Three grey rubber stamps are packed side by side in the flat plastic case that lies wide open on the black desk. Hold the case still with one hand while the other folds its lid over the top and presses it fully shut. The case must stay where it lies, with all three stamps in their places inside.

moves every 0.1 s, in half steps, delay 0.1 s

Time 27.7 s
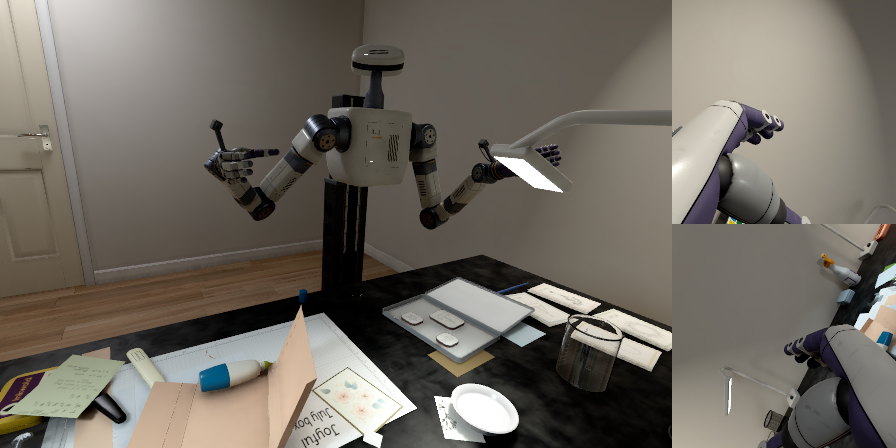C515 R463510439592483465465506406096t515488623i521606624m504606625r487607622l472604602e438562548 L645508490469490405412540524096t515512623i521394624m504394625r487393622l472396602e616580597

hold
B500496496
B500486485
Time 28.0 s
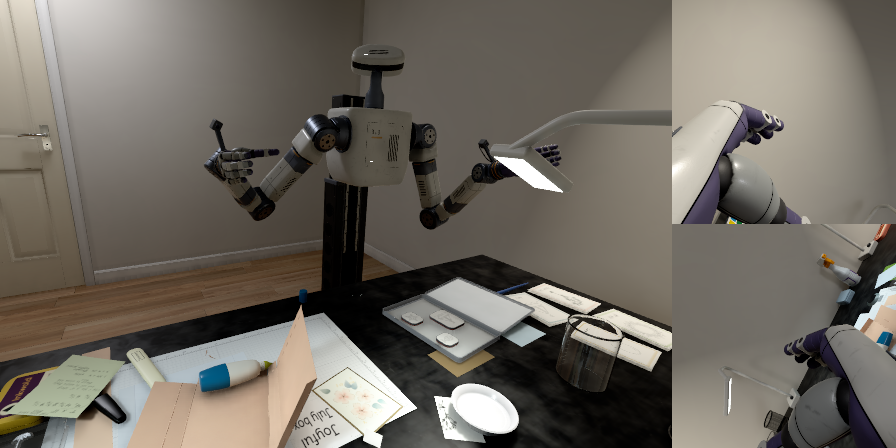C515 R463510439592483465465506406096t515488623i521606624m504606625r487607622l472604602e438562548 L645508490469490405412540524096t515512623i521394624m504394625r487393622l472396602e616580597

B500472470
B501458456
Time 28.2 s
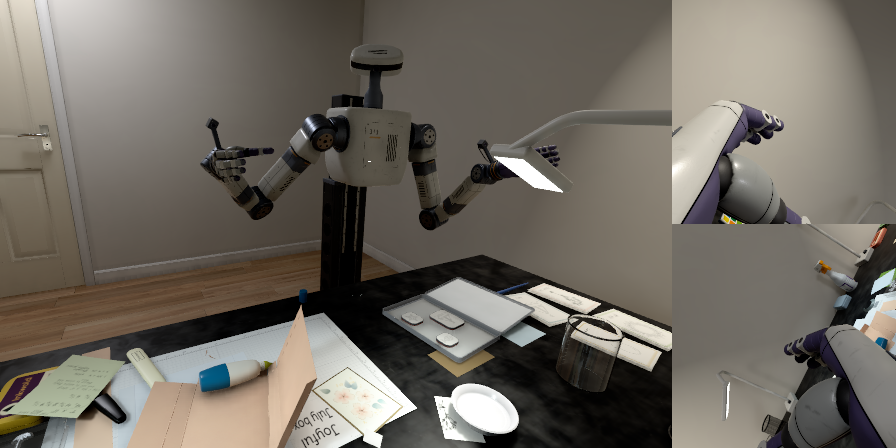C515 R457509440591483462463506407096t515488623i521606624m504606625r487607622l472604602e435562549 L640508485467490406412540527096t515512623i521394624m504394625r487393622l472396602e614580594

B502447445
B504441438
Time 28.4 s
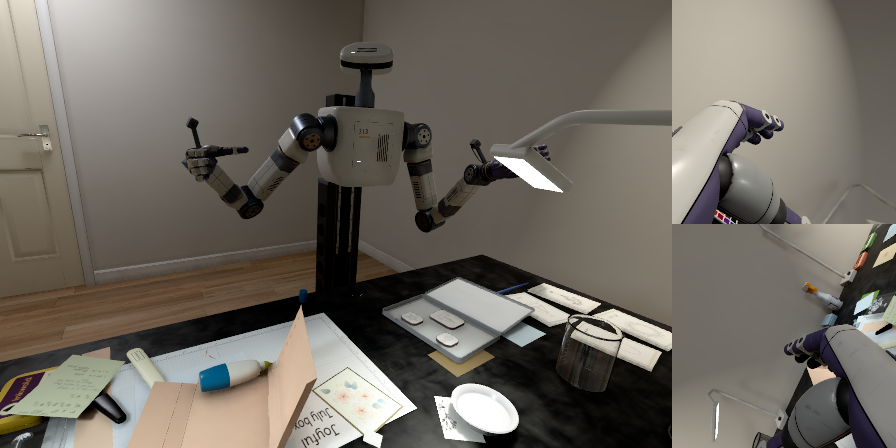C515 R438510440588483456456506410096t515488623i521606624m504606625r487607622l472604602e426562551 L624508473460490409415540533096t515512623i521394624m504394625r487393622l472396602e608580585

B508439436
B511441437
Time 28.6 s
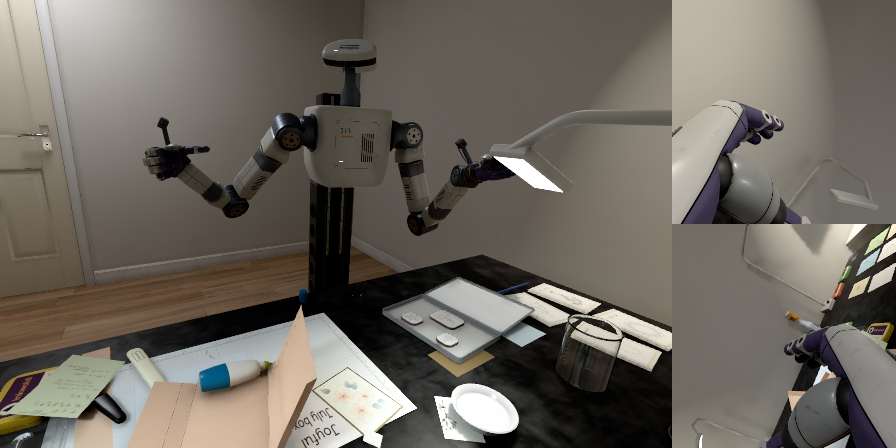C515 R413510443583483447448507415096t515488623i521606624m504606625r487607622l472604602e413562554 L601508457451490413418540541096t515512623i521394624m504394625r487393622l472396602e597580571

B512446442
B512455450
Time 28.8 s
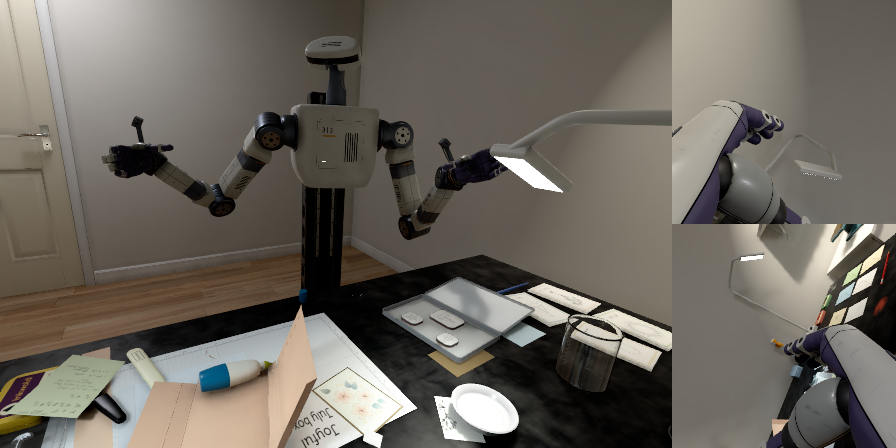C515 R390510446578483440440507420096t515488623i521606624m504606625r487607622l472604602e400562557 L579508442444490418422540549096t515512623i521394624m504394625r487393622l472396602e585580557

B511466461
B507480476
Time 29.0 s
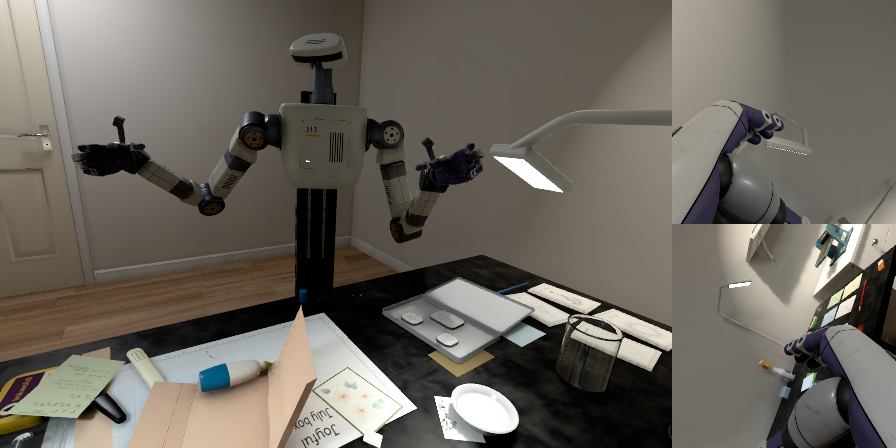C515 R373510449573482434435507425096t515488623i521606624m504606625r487607622l472604602e390562560 L561507432438490422426540554096t515512623i521394624m504394625r487393622l472396602e574580545

B503492490
hold
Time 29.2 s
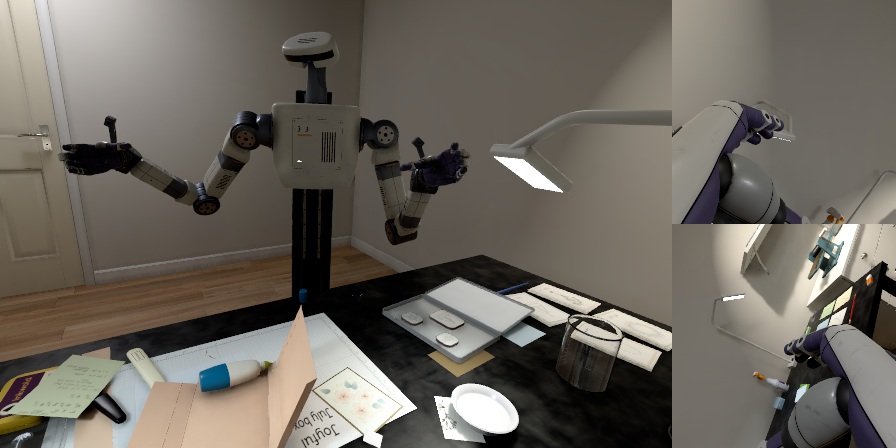C515 R366510451572483432432507427096t515488623i521606624m504606625r487607622l472604602e385562562 L553508428436490424428540556096t515512623i521394624m504394625r487393622l472396602e568580539

hold
hold
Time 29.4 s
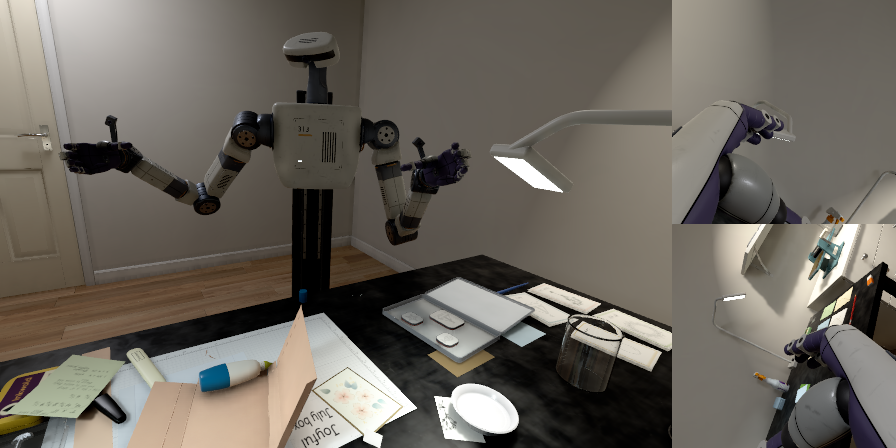C515 R367510451572483433432506427096t515488623i521606624m504606625r487607622l472604602e385562562 L555508429436490424428540556096t515512623i521394624m504394625r487393622l472396602e568580539

hold
hold
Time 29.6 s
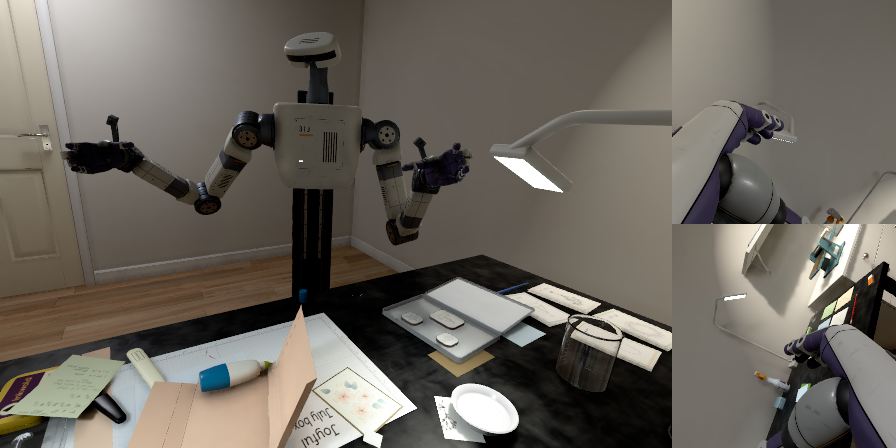C515 R368510451572483432432506427096t515488623i521606624m504606625r487607622l472604602e385562562 L555508429436490424428540556096t515512623i521394624m504394625r487393622l472396602e569580539

hold
hold
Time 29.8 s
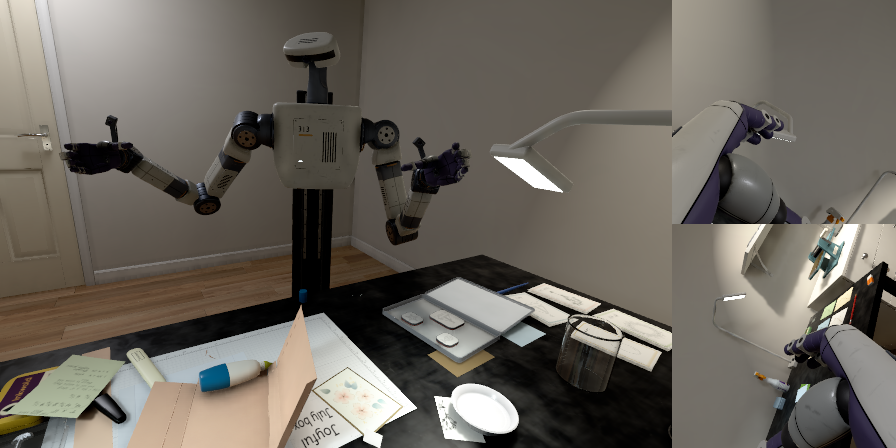C515 R367510451572483432432507427096t515488623i521606624m504606625r487607622l472604602e385562562 L555508429436490424428540556096t515512623i521394624m504394625r487393622l472396602e569580539

hold
hold
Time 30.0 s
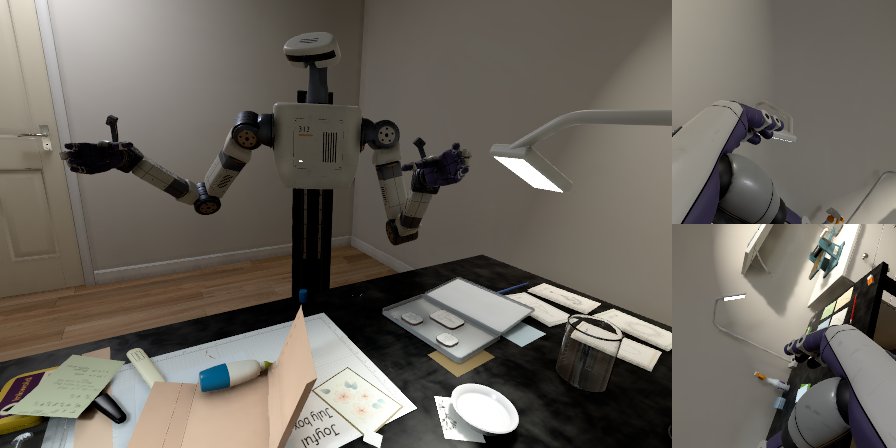C515 R367510451572483432432506427096t515488623i521606624m504606625r487607622l472604602e385562562 L555508429436490424428540556096t515512623i521394624m504394625r487393622l472396602e569580539

Rm500498500
Ri498500500m500481499r500489501l500498501
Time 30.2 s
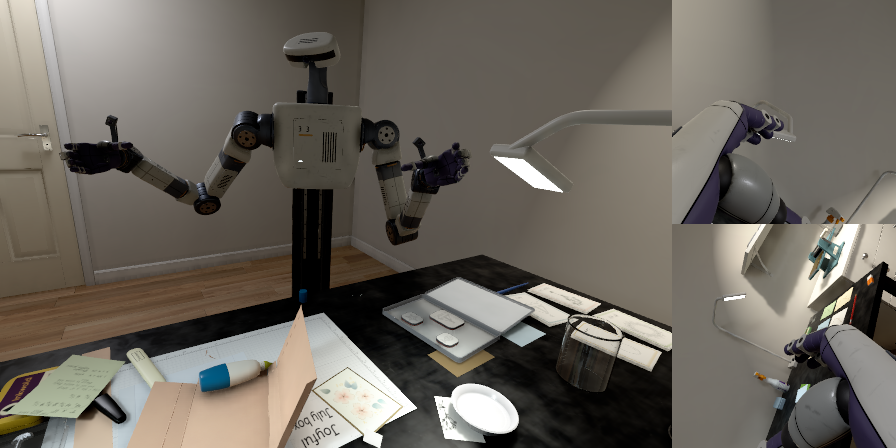C515 R367510451572483432432507427096t515488623i521606624m504606625r487607622l472604602e385562562 L555508429436490424428540556096t515512623i521394624m504394625r487393622l472396602e569580539

Ri496500500m500456485r500458494l502476507
Ri495500500m502445462r502437467l506446496
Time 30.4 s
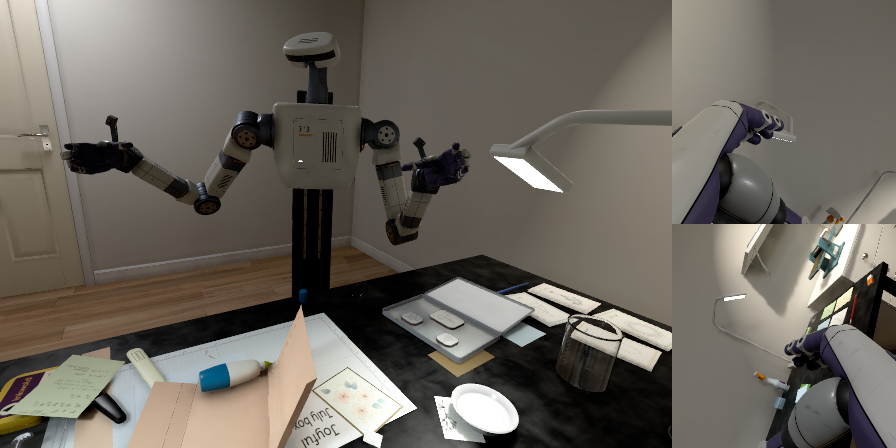C515 R367510451572483432432507427096t515488623i520606624m504593625r487599622l472602603e385562562 L555508429436490424428540556096t515512623i521394624m504394625r487393622l472396602e569580539

Rm502460457r503450448l507440468
Ri498500500m502483470l505463455
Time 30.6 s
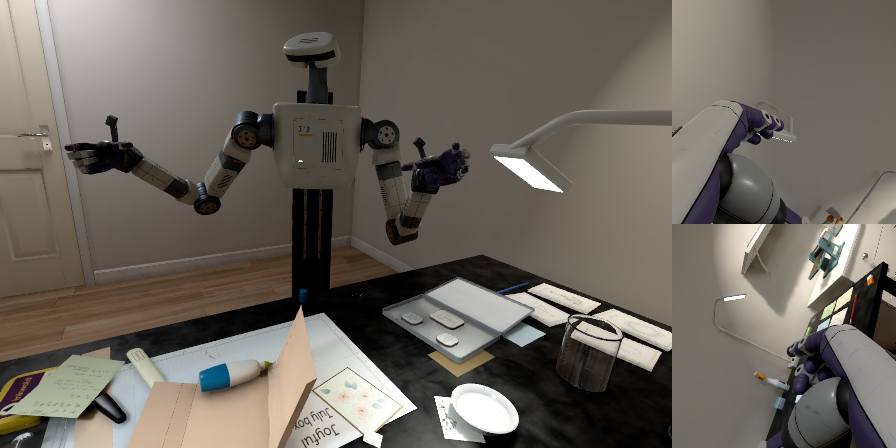C515 R367510451572483432432507427076t515488623i517605624m505552599r489549602l476561605e385562562 L555508429436490424428540556096t515512623i521394624m504394625r487393622l472396602e569580539

Rl501490465
Rm500499494l500500486
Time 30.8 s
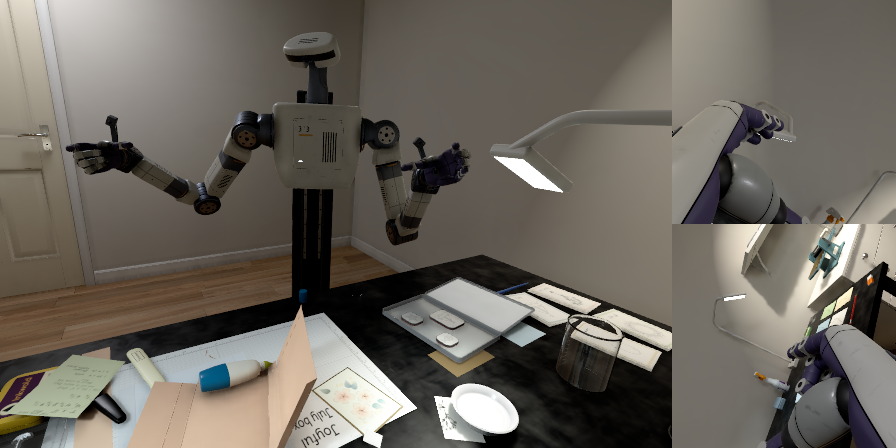C515 R367510451572483432432507427071t515488623i516605624m506544580r490539572l479538570e385562562 L555508429436490424428540556096t515512623i521394624m504394625r487393622l472396602e569580539

Rt500501500i500499500m500500495r500501495l500501494 Lt500499500i500501500m500501500r500501500l500501500
R508504500t500512501i500489501 L500498498501500498500t500489501i500512501m500512500r500512500l500509505
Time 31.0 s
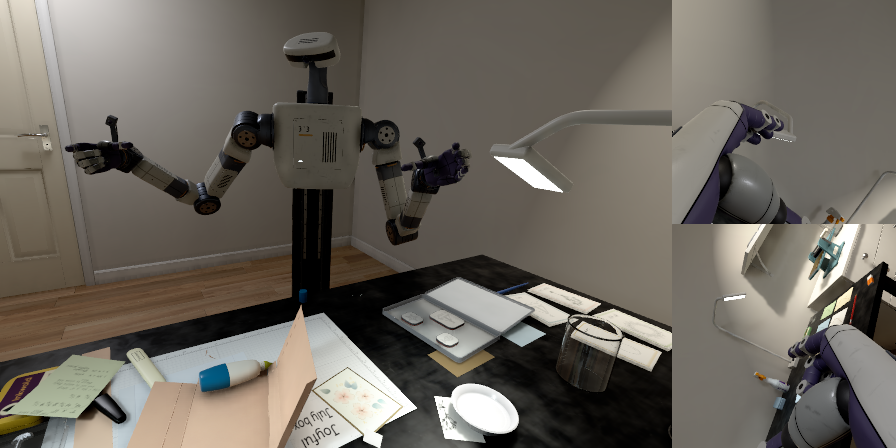C515 R367510451572483432432507427071t515488623i515605624m506543577r490539570l478538562e385562562 L555508429436490424428540556096t515512623i521394624m504394625r487393622l472396602e569580539

R521510501500498502500t500515501i500487501 L501494496505502495500t500488501i500514501r500512500l500508504
R547522498501494506500t500515501i500485501 L501488489510504489500t500486501i500513500m500512500r500512500
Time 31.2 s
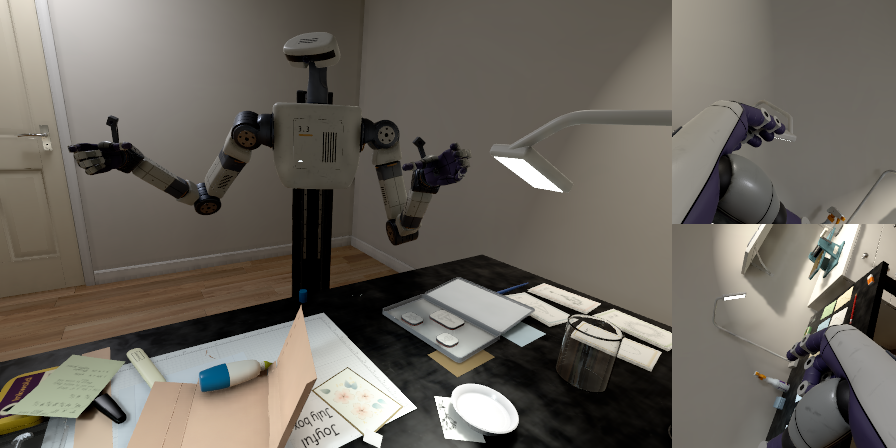C515 R368510451572483433433506427060t515495624i515598625m506543574r490540567l479539560e386562562 L555507429436491424428541556089t515505624i521403625m504401625r487401622l472400605e569580539

R577536495501492512500t500513500i500486500 L504484483514506484500t500487500i500512500m500512500r500512500l501511503
R596544488502490514500t500513500i500487500 L505486478520508481500t500488500i500512500m500512500r500512500l500513502
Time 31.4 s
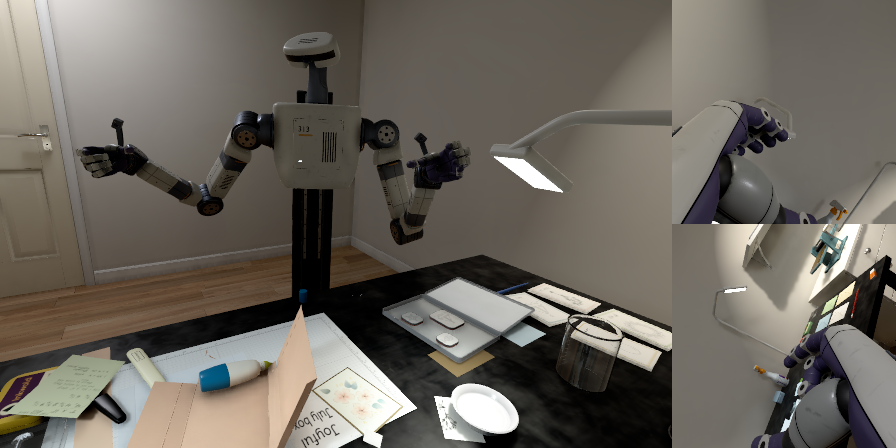C515 R374513451574485434434505425047t515504624i515589625m506543574r490540566l479539560e387563563 L555506427434497425431541559073t515497625i521410625m504408625r488407622l473407608e572578537

R598544479502488516500t500513500i500488500 L507490478519510479500t500488500i500510500m500512500r500512500l500511501
R597542467504488516500t500511500i500488500 L507496480519512477500t500496500i500505500m500505500r500505500
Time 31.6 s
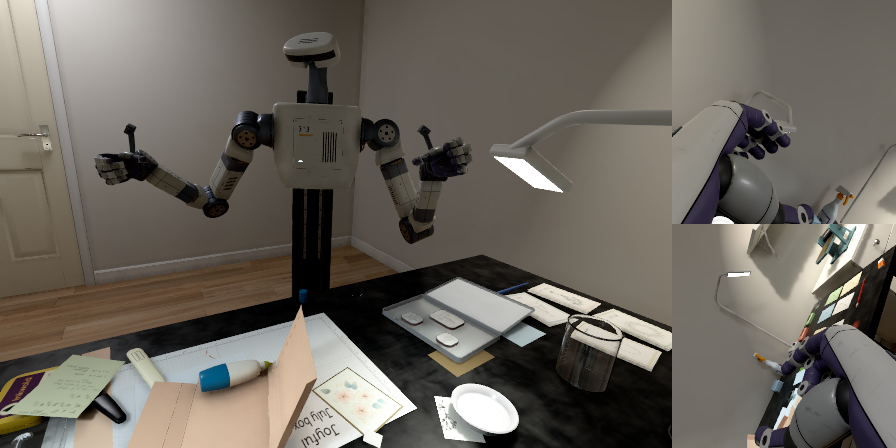C515 R384518449577489437437502423034t515512624i515580625m506543574r490540566l479539560e391565564 L555505425432507427436542564057t515490624i521419625m504416625r488416622l473417610e580575532

R594538455504488517500t500509500i500488500 L507502480517512477500t500497500i500503500m500505500r500505500
R594534447504490517500t500509500i500495500 L510508481517514477500t500501500i500501500m500501500
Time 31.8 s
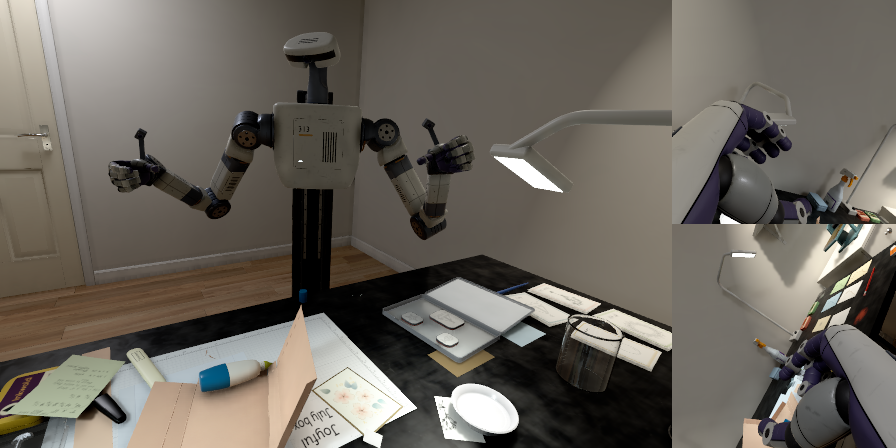C515 R395523446580494440440500420024t515519624i516573625m506543574r490540566l479539560e393566564 L556505423430518431443543570050t515486625i521422625m504420625r488420622l473420610e589569529

R591530444504490517500t500504500i500495500 L512516482515516478500t500492499i500505499m500503499r500502500
R590526442504490516500t500503500i499497500 L514524484515516478500t500499500i500501500m500501500
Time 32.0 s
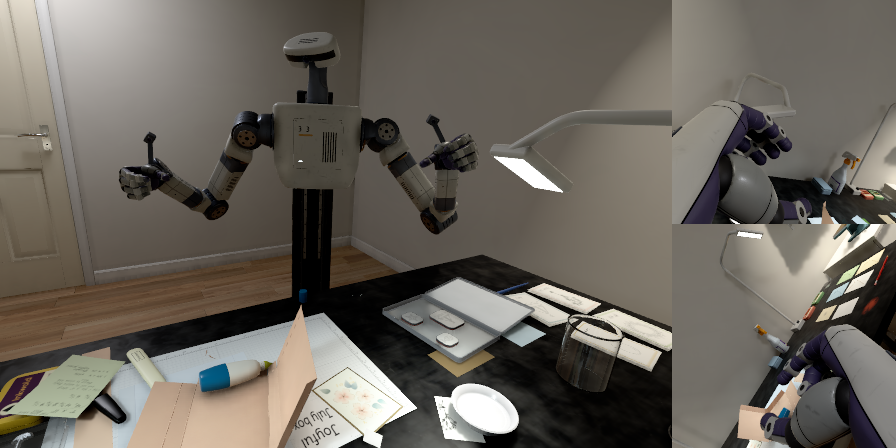C515 R404526440582500443443497418017t515524625i516569625m506543574r490540566l479539560e391567561 L556507421428527436450543575049t515486625i521423625m504422625r488422622l473420610e597563528

R590524440504492516500t500503499i500496499 L517530485513516478500t500492499i500504500m500503500
R592522441504494516500t501513497i502487497m500500498r500500498l500500498 L519534487511518477500t500502500i500498500m500500501
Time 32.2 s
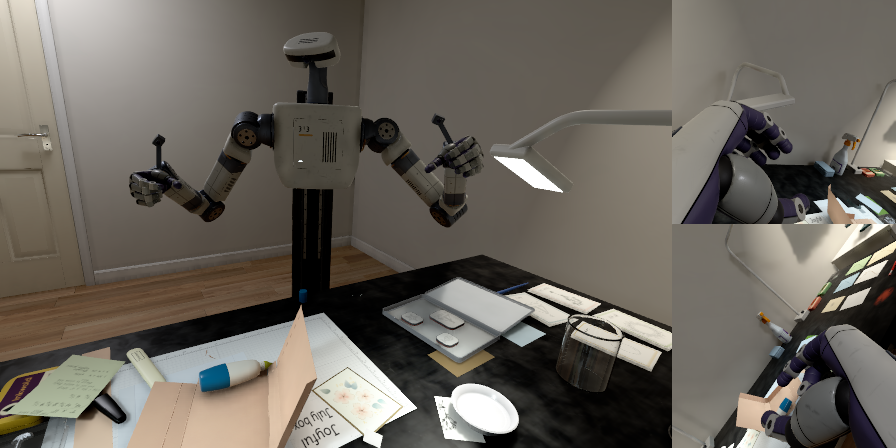C515 R414529434584506446446495416015t515525625i515567625m506543574r490540566l479539560e389567555 L558510420427536442458543580044t515482624i521425625m504423625r488422622l473420610e605557528

R595520445504494516500t500504499i500495499m500501500r500500499l500500499 L520540491509520477500i500498500
R596518449504492516500t501509498i501491498m500500498r500501498l500500498 L523544492507520478500m500499500
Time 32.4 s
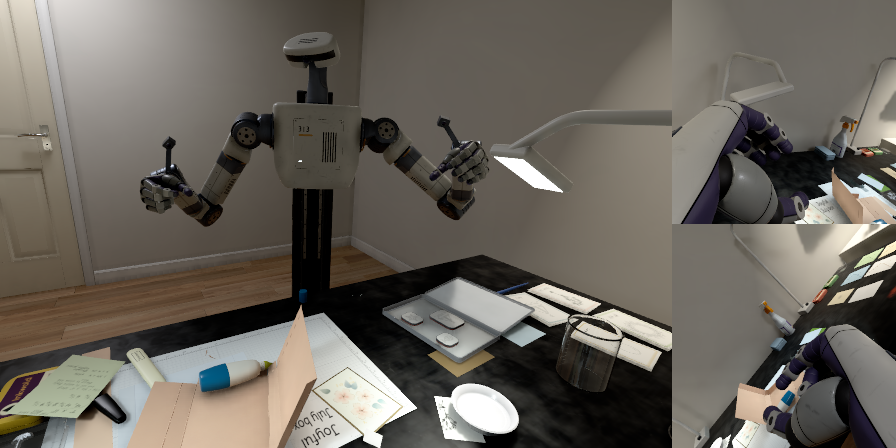C515 R424531428585511448449493414004t516532623i517560624m506543573r490540565l478539559e389569548 L560514419427544449467543584042t515481624i521425625m504423626r488422622l473420610e611550529

R599516452504492516500t499494502i498507502m500500501r500500501l500500501 L525550494505520478500
R601516458504494517500 L526554496503520479500
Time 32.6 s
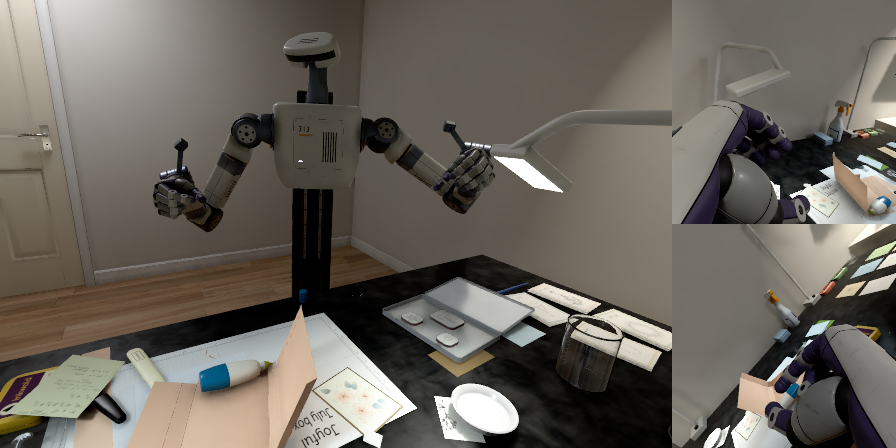C515 R434534423586516451452492413001t516534623i516557623m506544573r490540565l478539558e392572539 L562519418427551455477544587045t515483624i521423625m504423626r488422622l473420610e615545531

R604516463506494517500 L527558499501522479500
R606516471506494517500t500498500i500503500 L529558501500522477500
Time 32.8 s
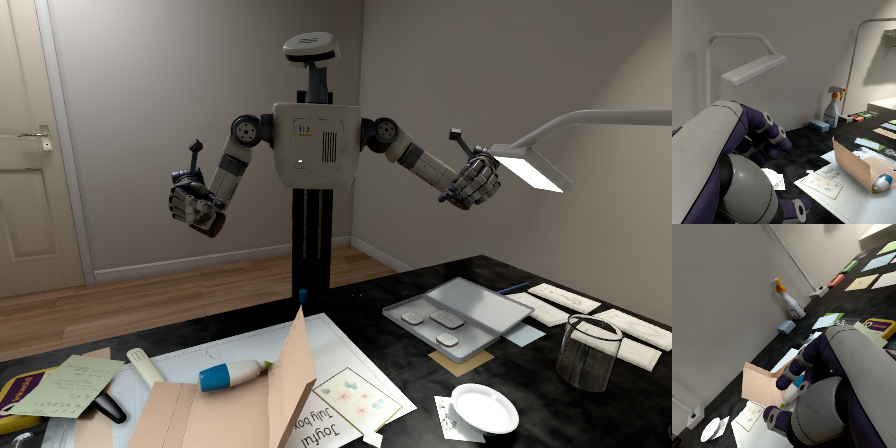C515 R444535418586522453454490412010t515529624i515564625m506544574r490540566l478539559e397575531 L565525418428557460486544589046t515484624i521423625m504423625r488422622l473420610e617542532

R610516476506492517500 L530562503498522478500
R609518483505492519500 L530560505497522478500
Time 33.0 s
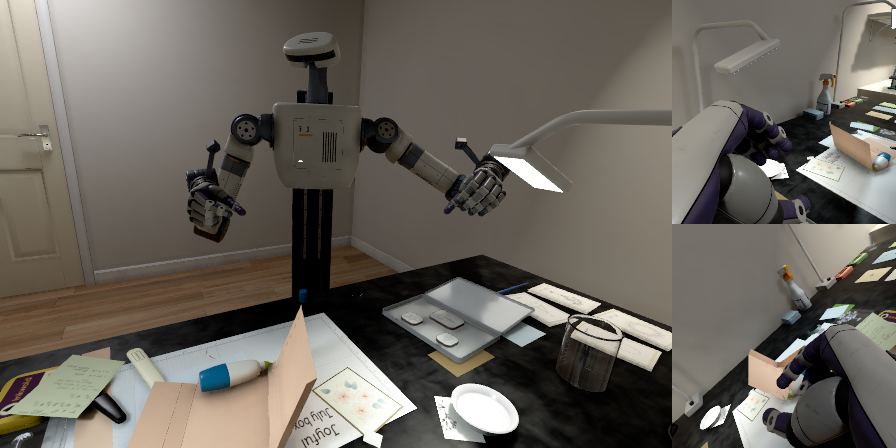C515 R456537415585528456457490410012t515528624i515565625m506544574r490540566l478539559e404577524 L568531419430563466497545589046t515484624i521423625m504423625r488422622l473420610e617542532

R608520487505492521500 L531562507494522477500
R610524493508492523500 L533562508492520477500
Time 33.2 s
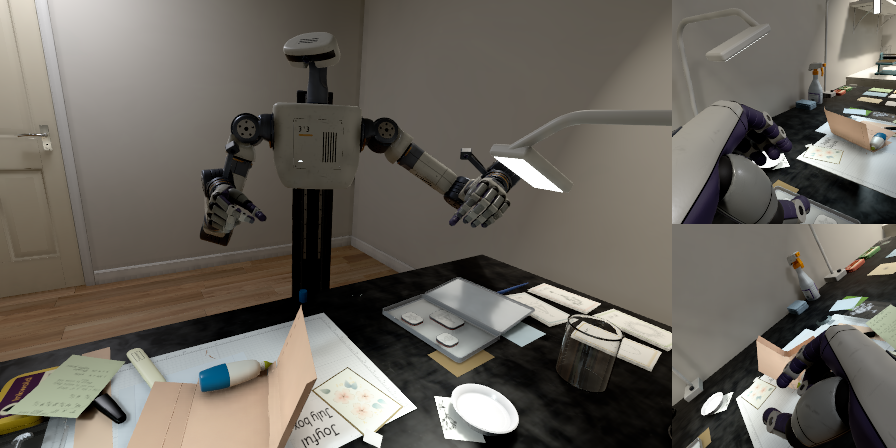C515 R467539414584535459460489409012t515528624i515565625m506544574r490540566l478539559e410578518 L571538419432567471508546588046t515484624i521423625m504423625r488422622l473420610e616543531

R611526499510492524500e542494446 L534562512492520477500
R608530501511492526500e529486443 L532558512492520477500
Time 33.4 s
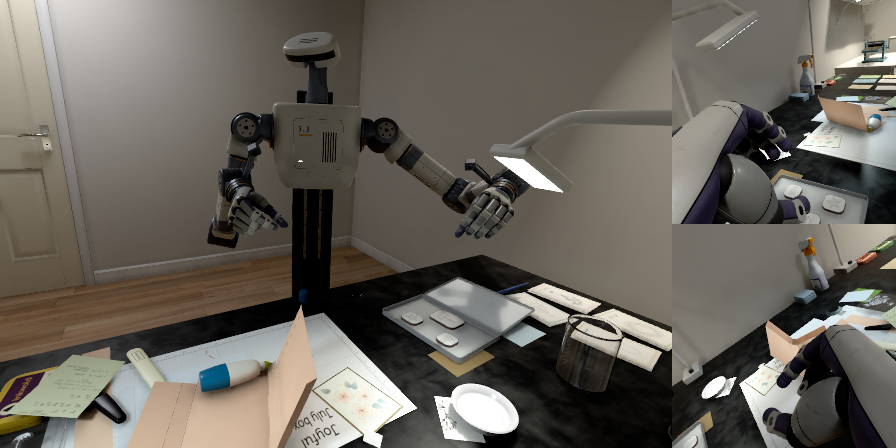C515 R478542413582543463464489407012t515528624i515565625m506544574r490540566l478539559e417579512 L575545420436572473518548586046t515484624i521423625m504423625r488422622l473420610e615545531

R604538502511492528500e521480435 L533556514490520478500
R603544499514490530500e516472426 L533556516488518478500
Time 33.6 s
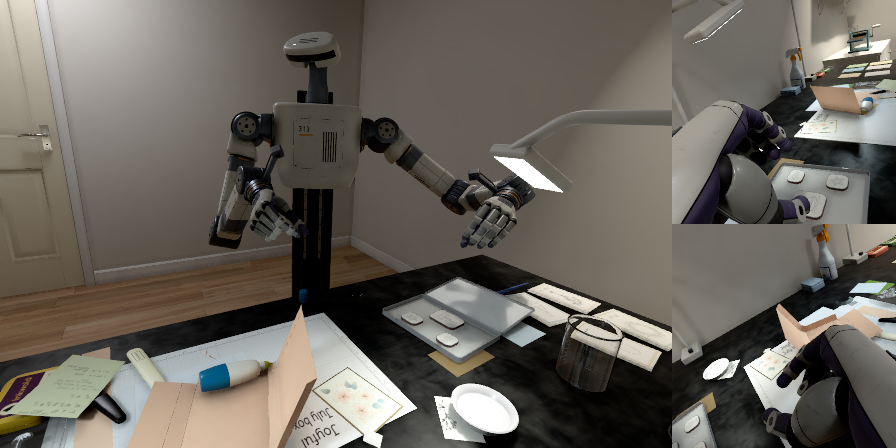C515 R489546413579552467468489406012t515528624i515565625m506544574r490540566l478539559e420577507 L578551422440576475528549583046t515484624i521423625m504423625r488422622l473420610e614546531

R602550495514490531500e519466419 L535556518486518477500
R596554490514490530500e520458416 L535552518486518477500
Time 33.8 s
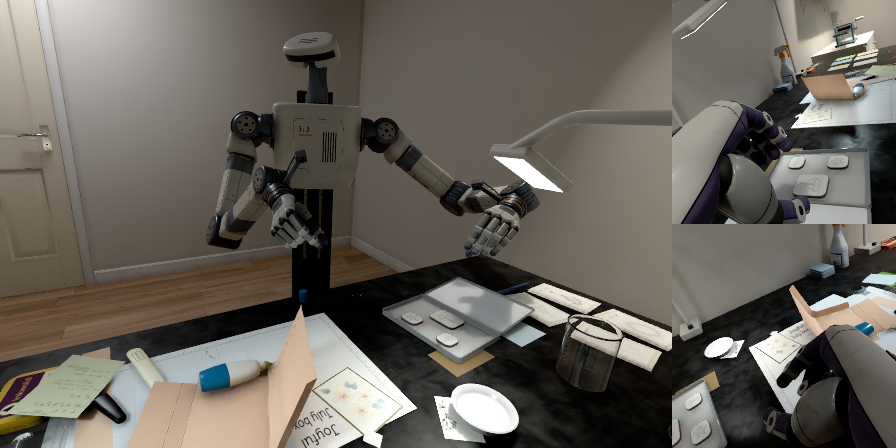C515 R500551413574562472472490404012t515528624i515565625m506544574r490540566l478539559e422575499 L582557423444579475536550578046t515484624i521423625m504423625r488422622l473420610e613548532

R595560486514490530500e523448412 L534548518486518479500
R592560479513492528500e532440414 L534544520486516479500
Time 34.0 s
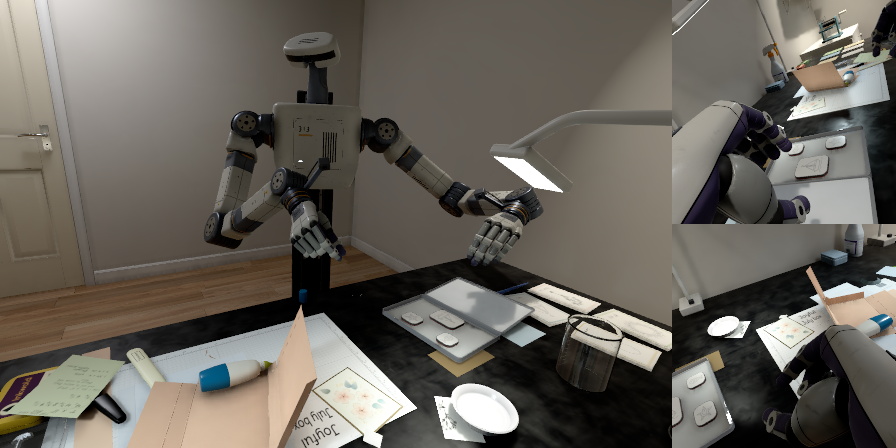C515 R510557412568570478476492403012t515528624i515565625m506544574r490540566l478539559e424571491 L586562425449582475545551573046t515484624i521423625m504423625r488422622l473420610e613549532

R591562475515494525500e557450432 L535544522484516477500
R587558476514496521500e574466456 L533540523484514479500
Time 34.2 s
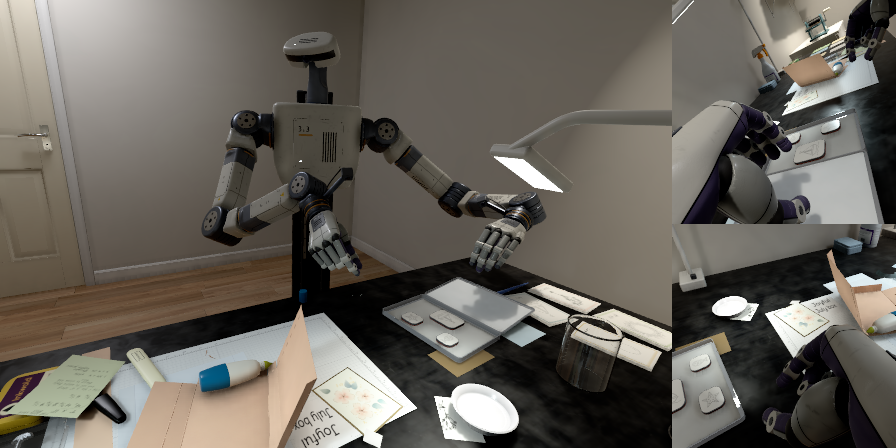C515 R519564410561578483479495402012t515528624i515565625m506544574r490540566l478539559e427565482 L589567427454584473553551568046t515484624i521423625m504423625r488422622l473420610e612549533

R578550480511496518500 L528532520485512483500
R560536483507496513500 L521524517488508486500
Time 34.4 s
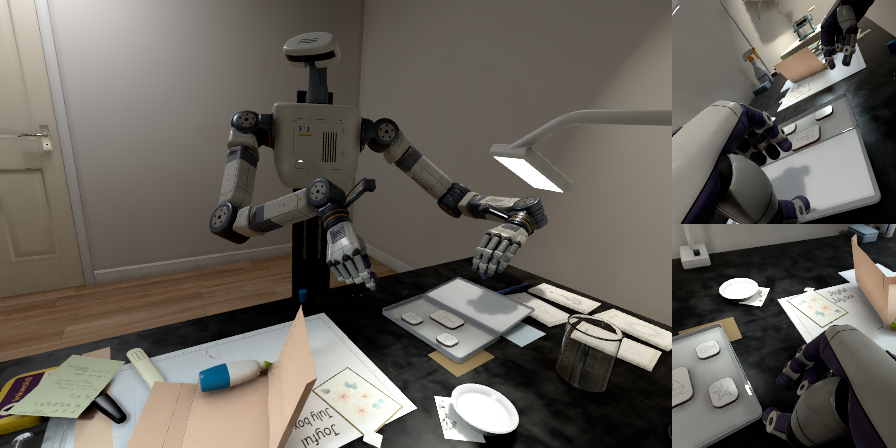C515 R528571407555583488481498402012t515528624i515565625m506544574r490540566l478539559e435561477 L593571429458586470560551562046t515484624i521423625m504423625r488422622l473420610e612550535

R538524488504496507500 L513514511493506489500
R519514493 L508508506
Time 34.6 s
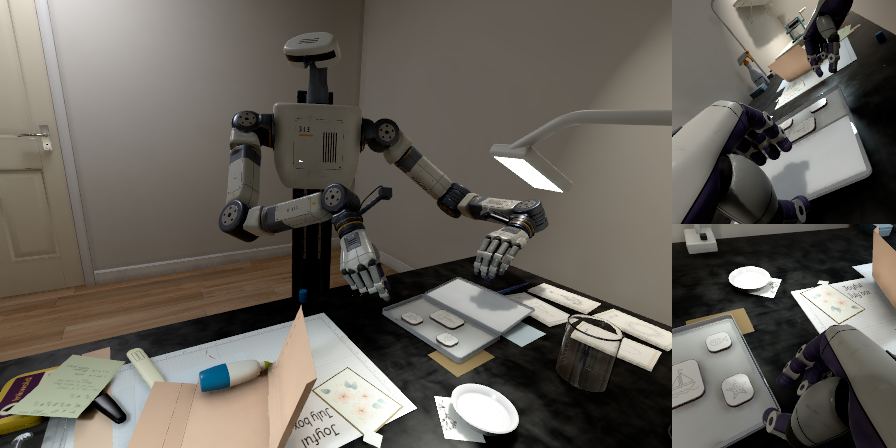C515 R533574406551585491482500402012t515528624i515565625m506544574r490540566l478539559e442559475 L595573431461586468564551558046t515484624i521423625m504423625r488422622l473420610e612550536

R506506499500500502500
L500500500500500500500
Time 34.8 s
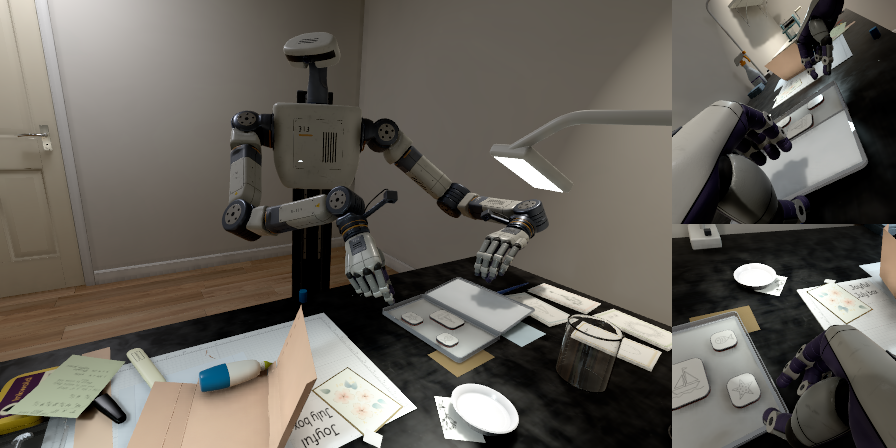C515 R535575405551586491483500401012t515528624i515565625m506544574r490540566l478539559e444558474 L596574431462587468565550557046t515484624i521423625m504423625r488422622l473420610e612550536

hold
hold
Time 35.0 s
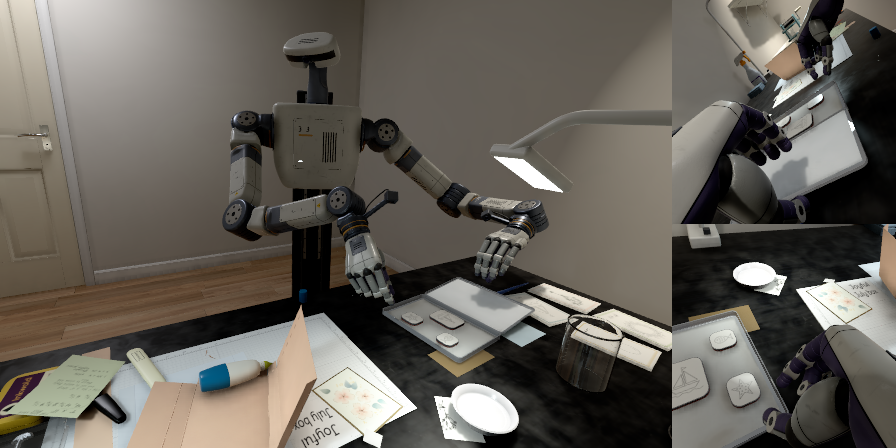C515 R535575405550586491483500401012t515528624i515565625m506544574r490540566l478539559e445558474 L596574431462587467565550557046t515484624i521423625m504423625r488422622l473420610e612550536

R500504502500500498500 L498502499498500500500
R500510502 L497504497
R500516502 L497510495498500500500
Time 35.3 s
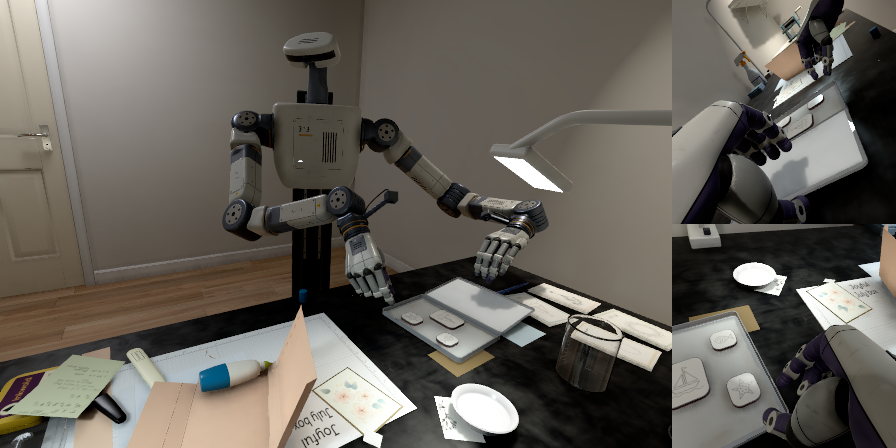C515 R535576405551586491483500401012t515528624i515565625m506544574r490540566l478539559e445558474 L596574431462587467565550557046t515484624i521423625m504423625r488422622l473420610e612550536

R502520500 L495518495499500502500
R502522500 L492524494497500505500
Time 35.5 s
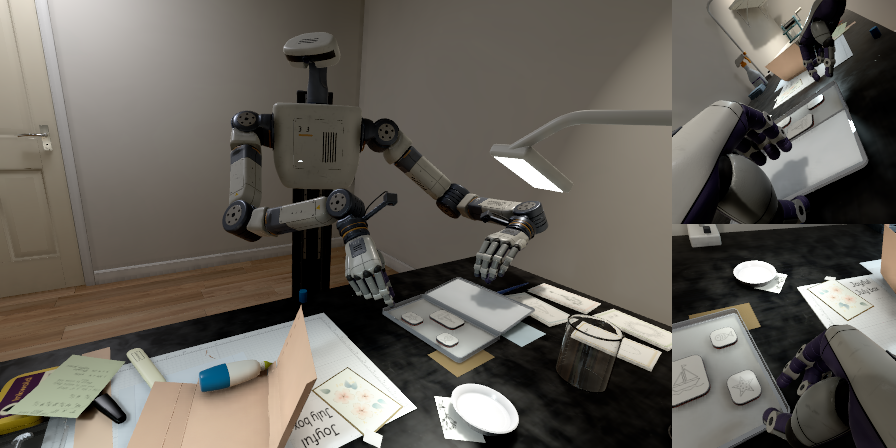C515 R535577406551586491483500401012t515528624i515565625m506544574r490540566l478539559e444559475 L595574431462586466565551556046t515484624i521423625m504423625r488422622l473420610e612551536

R500520500 L490524494
R500514500 L487516491499500502500
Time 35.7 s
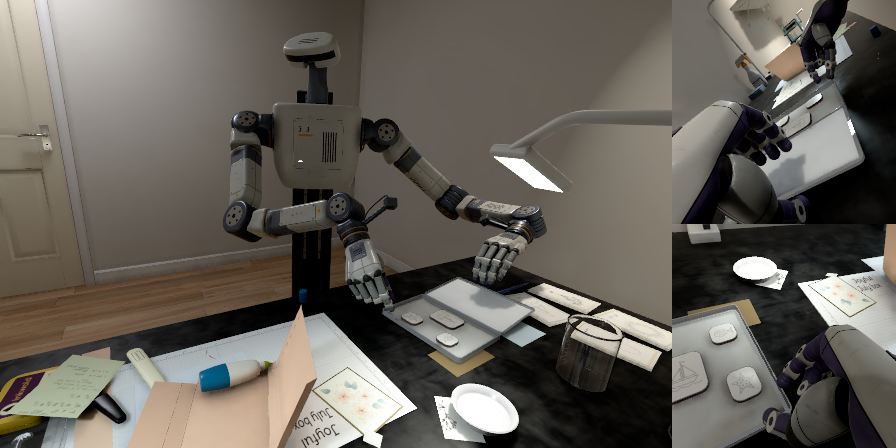C515 R535579406551586491483500401012t515528624i515565625m506544574r490540566l478539559e445559476 L594577430461585466564552556046t515484624i521423625m504423625r488422622l473420610e610552535

R500508500 L485508489498500500500
R500504500 L485498489
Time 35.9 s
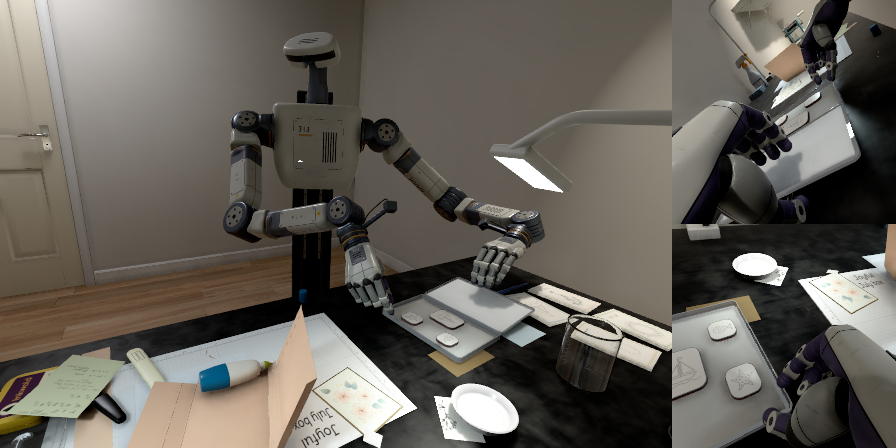C515 R535581405551586491483500401012t515528624i515565625m506544574r490540566l478539559e444560476 L593579429460585465564553556046t515484624i521423625m504423625r488422622l473420610e609554535

L487490489
L485478489501500498500
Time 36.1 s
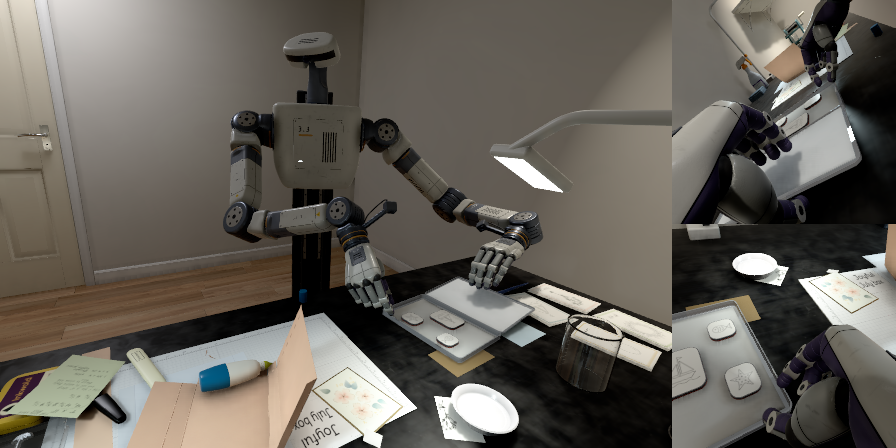C515 R535581405551585491483500401012t515528624i515566625m506544574r490540566l478539559e444560476 L592579428460585465564553555046t515484624i521423625m504423625r488422622l473420610e609554534

Ri499501500 L484466487503500497500
L482452486505500495500
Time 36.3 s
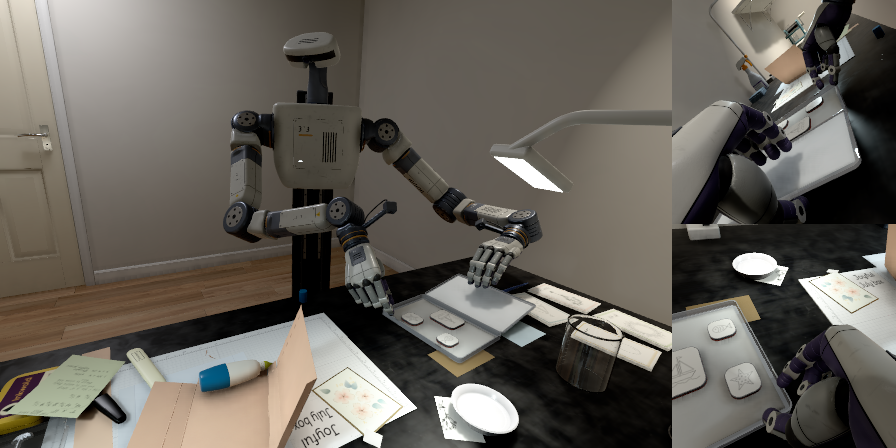C515 R535581405551585491483500401012t515528624i516566625m506544574r490540566l478539559e444560476 L590577427460585465564553556046t515484624i521423625m504423625r488422622l473420610e609554533

L479442483506500492500
L471438474508502490500
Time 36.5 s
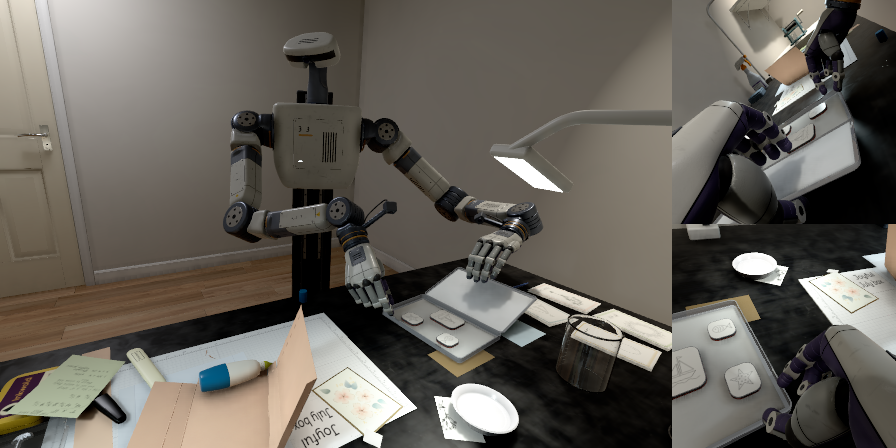C515 R535581406551585491483500401012t515528624i515566625m506544574r490540566l478539559e444560476 L588572426462586467565551556046t515484624i521423625m504423625r488422622l473420610e610552532

L464440464511502487500
L454446450514504484500
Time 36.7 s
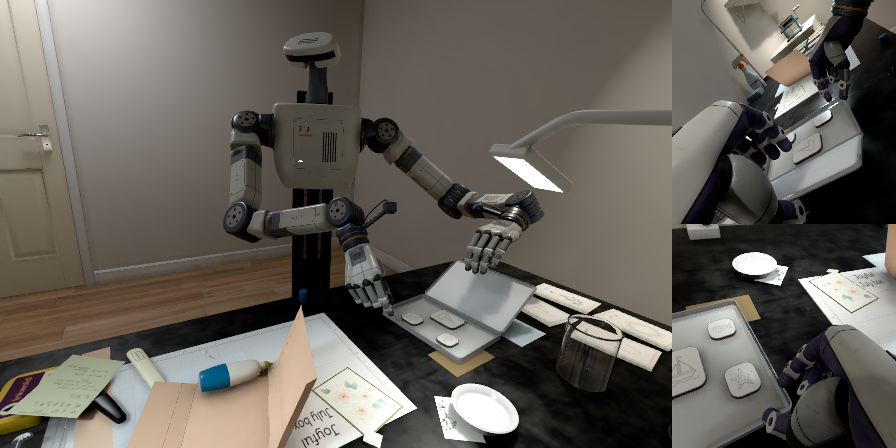C515 R535581406551585491483500401012t515528624i515566625m506544574r490540566l478539559e444560476 L586566424465588469567547557046t515484624i521423625m504423625r488422622l473420610e612549529

Rt499500501 L448454441518506481500
Ri500500501 L443468432519508477500
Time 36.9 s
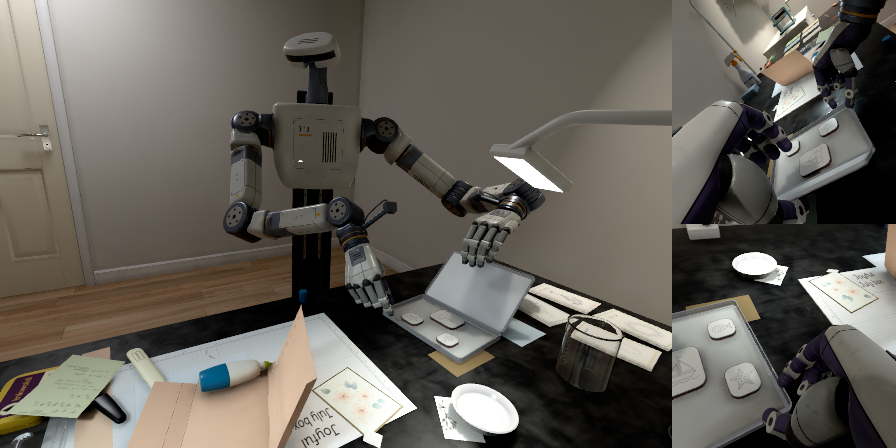C515 R535581406551586491483500401012t515528624i515566625m506544574r490540566l478539559e444560476 L581560419470592474570540559046t515484624i521423625m504423625r488422622l473420610e612545522

L445482429520508474500
L443500430520508474500
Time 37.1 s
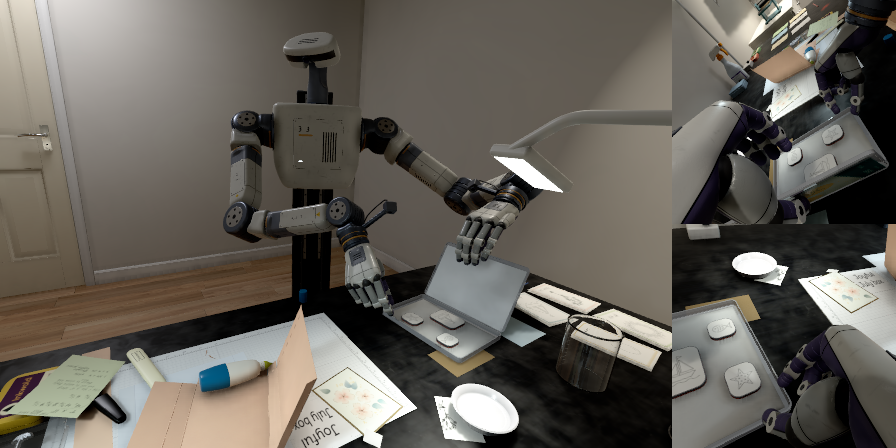C515 R535581406551586491483500401013t515527625i515567625m506544574r490540566l478539559e444560476 L576557413477595481575530559046t515484624i521423625m504423625r488422622l473420610e609541511

Ri500499500 L446516435520506474500
Rt500501499 L449528445518504473500
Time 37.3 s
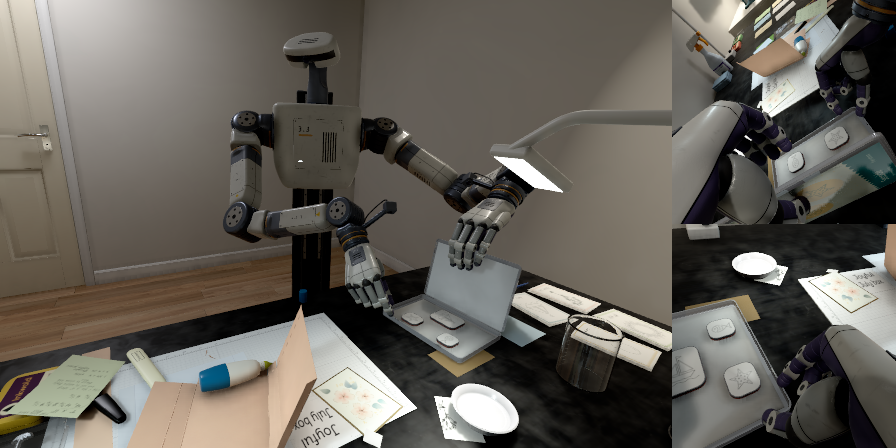C515 R535581406551586491483500402013t515527625i515567626m506543574r490540566l478539559e444560476 L570556406485598489579518558046t515484624i521423625m504423625r488422622l473420610e604537499

L451534453516502475500
Ri500499499 L455538460515502478500
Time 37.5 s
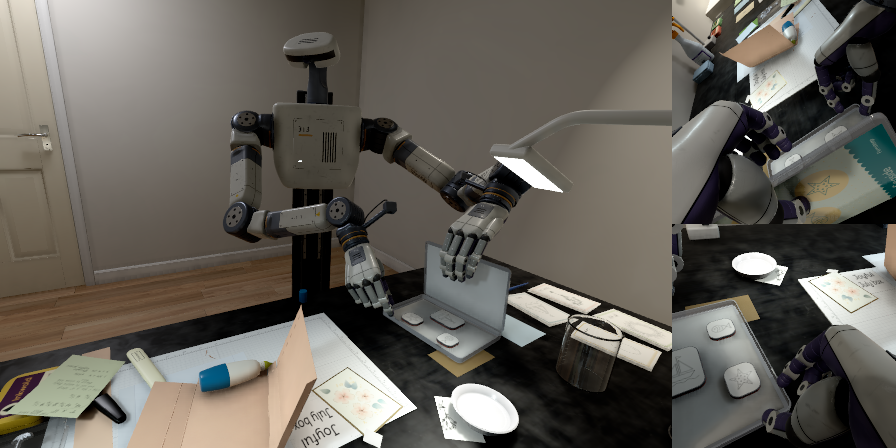C515 R535581405551585491483500402013t515527625i515566626m506543574r490540566l478539559e444560476 L565559400495600497581506558046t515484624i521423625m504423625r488422622l473420610e598534491

L459540467513500480500
L462536473509500485500
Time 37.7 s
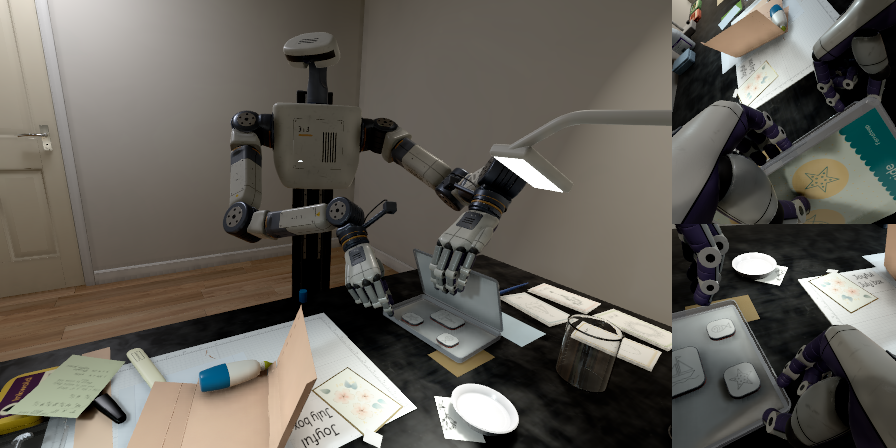C515 R535581406551586491483500402012t515527624i515566626m506543574r490540566l478539559e444560476 L560563396503600502582496557046t515484624i521423625m504423625r488422622l473420610e592532484

L467532475
L471524476498500500500
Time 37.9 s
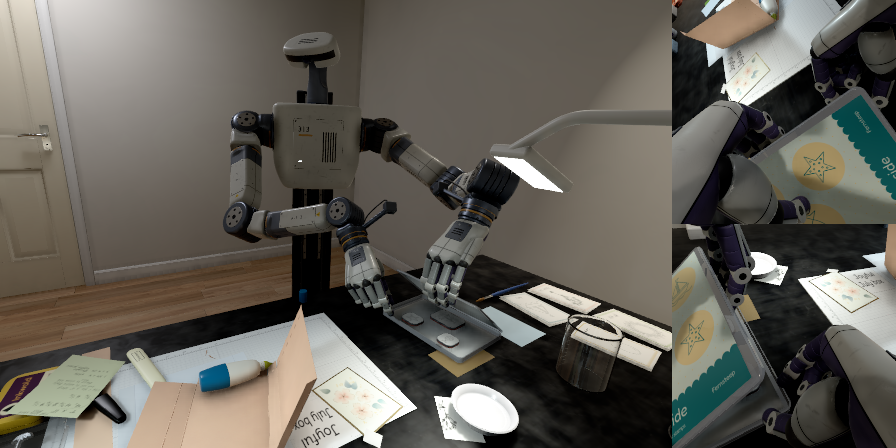C515 R535581406551585491483500401012t515527624i515566625m506543574r490540566l478539559e444560476 L556567393509599506581489557046t515484624i521423625m504423625r488422622l473420610e587531480

L472522480496500507500
Ri499499500 L472514480489500515500
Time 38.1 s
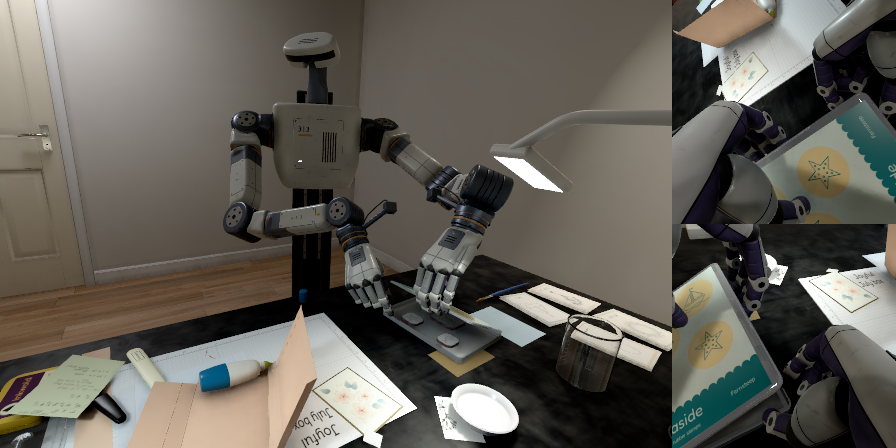C515 R535581406551585491483500401012t515527624i515566625m506544574r490540566l478539559e444560476 L553570391509599506581489557046t515484624i521423625m504423625r488422622l473420610e584531478

L475510482485500520500
L475504484482500525500
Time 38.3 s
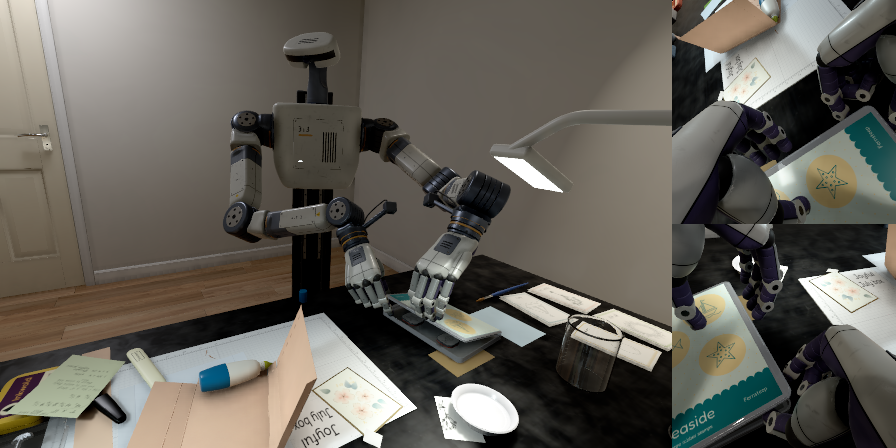C515 R535581406551586491483500401012t515527624i515566625m506543574r490540566l478539559e444560476 L550571389505600503582494557046t515484624i521423625m504423625r488422622l473420610e582532478

L478502485480500526500
L481500484481500523500
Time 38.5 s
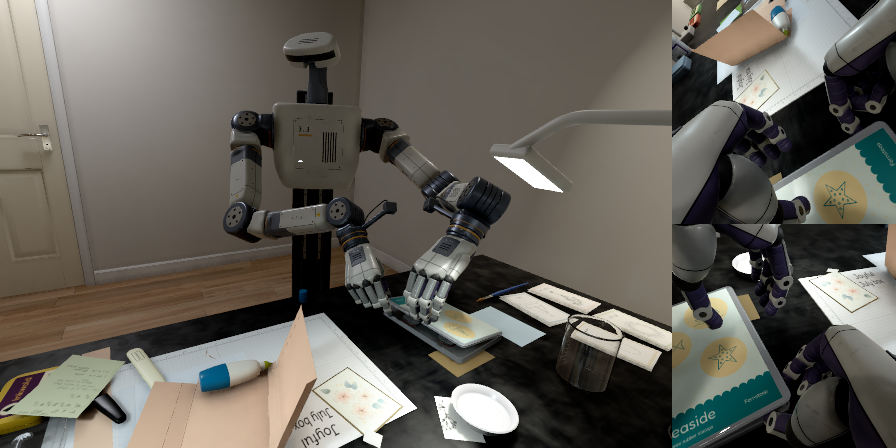C515 R535581406551586491483500401012t515527624i515566625m506543574r490540566l478539559e444560476 L547572387496600497582505557046t515484624i521423625m504423625r488422622l473420610e582535479

L484500487485500520500
hold
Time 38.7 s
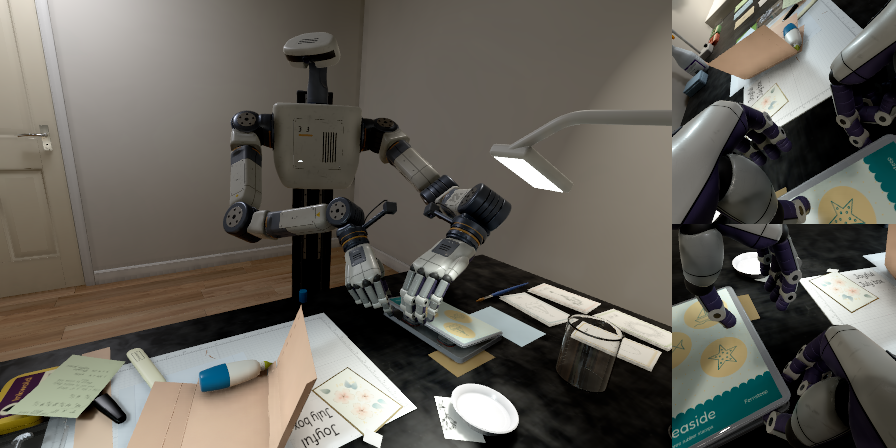C515 R535581406551586491483500401012t515527624i515566625m506543574r490540566l478539559e444560476 L545572385487599490581516557046t515484624i521423625m504423625r488422622l473420610e581538481

L498500499497500505500
hold
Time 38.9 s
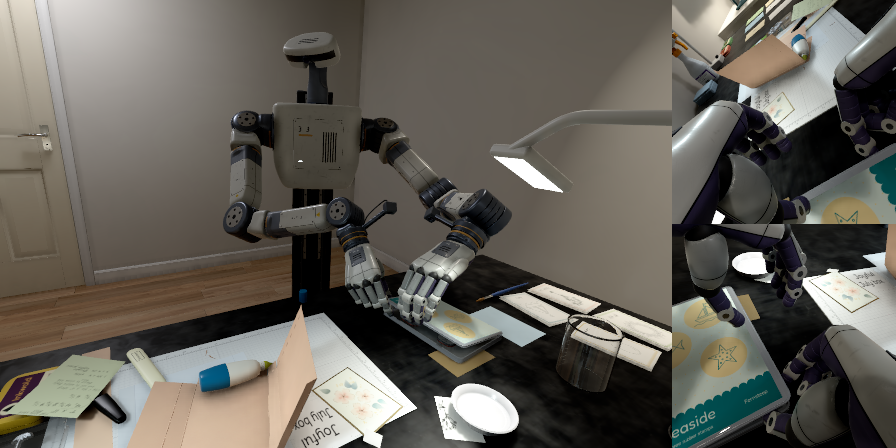C515 R535581406551585491483500401012t515527624i515566625m506543574r490540566l478539559e444560476 L543572384482598487580522556046t515484624i521423625m504423625r488422622l473420610e581539482

hold
Rt500495500i500506500 L501502498
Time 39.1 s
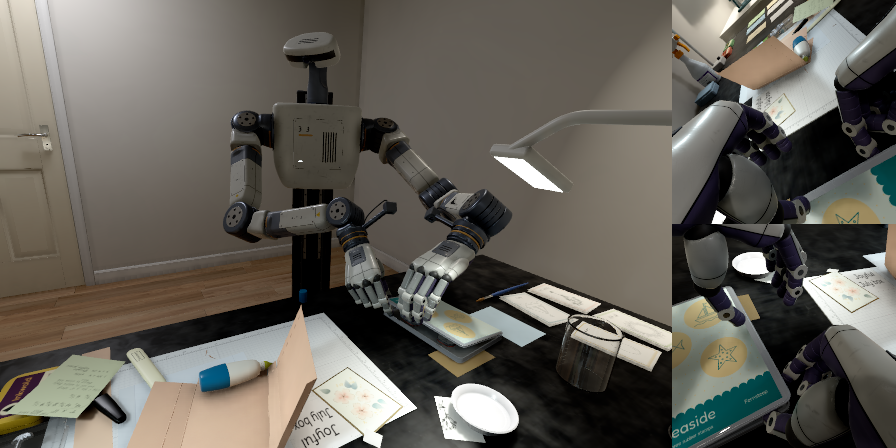C515 R535581406551585491483500401012t515527624i515566625m506543574r490540566l478539559e444560476 L543572384482597487580523556046t515484624i521423625m504423625r488422622l473420610e581539482

Rt500491500i500510500 L501506496
Rt500491500 L499510496
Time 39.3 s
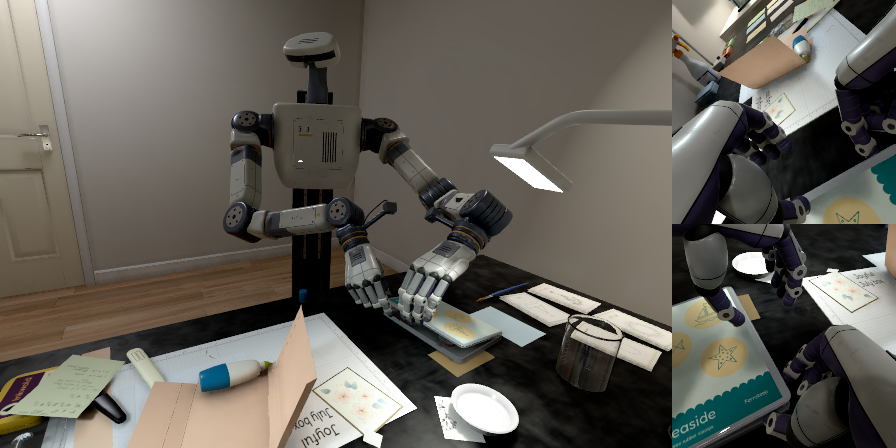C515 R535581406551586491483500401016t515525624i515569625m506543574r490540566l478539559e444560476 L543572384482597487580523556046t515484624i521423625m504423625r488422622l473420610e581539482

R502502500t500495500i500504500 L500512500
R502504500500502500500t500499500 L500512500
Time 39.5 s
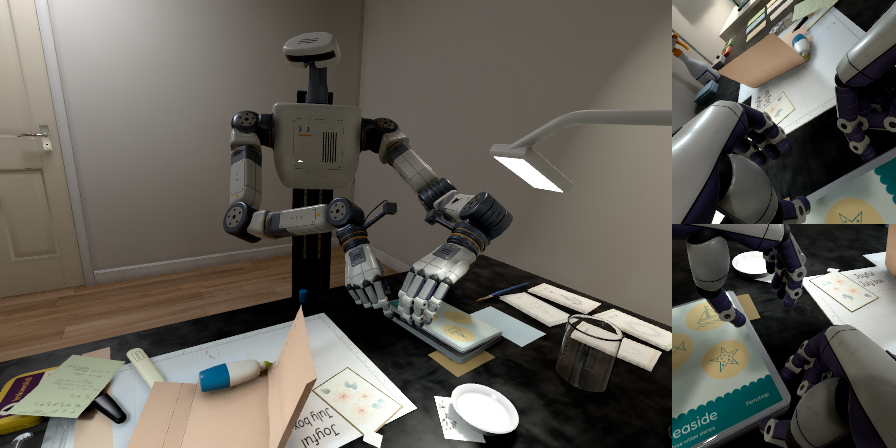C515 R535582405551586491483500401025t515519624i515575625m506543574r490540566l478539559e444560476 L543573384482597487580523556046t515484624i521423625m504423625r488422622l473420610e580539481

R500506500i500499500 L500514500
R500506500 L500514500
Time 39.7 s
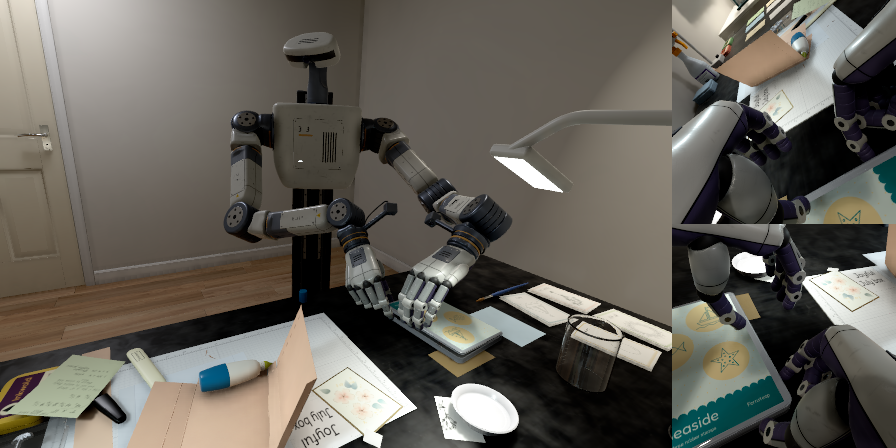C515 R535582405551586491482500402026t515518624i515575625m506543574r490540566l478539559e445560476 L543574384482597487580523556046t515484624i521423625m504423625r488422622l473420610e580540481

R502504500 L500514500
R506502499 L500512500
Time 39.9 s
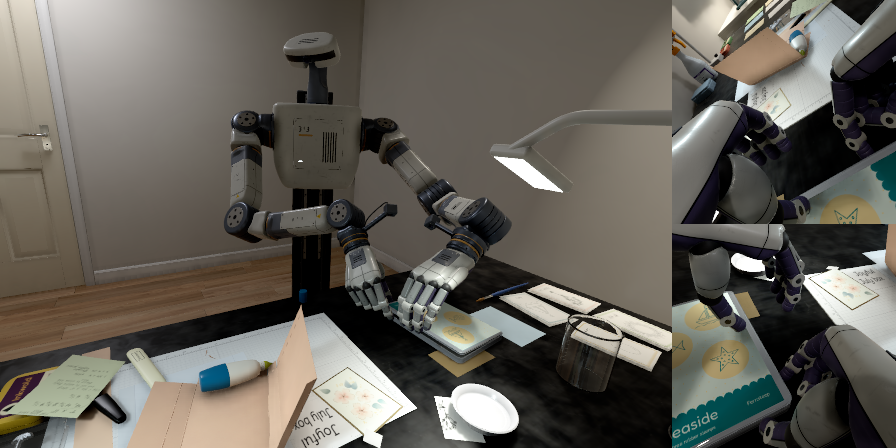C515 R535583405551586491482500402025t515519624i515574625m506543574r490540566l478539559e445560477 L543576384482597487580523556046t515484624i521423625m504423625r488422622l473420610e580540481

R506500499 L500512500
R506498499 L500514500
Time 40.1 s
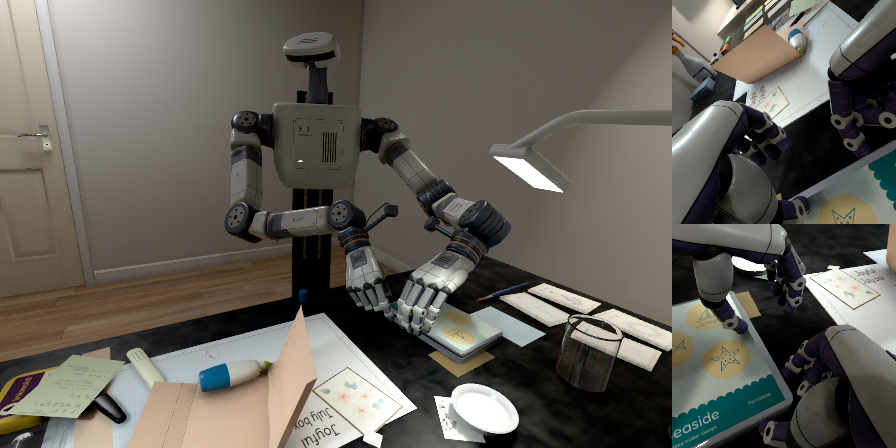C515 R536583405551586491482500402025t514519624i515574625m506543574r490540566l478539559e445560477 L543577384482597487580523556046t515484624i521423625m504423625r488422622l473420610e579540481

R506500499t501501500 L500518500
L500524500
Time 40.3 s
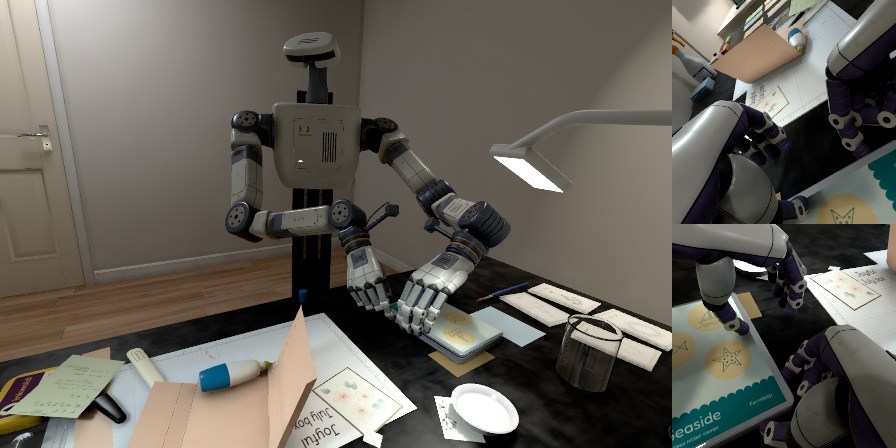C515 R536583405551586491482500402026t514519624i515575625m506543574r490540566l478539559e446560477 L543577384482597486580523556046t515483624i521423625m504423625r488422622l473420610e579541481

R506502499 L500528500t500500501
Rt502501500 L500530500
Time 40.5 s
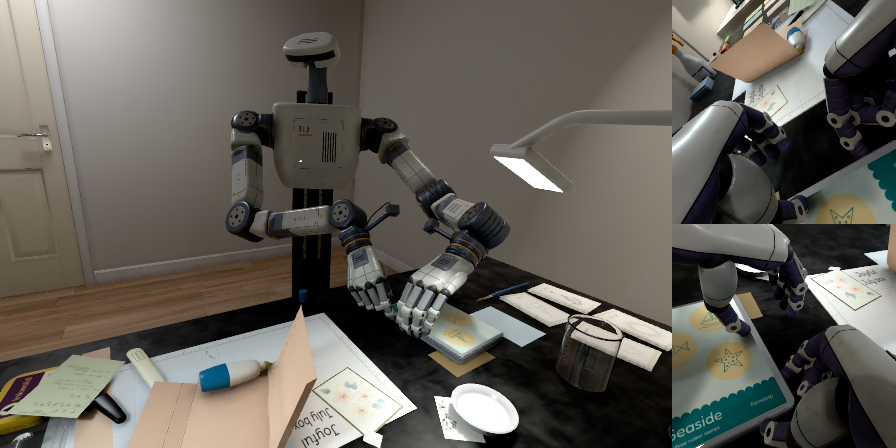C515 R536583405551586490482500402026t514519624i515575626m506543574r490540566l478539559e446560477 L543578384482597486580522556045t515483624i521423625m504423625r488422622l473420610e579541481

Rt502502500 L500528500
Ri501497500 L500530500t501502501
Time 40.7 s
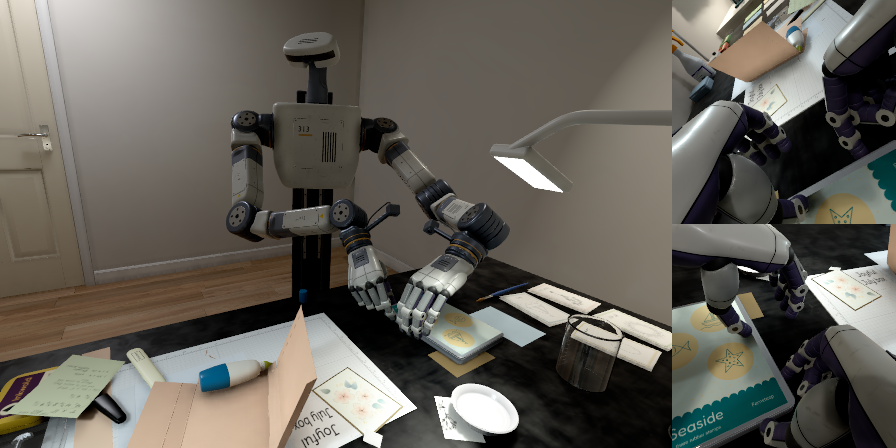C515 R537582406551586490482500402026t514519624i514576626m506543574r490540566l478539559e446560477 L543578384482597486580522556044t515482624i521423625m504423625r488422622l473420610e579541481

R503502495t502502500 L500528498
R499502496 L500522500
R495502497i501496499 L498514500t500503501
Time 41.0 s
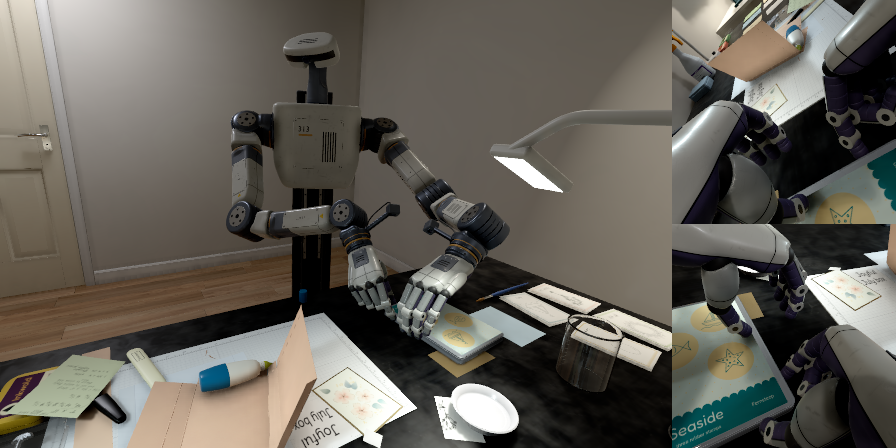C515 R537582406551586490482500402026t514519624i515576626m506543574r490540566l478539559e446560477 L543578384483598487580522556044t515482624i521423625m504423625r488422622l473420610e579541481

R493502498t503502500 L500502500
R492502500t502502500 L500494500
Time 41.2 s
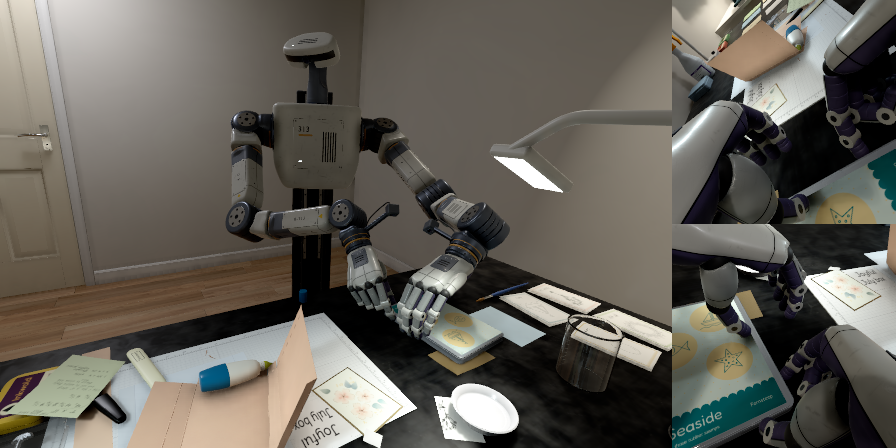C515 R536583406551586490482500402026t515519624i515575626m506543574r490540566l478539559e446560477 L543578384483598487580522556045t515482624i521423625m504423625r488422622l473420610e579541481

R492502500i500498500 L500492500t501503500
R496500501t500501500i500501501
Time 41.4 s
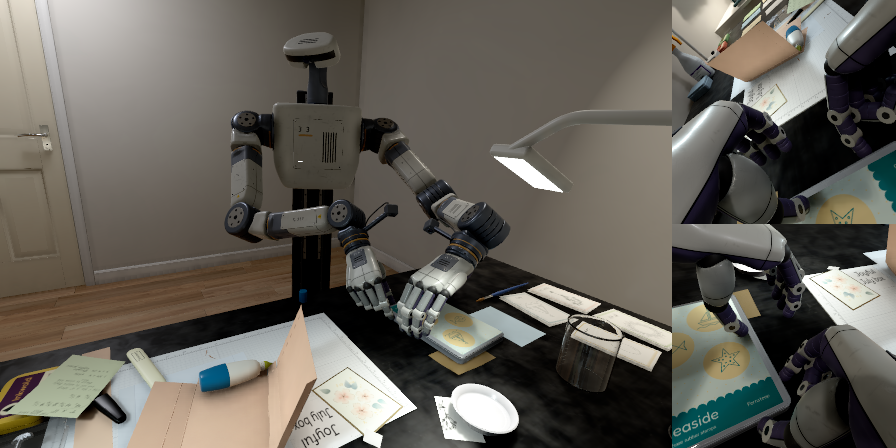C515 R535583405551585491482500402024t517519625i516573625m506543574r490540566l478539559e445560477 L543578383482598487580522556046t515484625i521423625m504423625r488422622l473420610e579541481

Rt498500500 Lt500499499
Rt498499500
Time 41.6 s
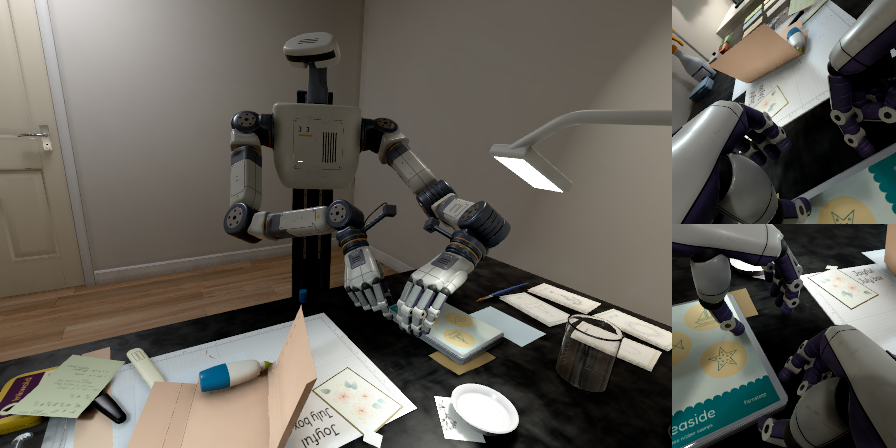C515 R535583405551585491482500402023t517520625i516573625m506543574r490540566l478539559e444560477 L543577384482597487580522556048t515485625i521423625m504423625r488422622l473420610e579541481

hold
R496492501t499488500i499511500 L500490500t500512500i500488500m500488500r500488500l500488499
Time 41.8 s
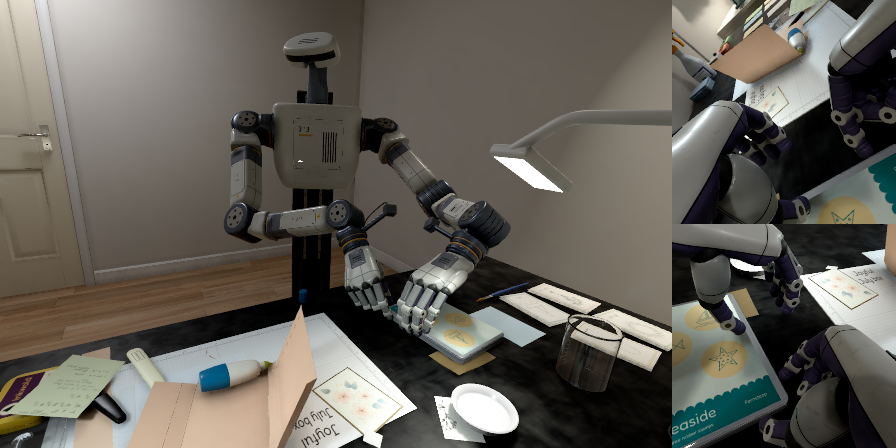C515 R535583406551586491482500402024t515520625i516574626m506543574r490540566l478539559e445560477 L543577384482597487580523556046t515484624i521423625m504423625r488422622l473420610e579541481

R491474506t500477500i499523500e487494491 L500470500t500524500i500476500m500476500r500479501l499479495e512486499
R484454510t501473499i500526499 L501448506498500500500t500523500i500477500m500474500r500474500l500481493
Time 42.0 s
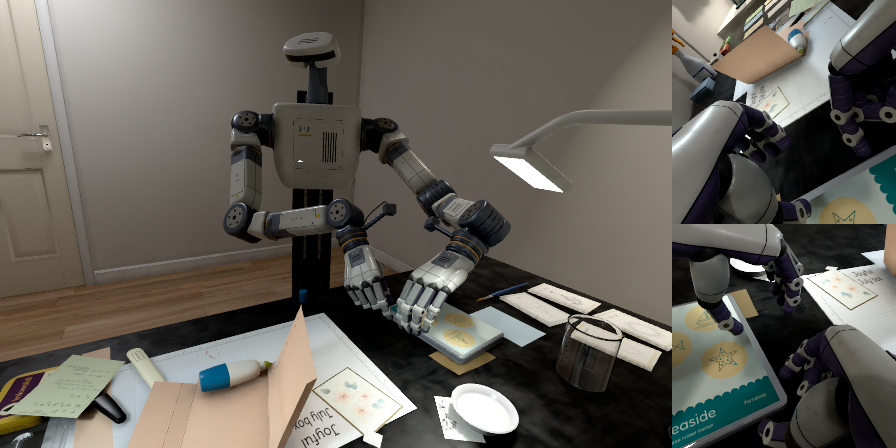C515 R534582406551586491482500402033t515514625i515581626m506543574r490540566l478539559e444560477 L543576384482597487580523556060t515490625i521416626m504416626r487415622l472412609e579541482

R477436516t501479498i501519498 L500432516494500500500t500517498l500488494
R467426525t500489498i501509498 L500424531490500501500i500494498
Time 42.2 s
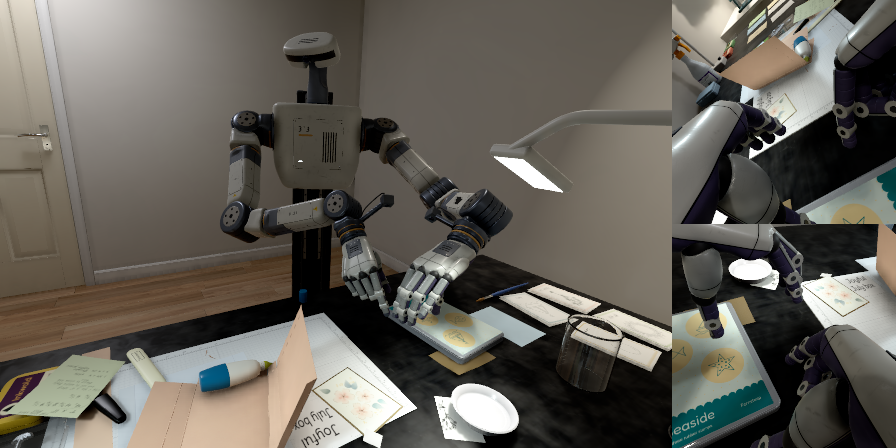C515 R532576407551585490482500402062t515495624i515600625m506543574r490540566l478539559e443559476 L543570384482597486580523556095t515508624i521398625m504397626r487398623l472399604e582539482

R458416531 L499416546488500501500
R450418538i500502499e462490489 L501418562488500501500
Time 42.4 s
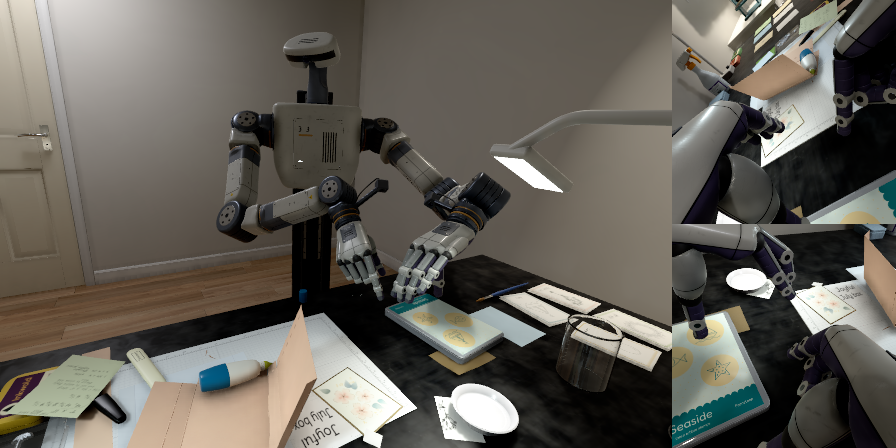C515 R529568410551585490482500402070t515489623i516604624m506543574r490540566l478539559e440559475 L543561388482597482580526555096t515512623i521397625m504394626r487394622l472396602e586539484

R442422541e455488487 L500422574485502500500
R439434542e441478480 L500434582488502501500
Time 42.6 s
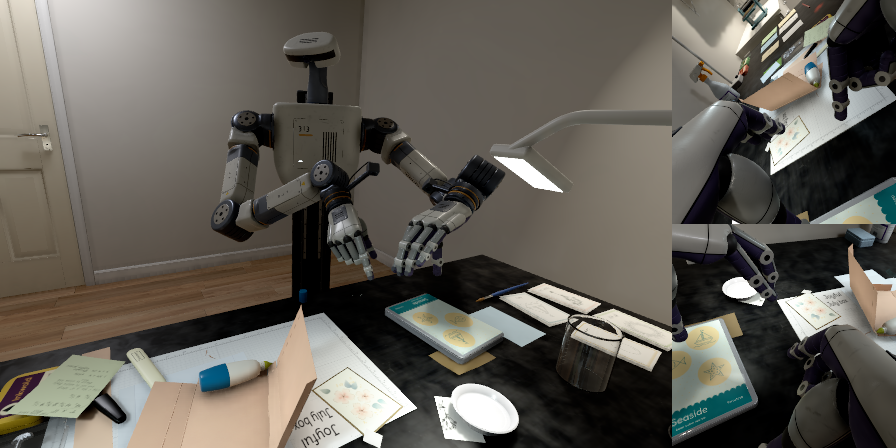C515 R523559414551585490482500402070t515488623i516604624m506543574r490540566l478539559e437558474 L544553394482596477580528553096t515512623i521399626m504394626r487393622l472396602e591540489

R442450541e442480484 L497450579490500501500
R451464535e454488491 L498464566492500502500
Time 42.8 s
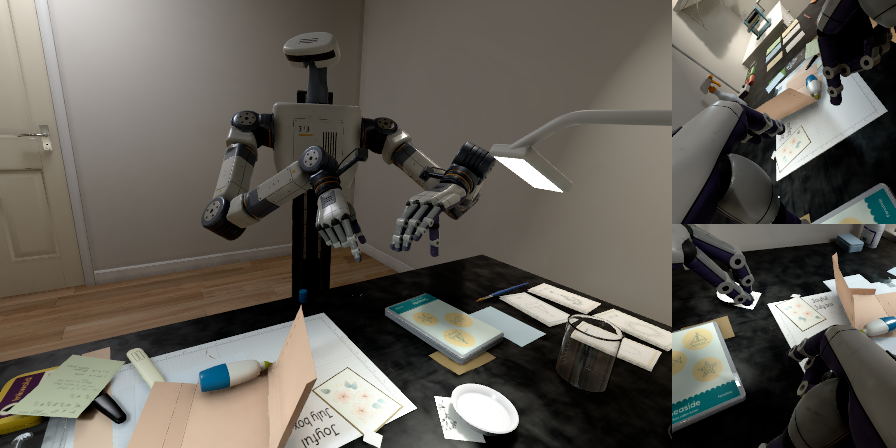C515 R517553418551585490482499402069t515488623i516602625m506543574r490540566l478539559e431556472 L544546403482594472580531552096t515512623i521399626m504394626r487393622l472396602e597541494

R465478525 L500478548494502501500
R481490515 L501488527496502501500
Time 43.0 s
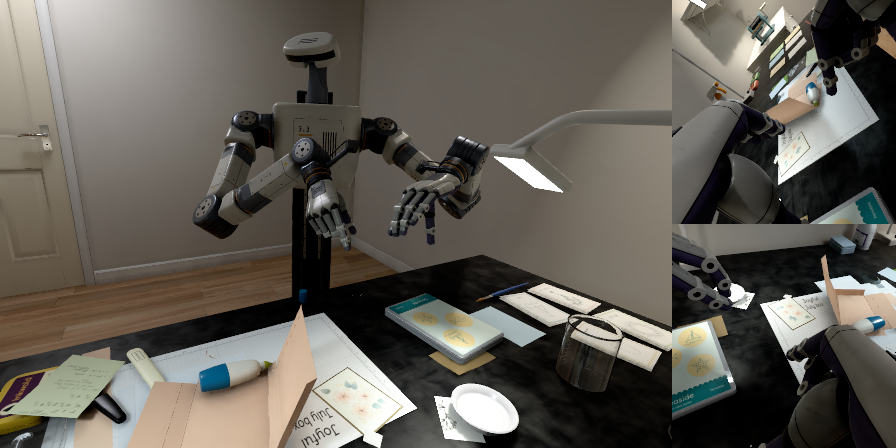C515 R512549422551585490482499402069t515488623i516602625m506543574r490540566l478539559e426555471 L544543409481593469580533551096t515512623i521399626m504394626r487393622l472396602e601542500

R491498506
R498500500
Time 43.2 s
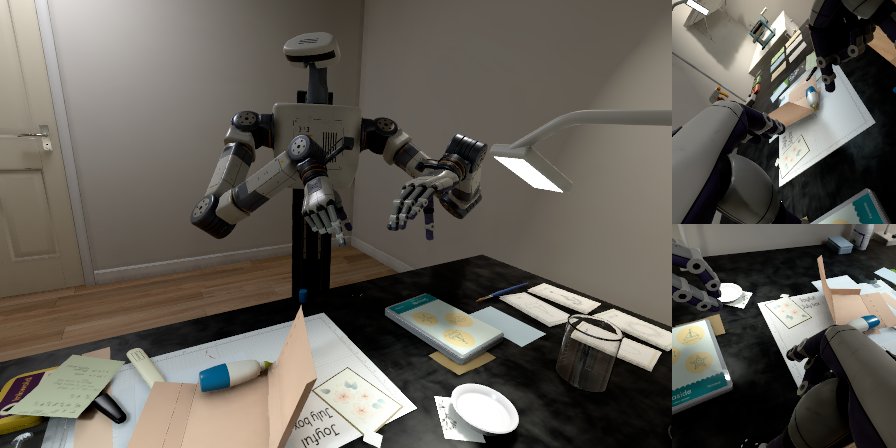C515 R511549423551585490482500402069t515488623i516602625m506543574r490540566l478539559e424555471 L544542411481593468580533550096t515512623i521399626m504394626r487393622l472396602e603542502

hold
hold
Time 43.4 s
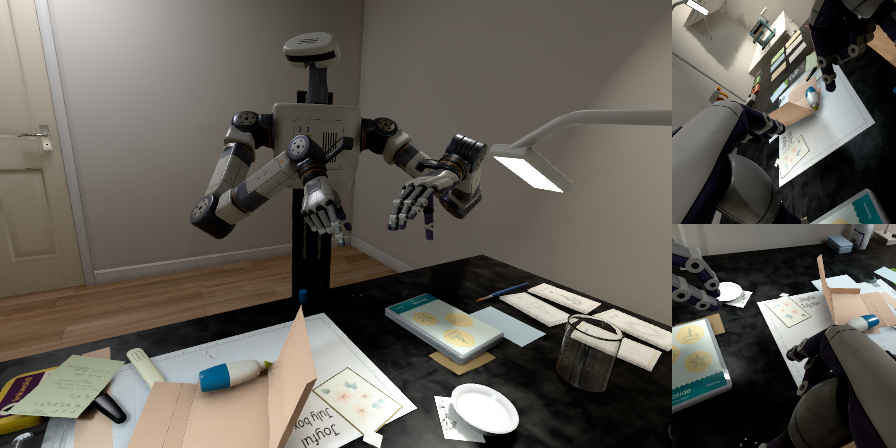C515 R511549423551586491482500402069t515488623i516602625m506543574r490540566l478539559e424555472 L544542411481593468580533550096t515512623i521399626m504394626r487393622l472396602e603542502

hold
hold
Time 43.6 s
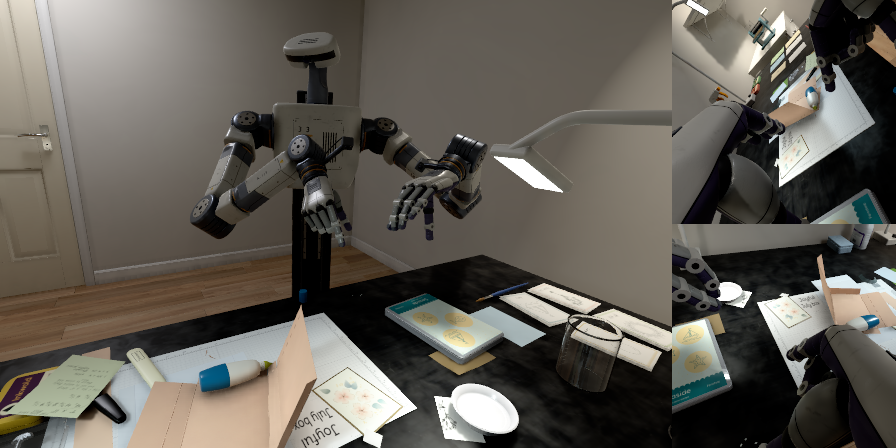C515 R511549423551586491482500402069t515488623i516602625m506543574r490540566l478539559e424555472 L544542411481593468580533550096t515512623i521399626m504394626r487393622l472396602e603542502

hold
hold
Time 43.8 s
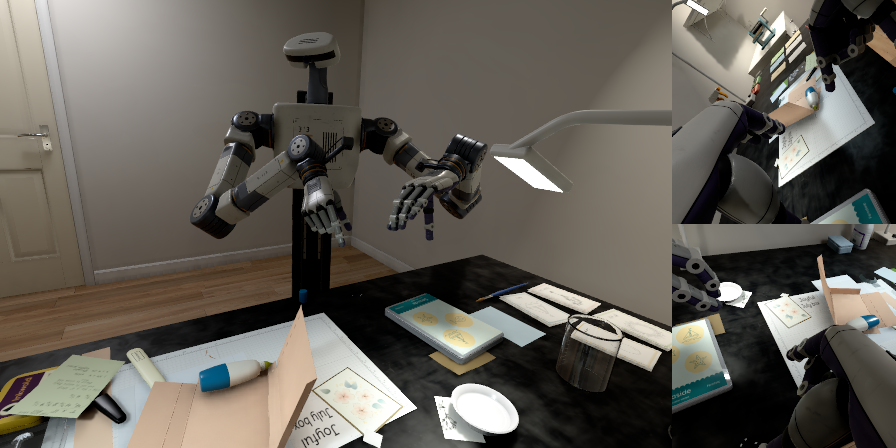C515 R511549423551586491482500402069t515488623i516602625m506543574r490540566l478539559e424555471 L544542411481593468580533550096t515512623i521399626m504394626r487393622l472396602e603542502

hold
hold
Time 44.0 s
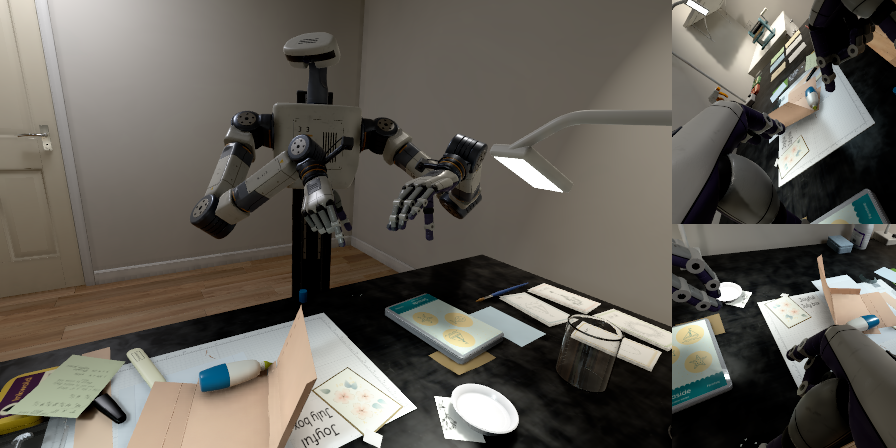C515 R511549423551586491482500402069t515488623i516602625m506543574r490540566l478539559e424555471 L544542411481593468580533550096t515512623i521399626m504394626r487393622l472396602e603542502

hold
hold
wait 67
done
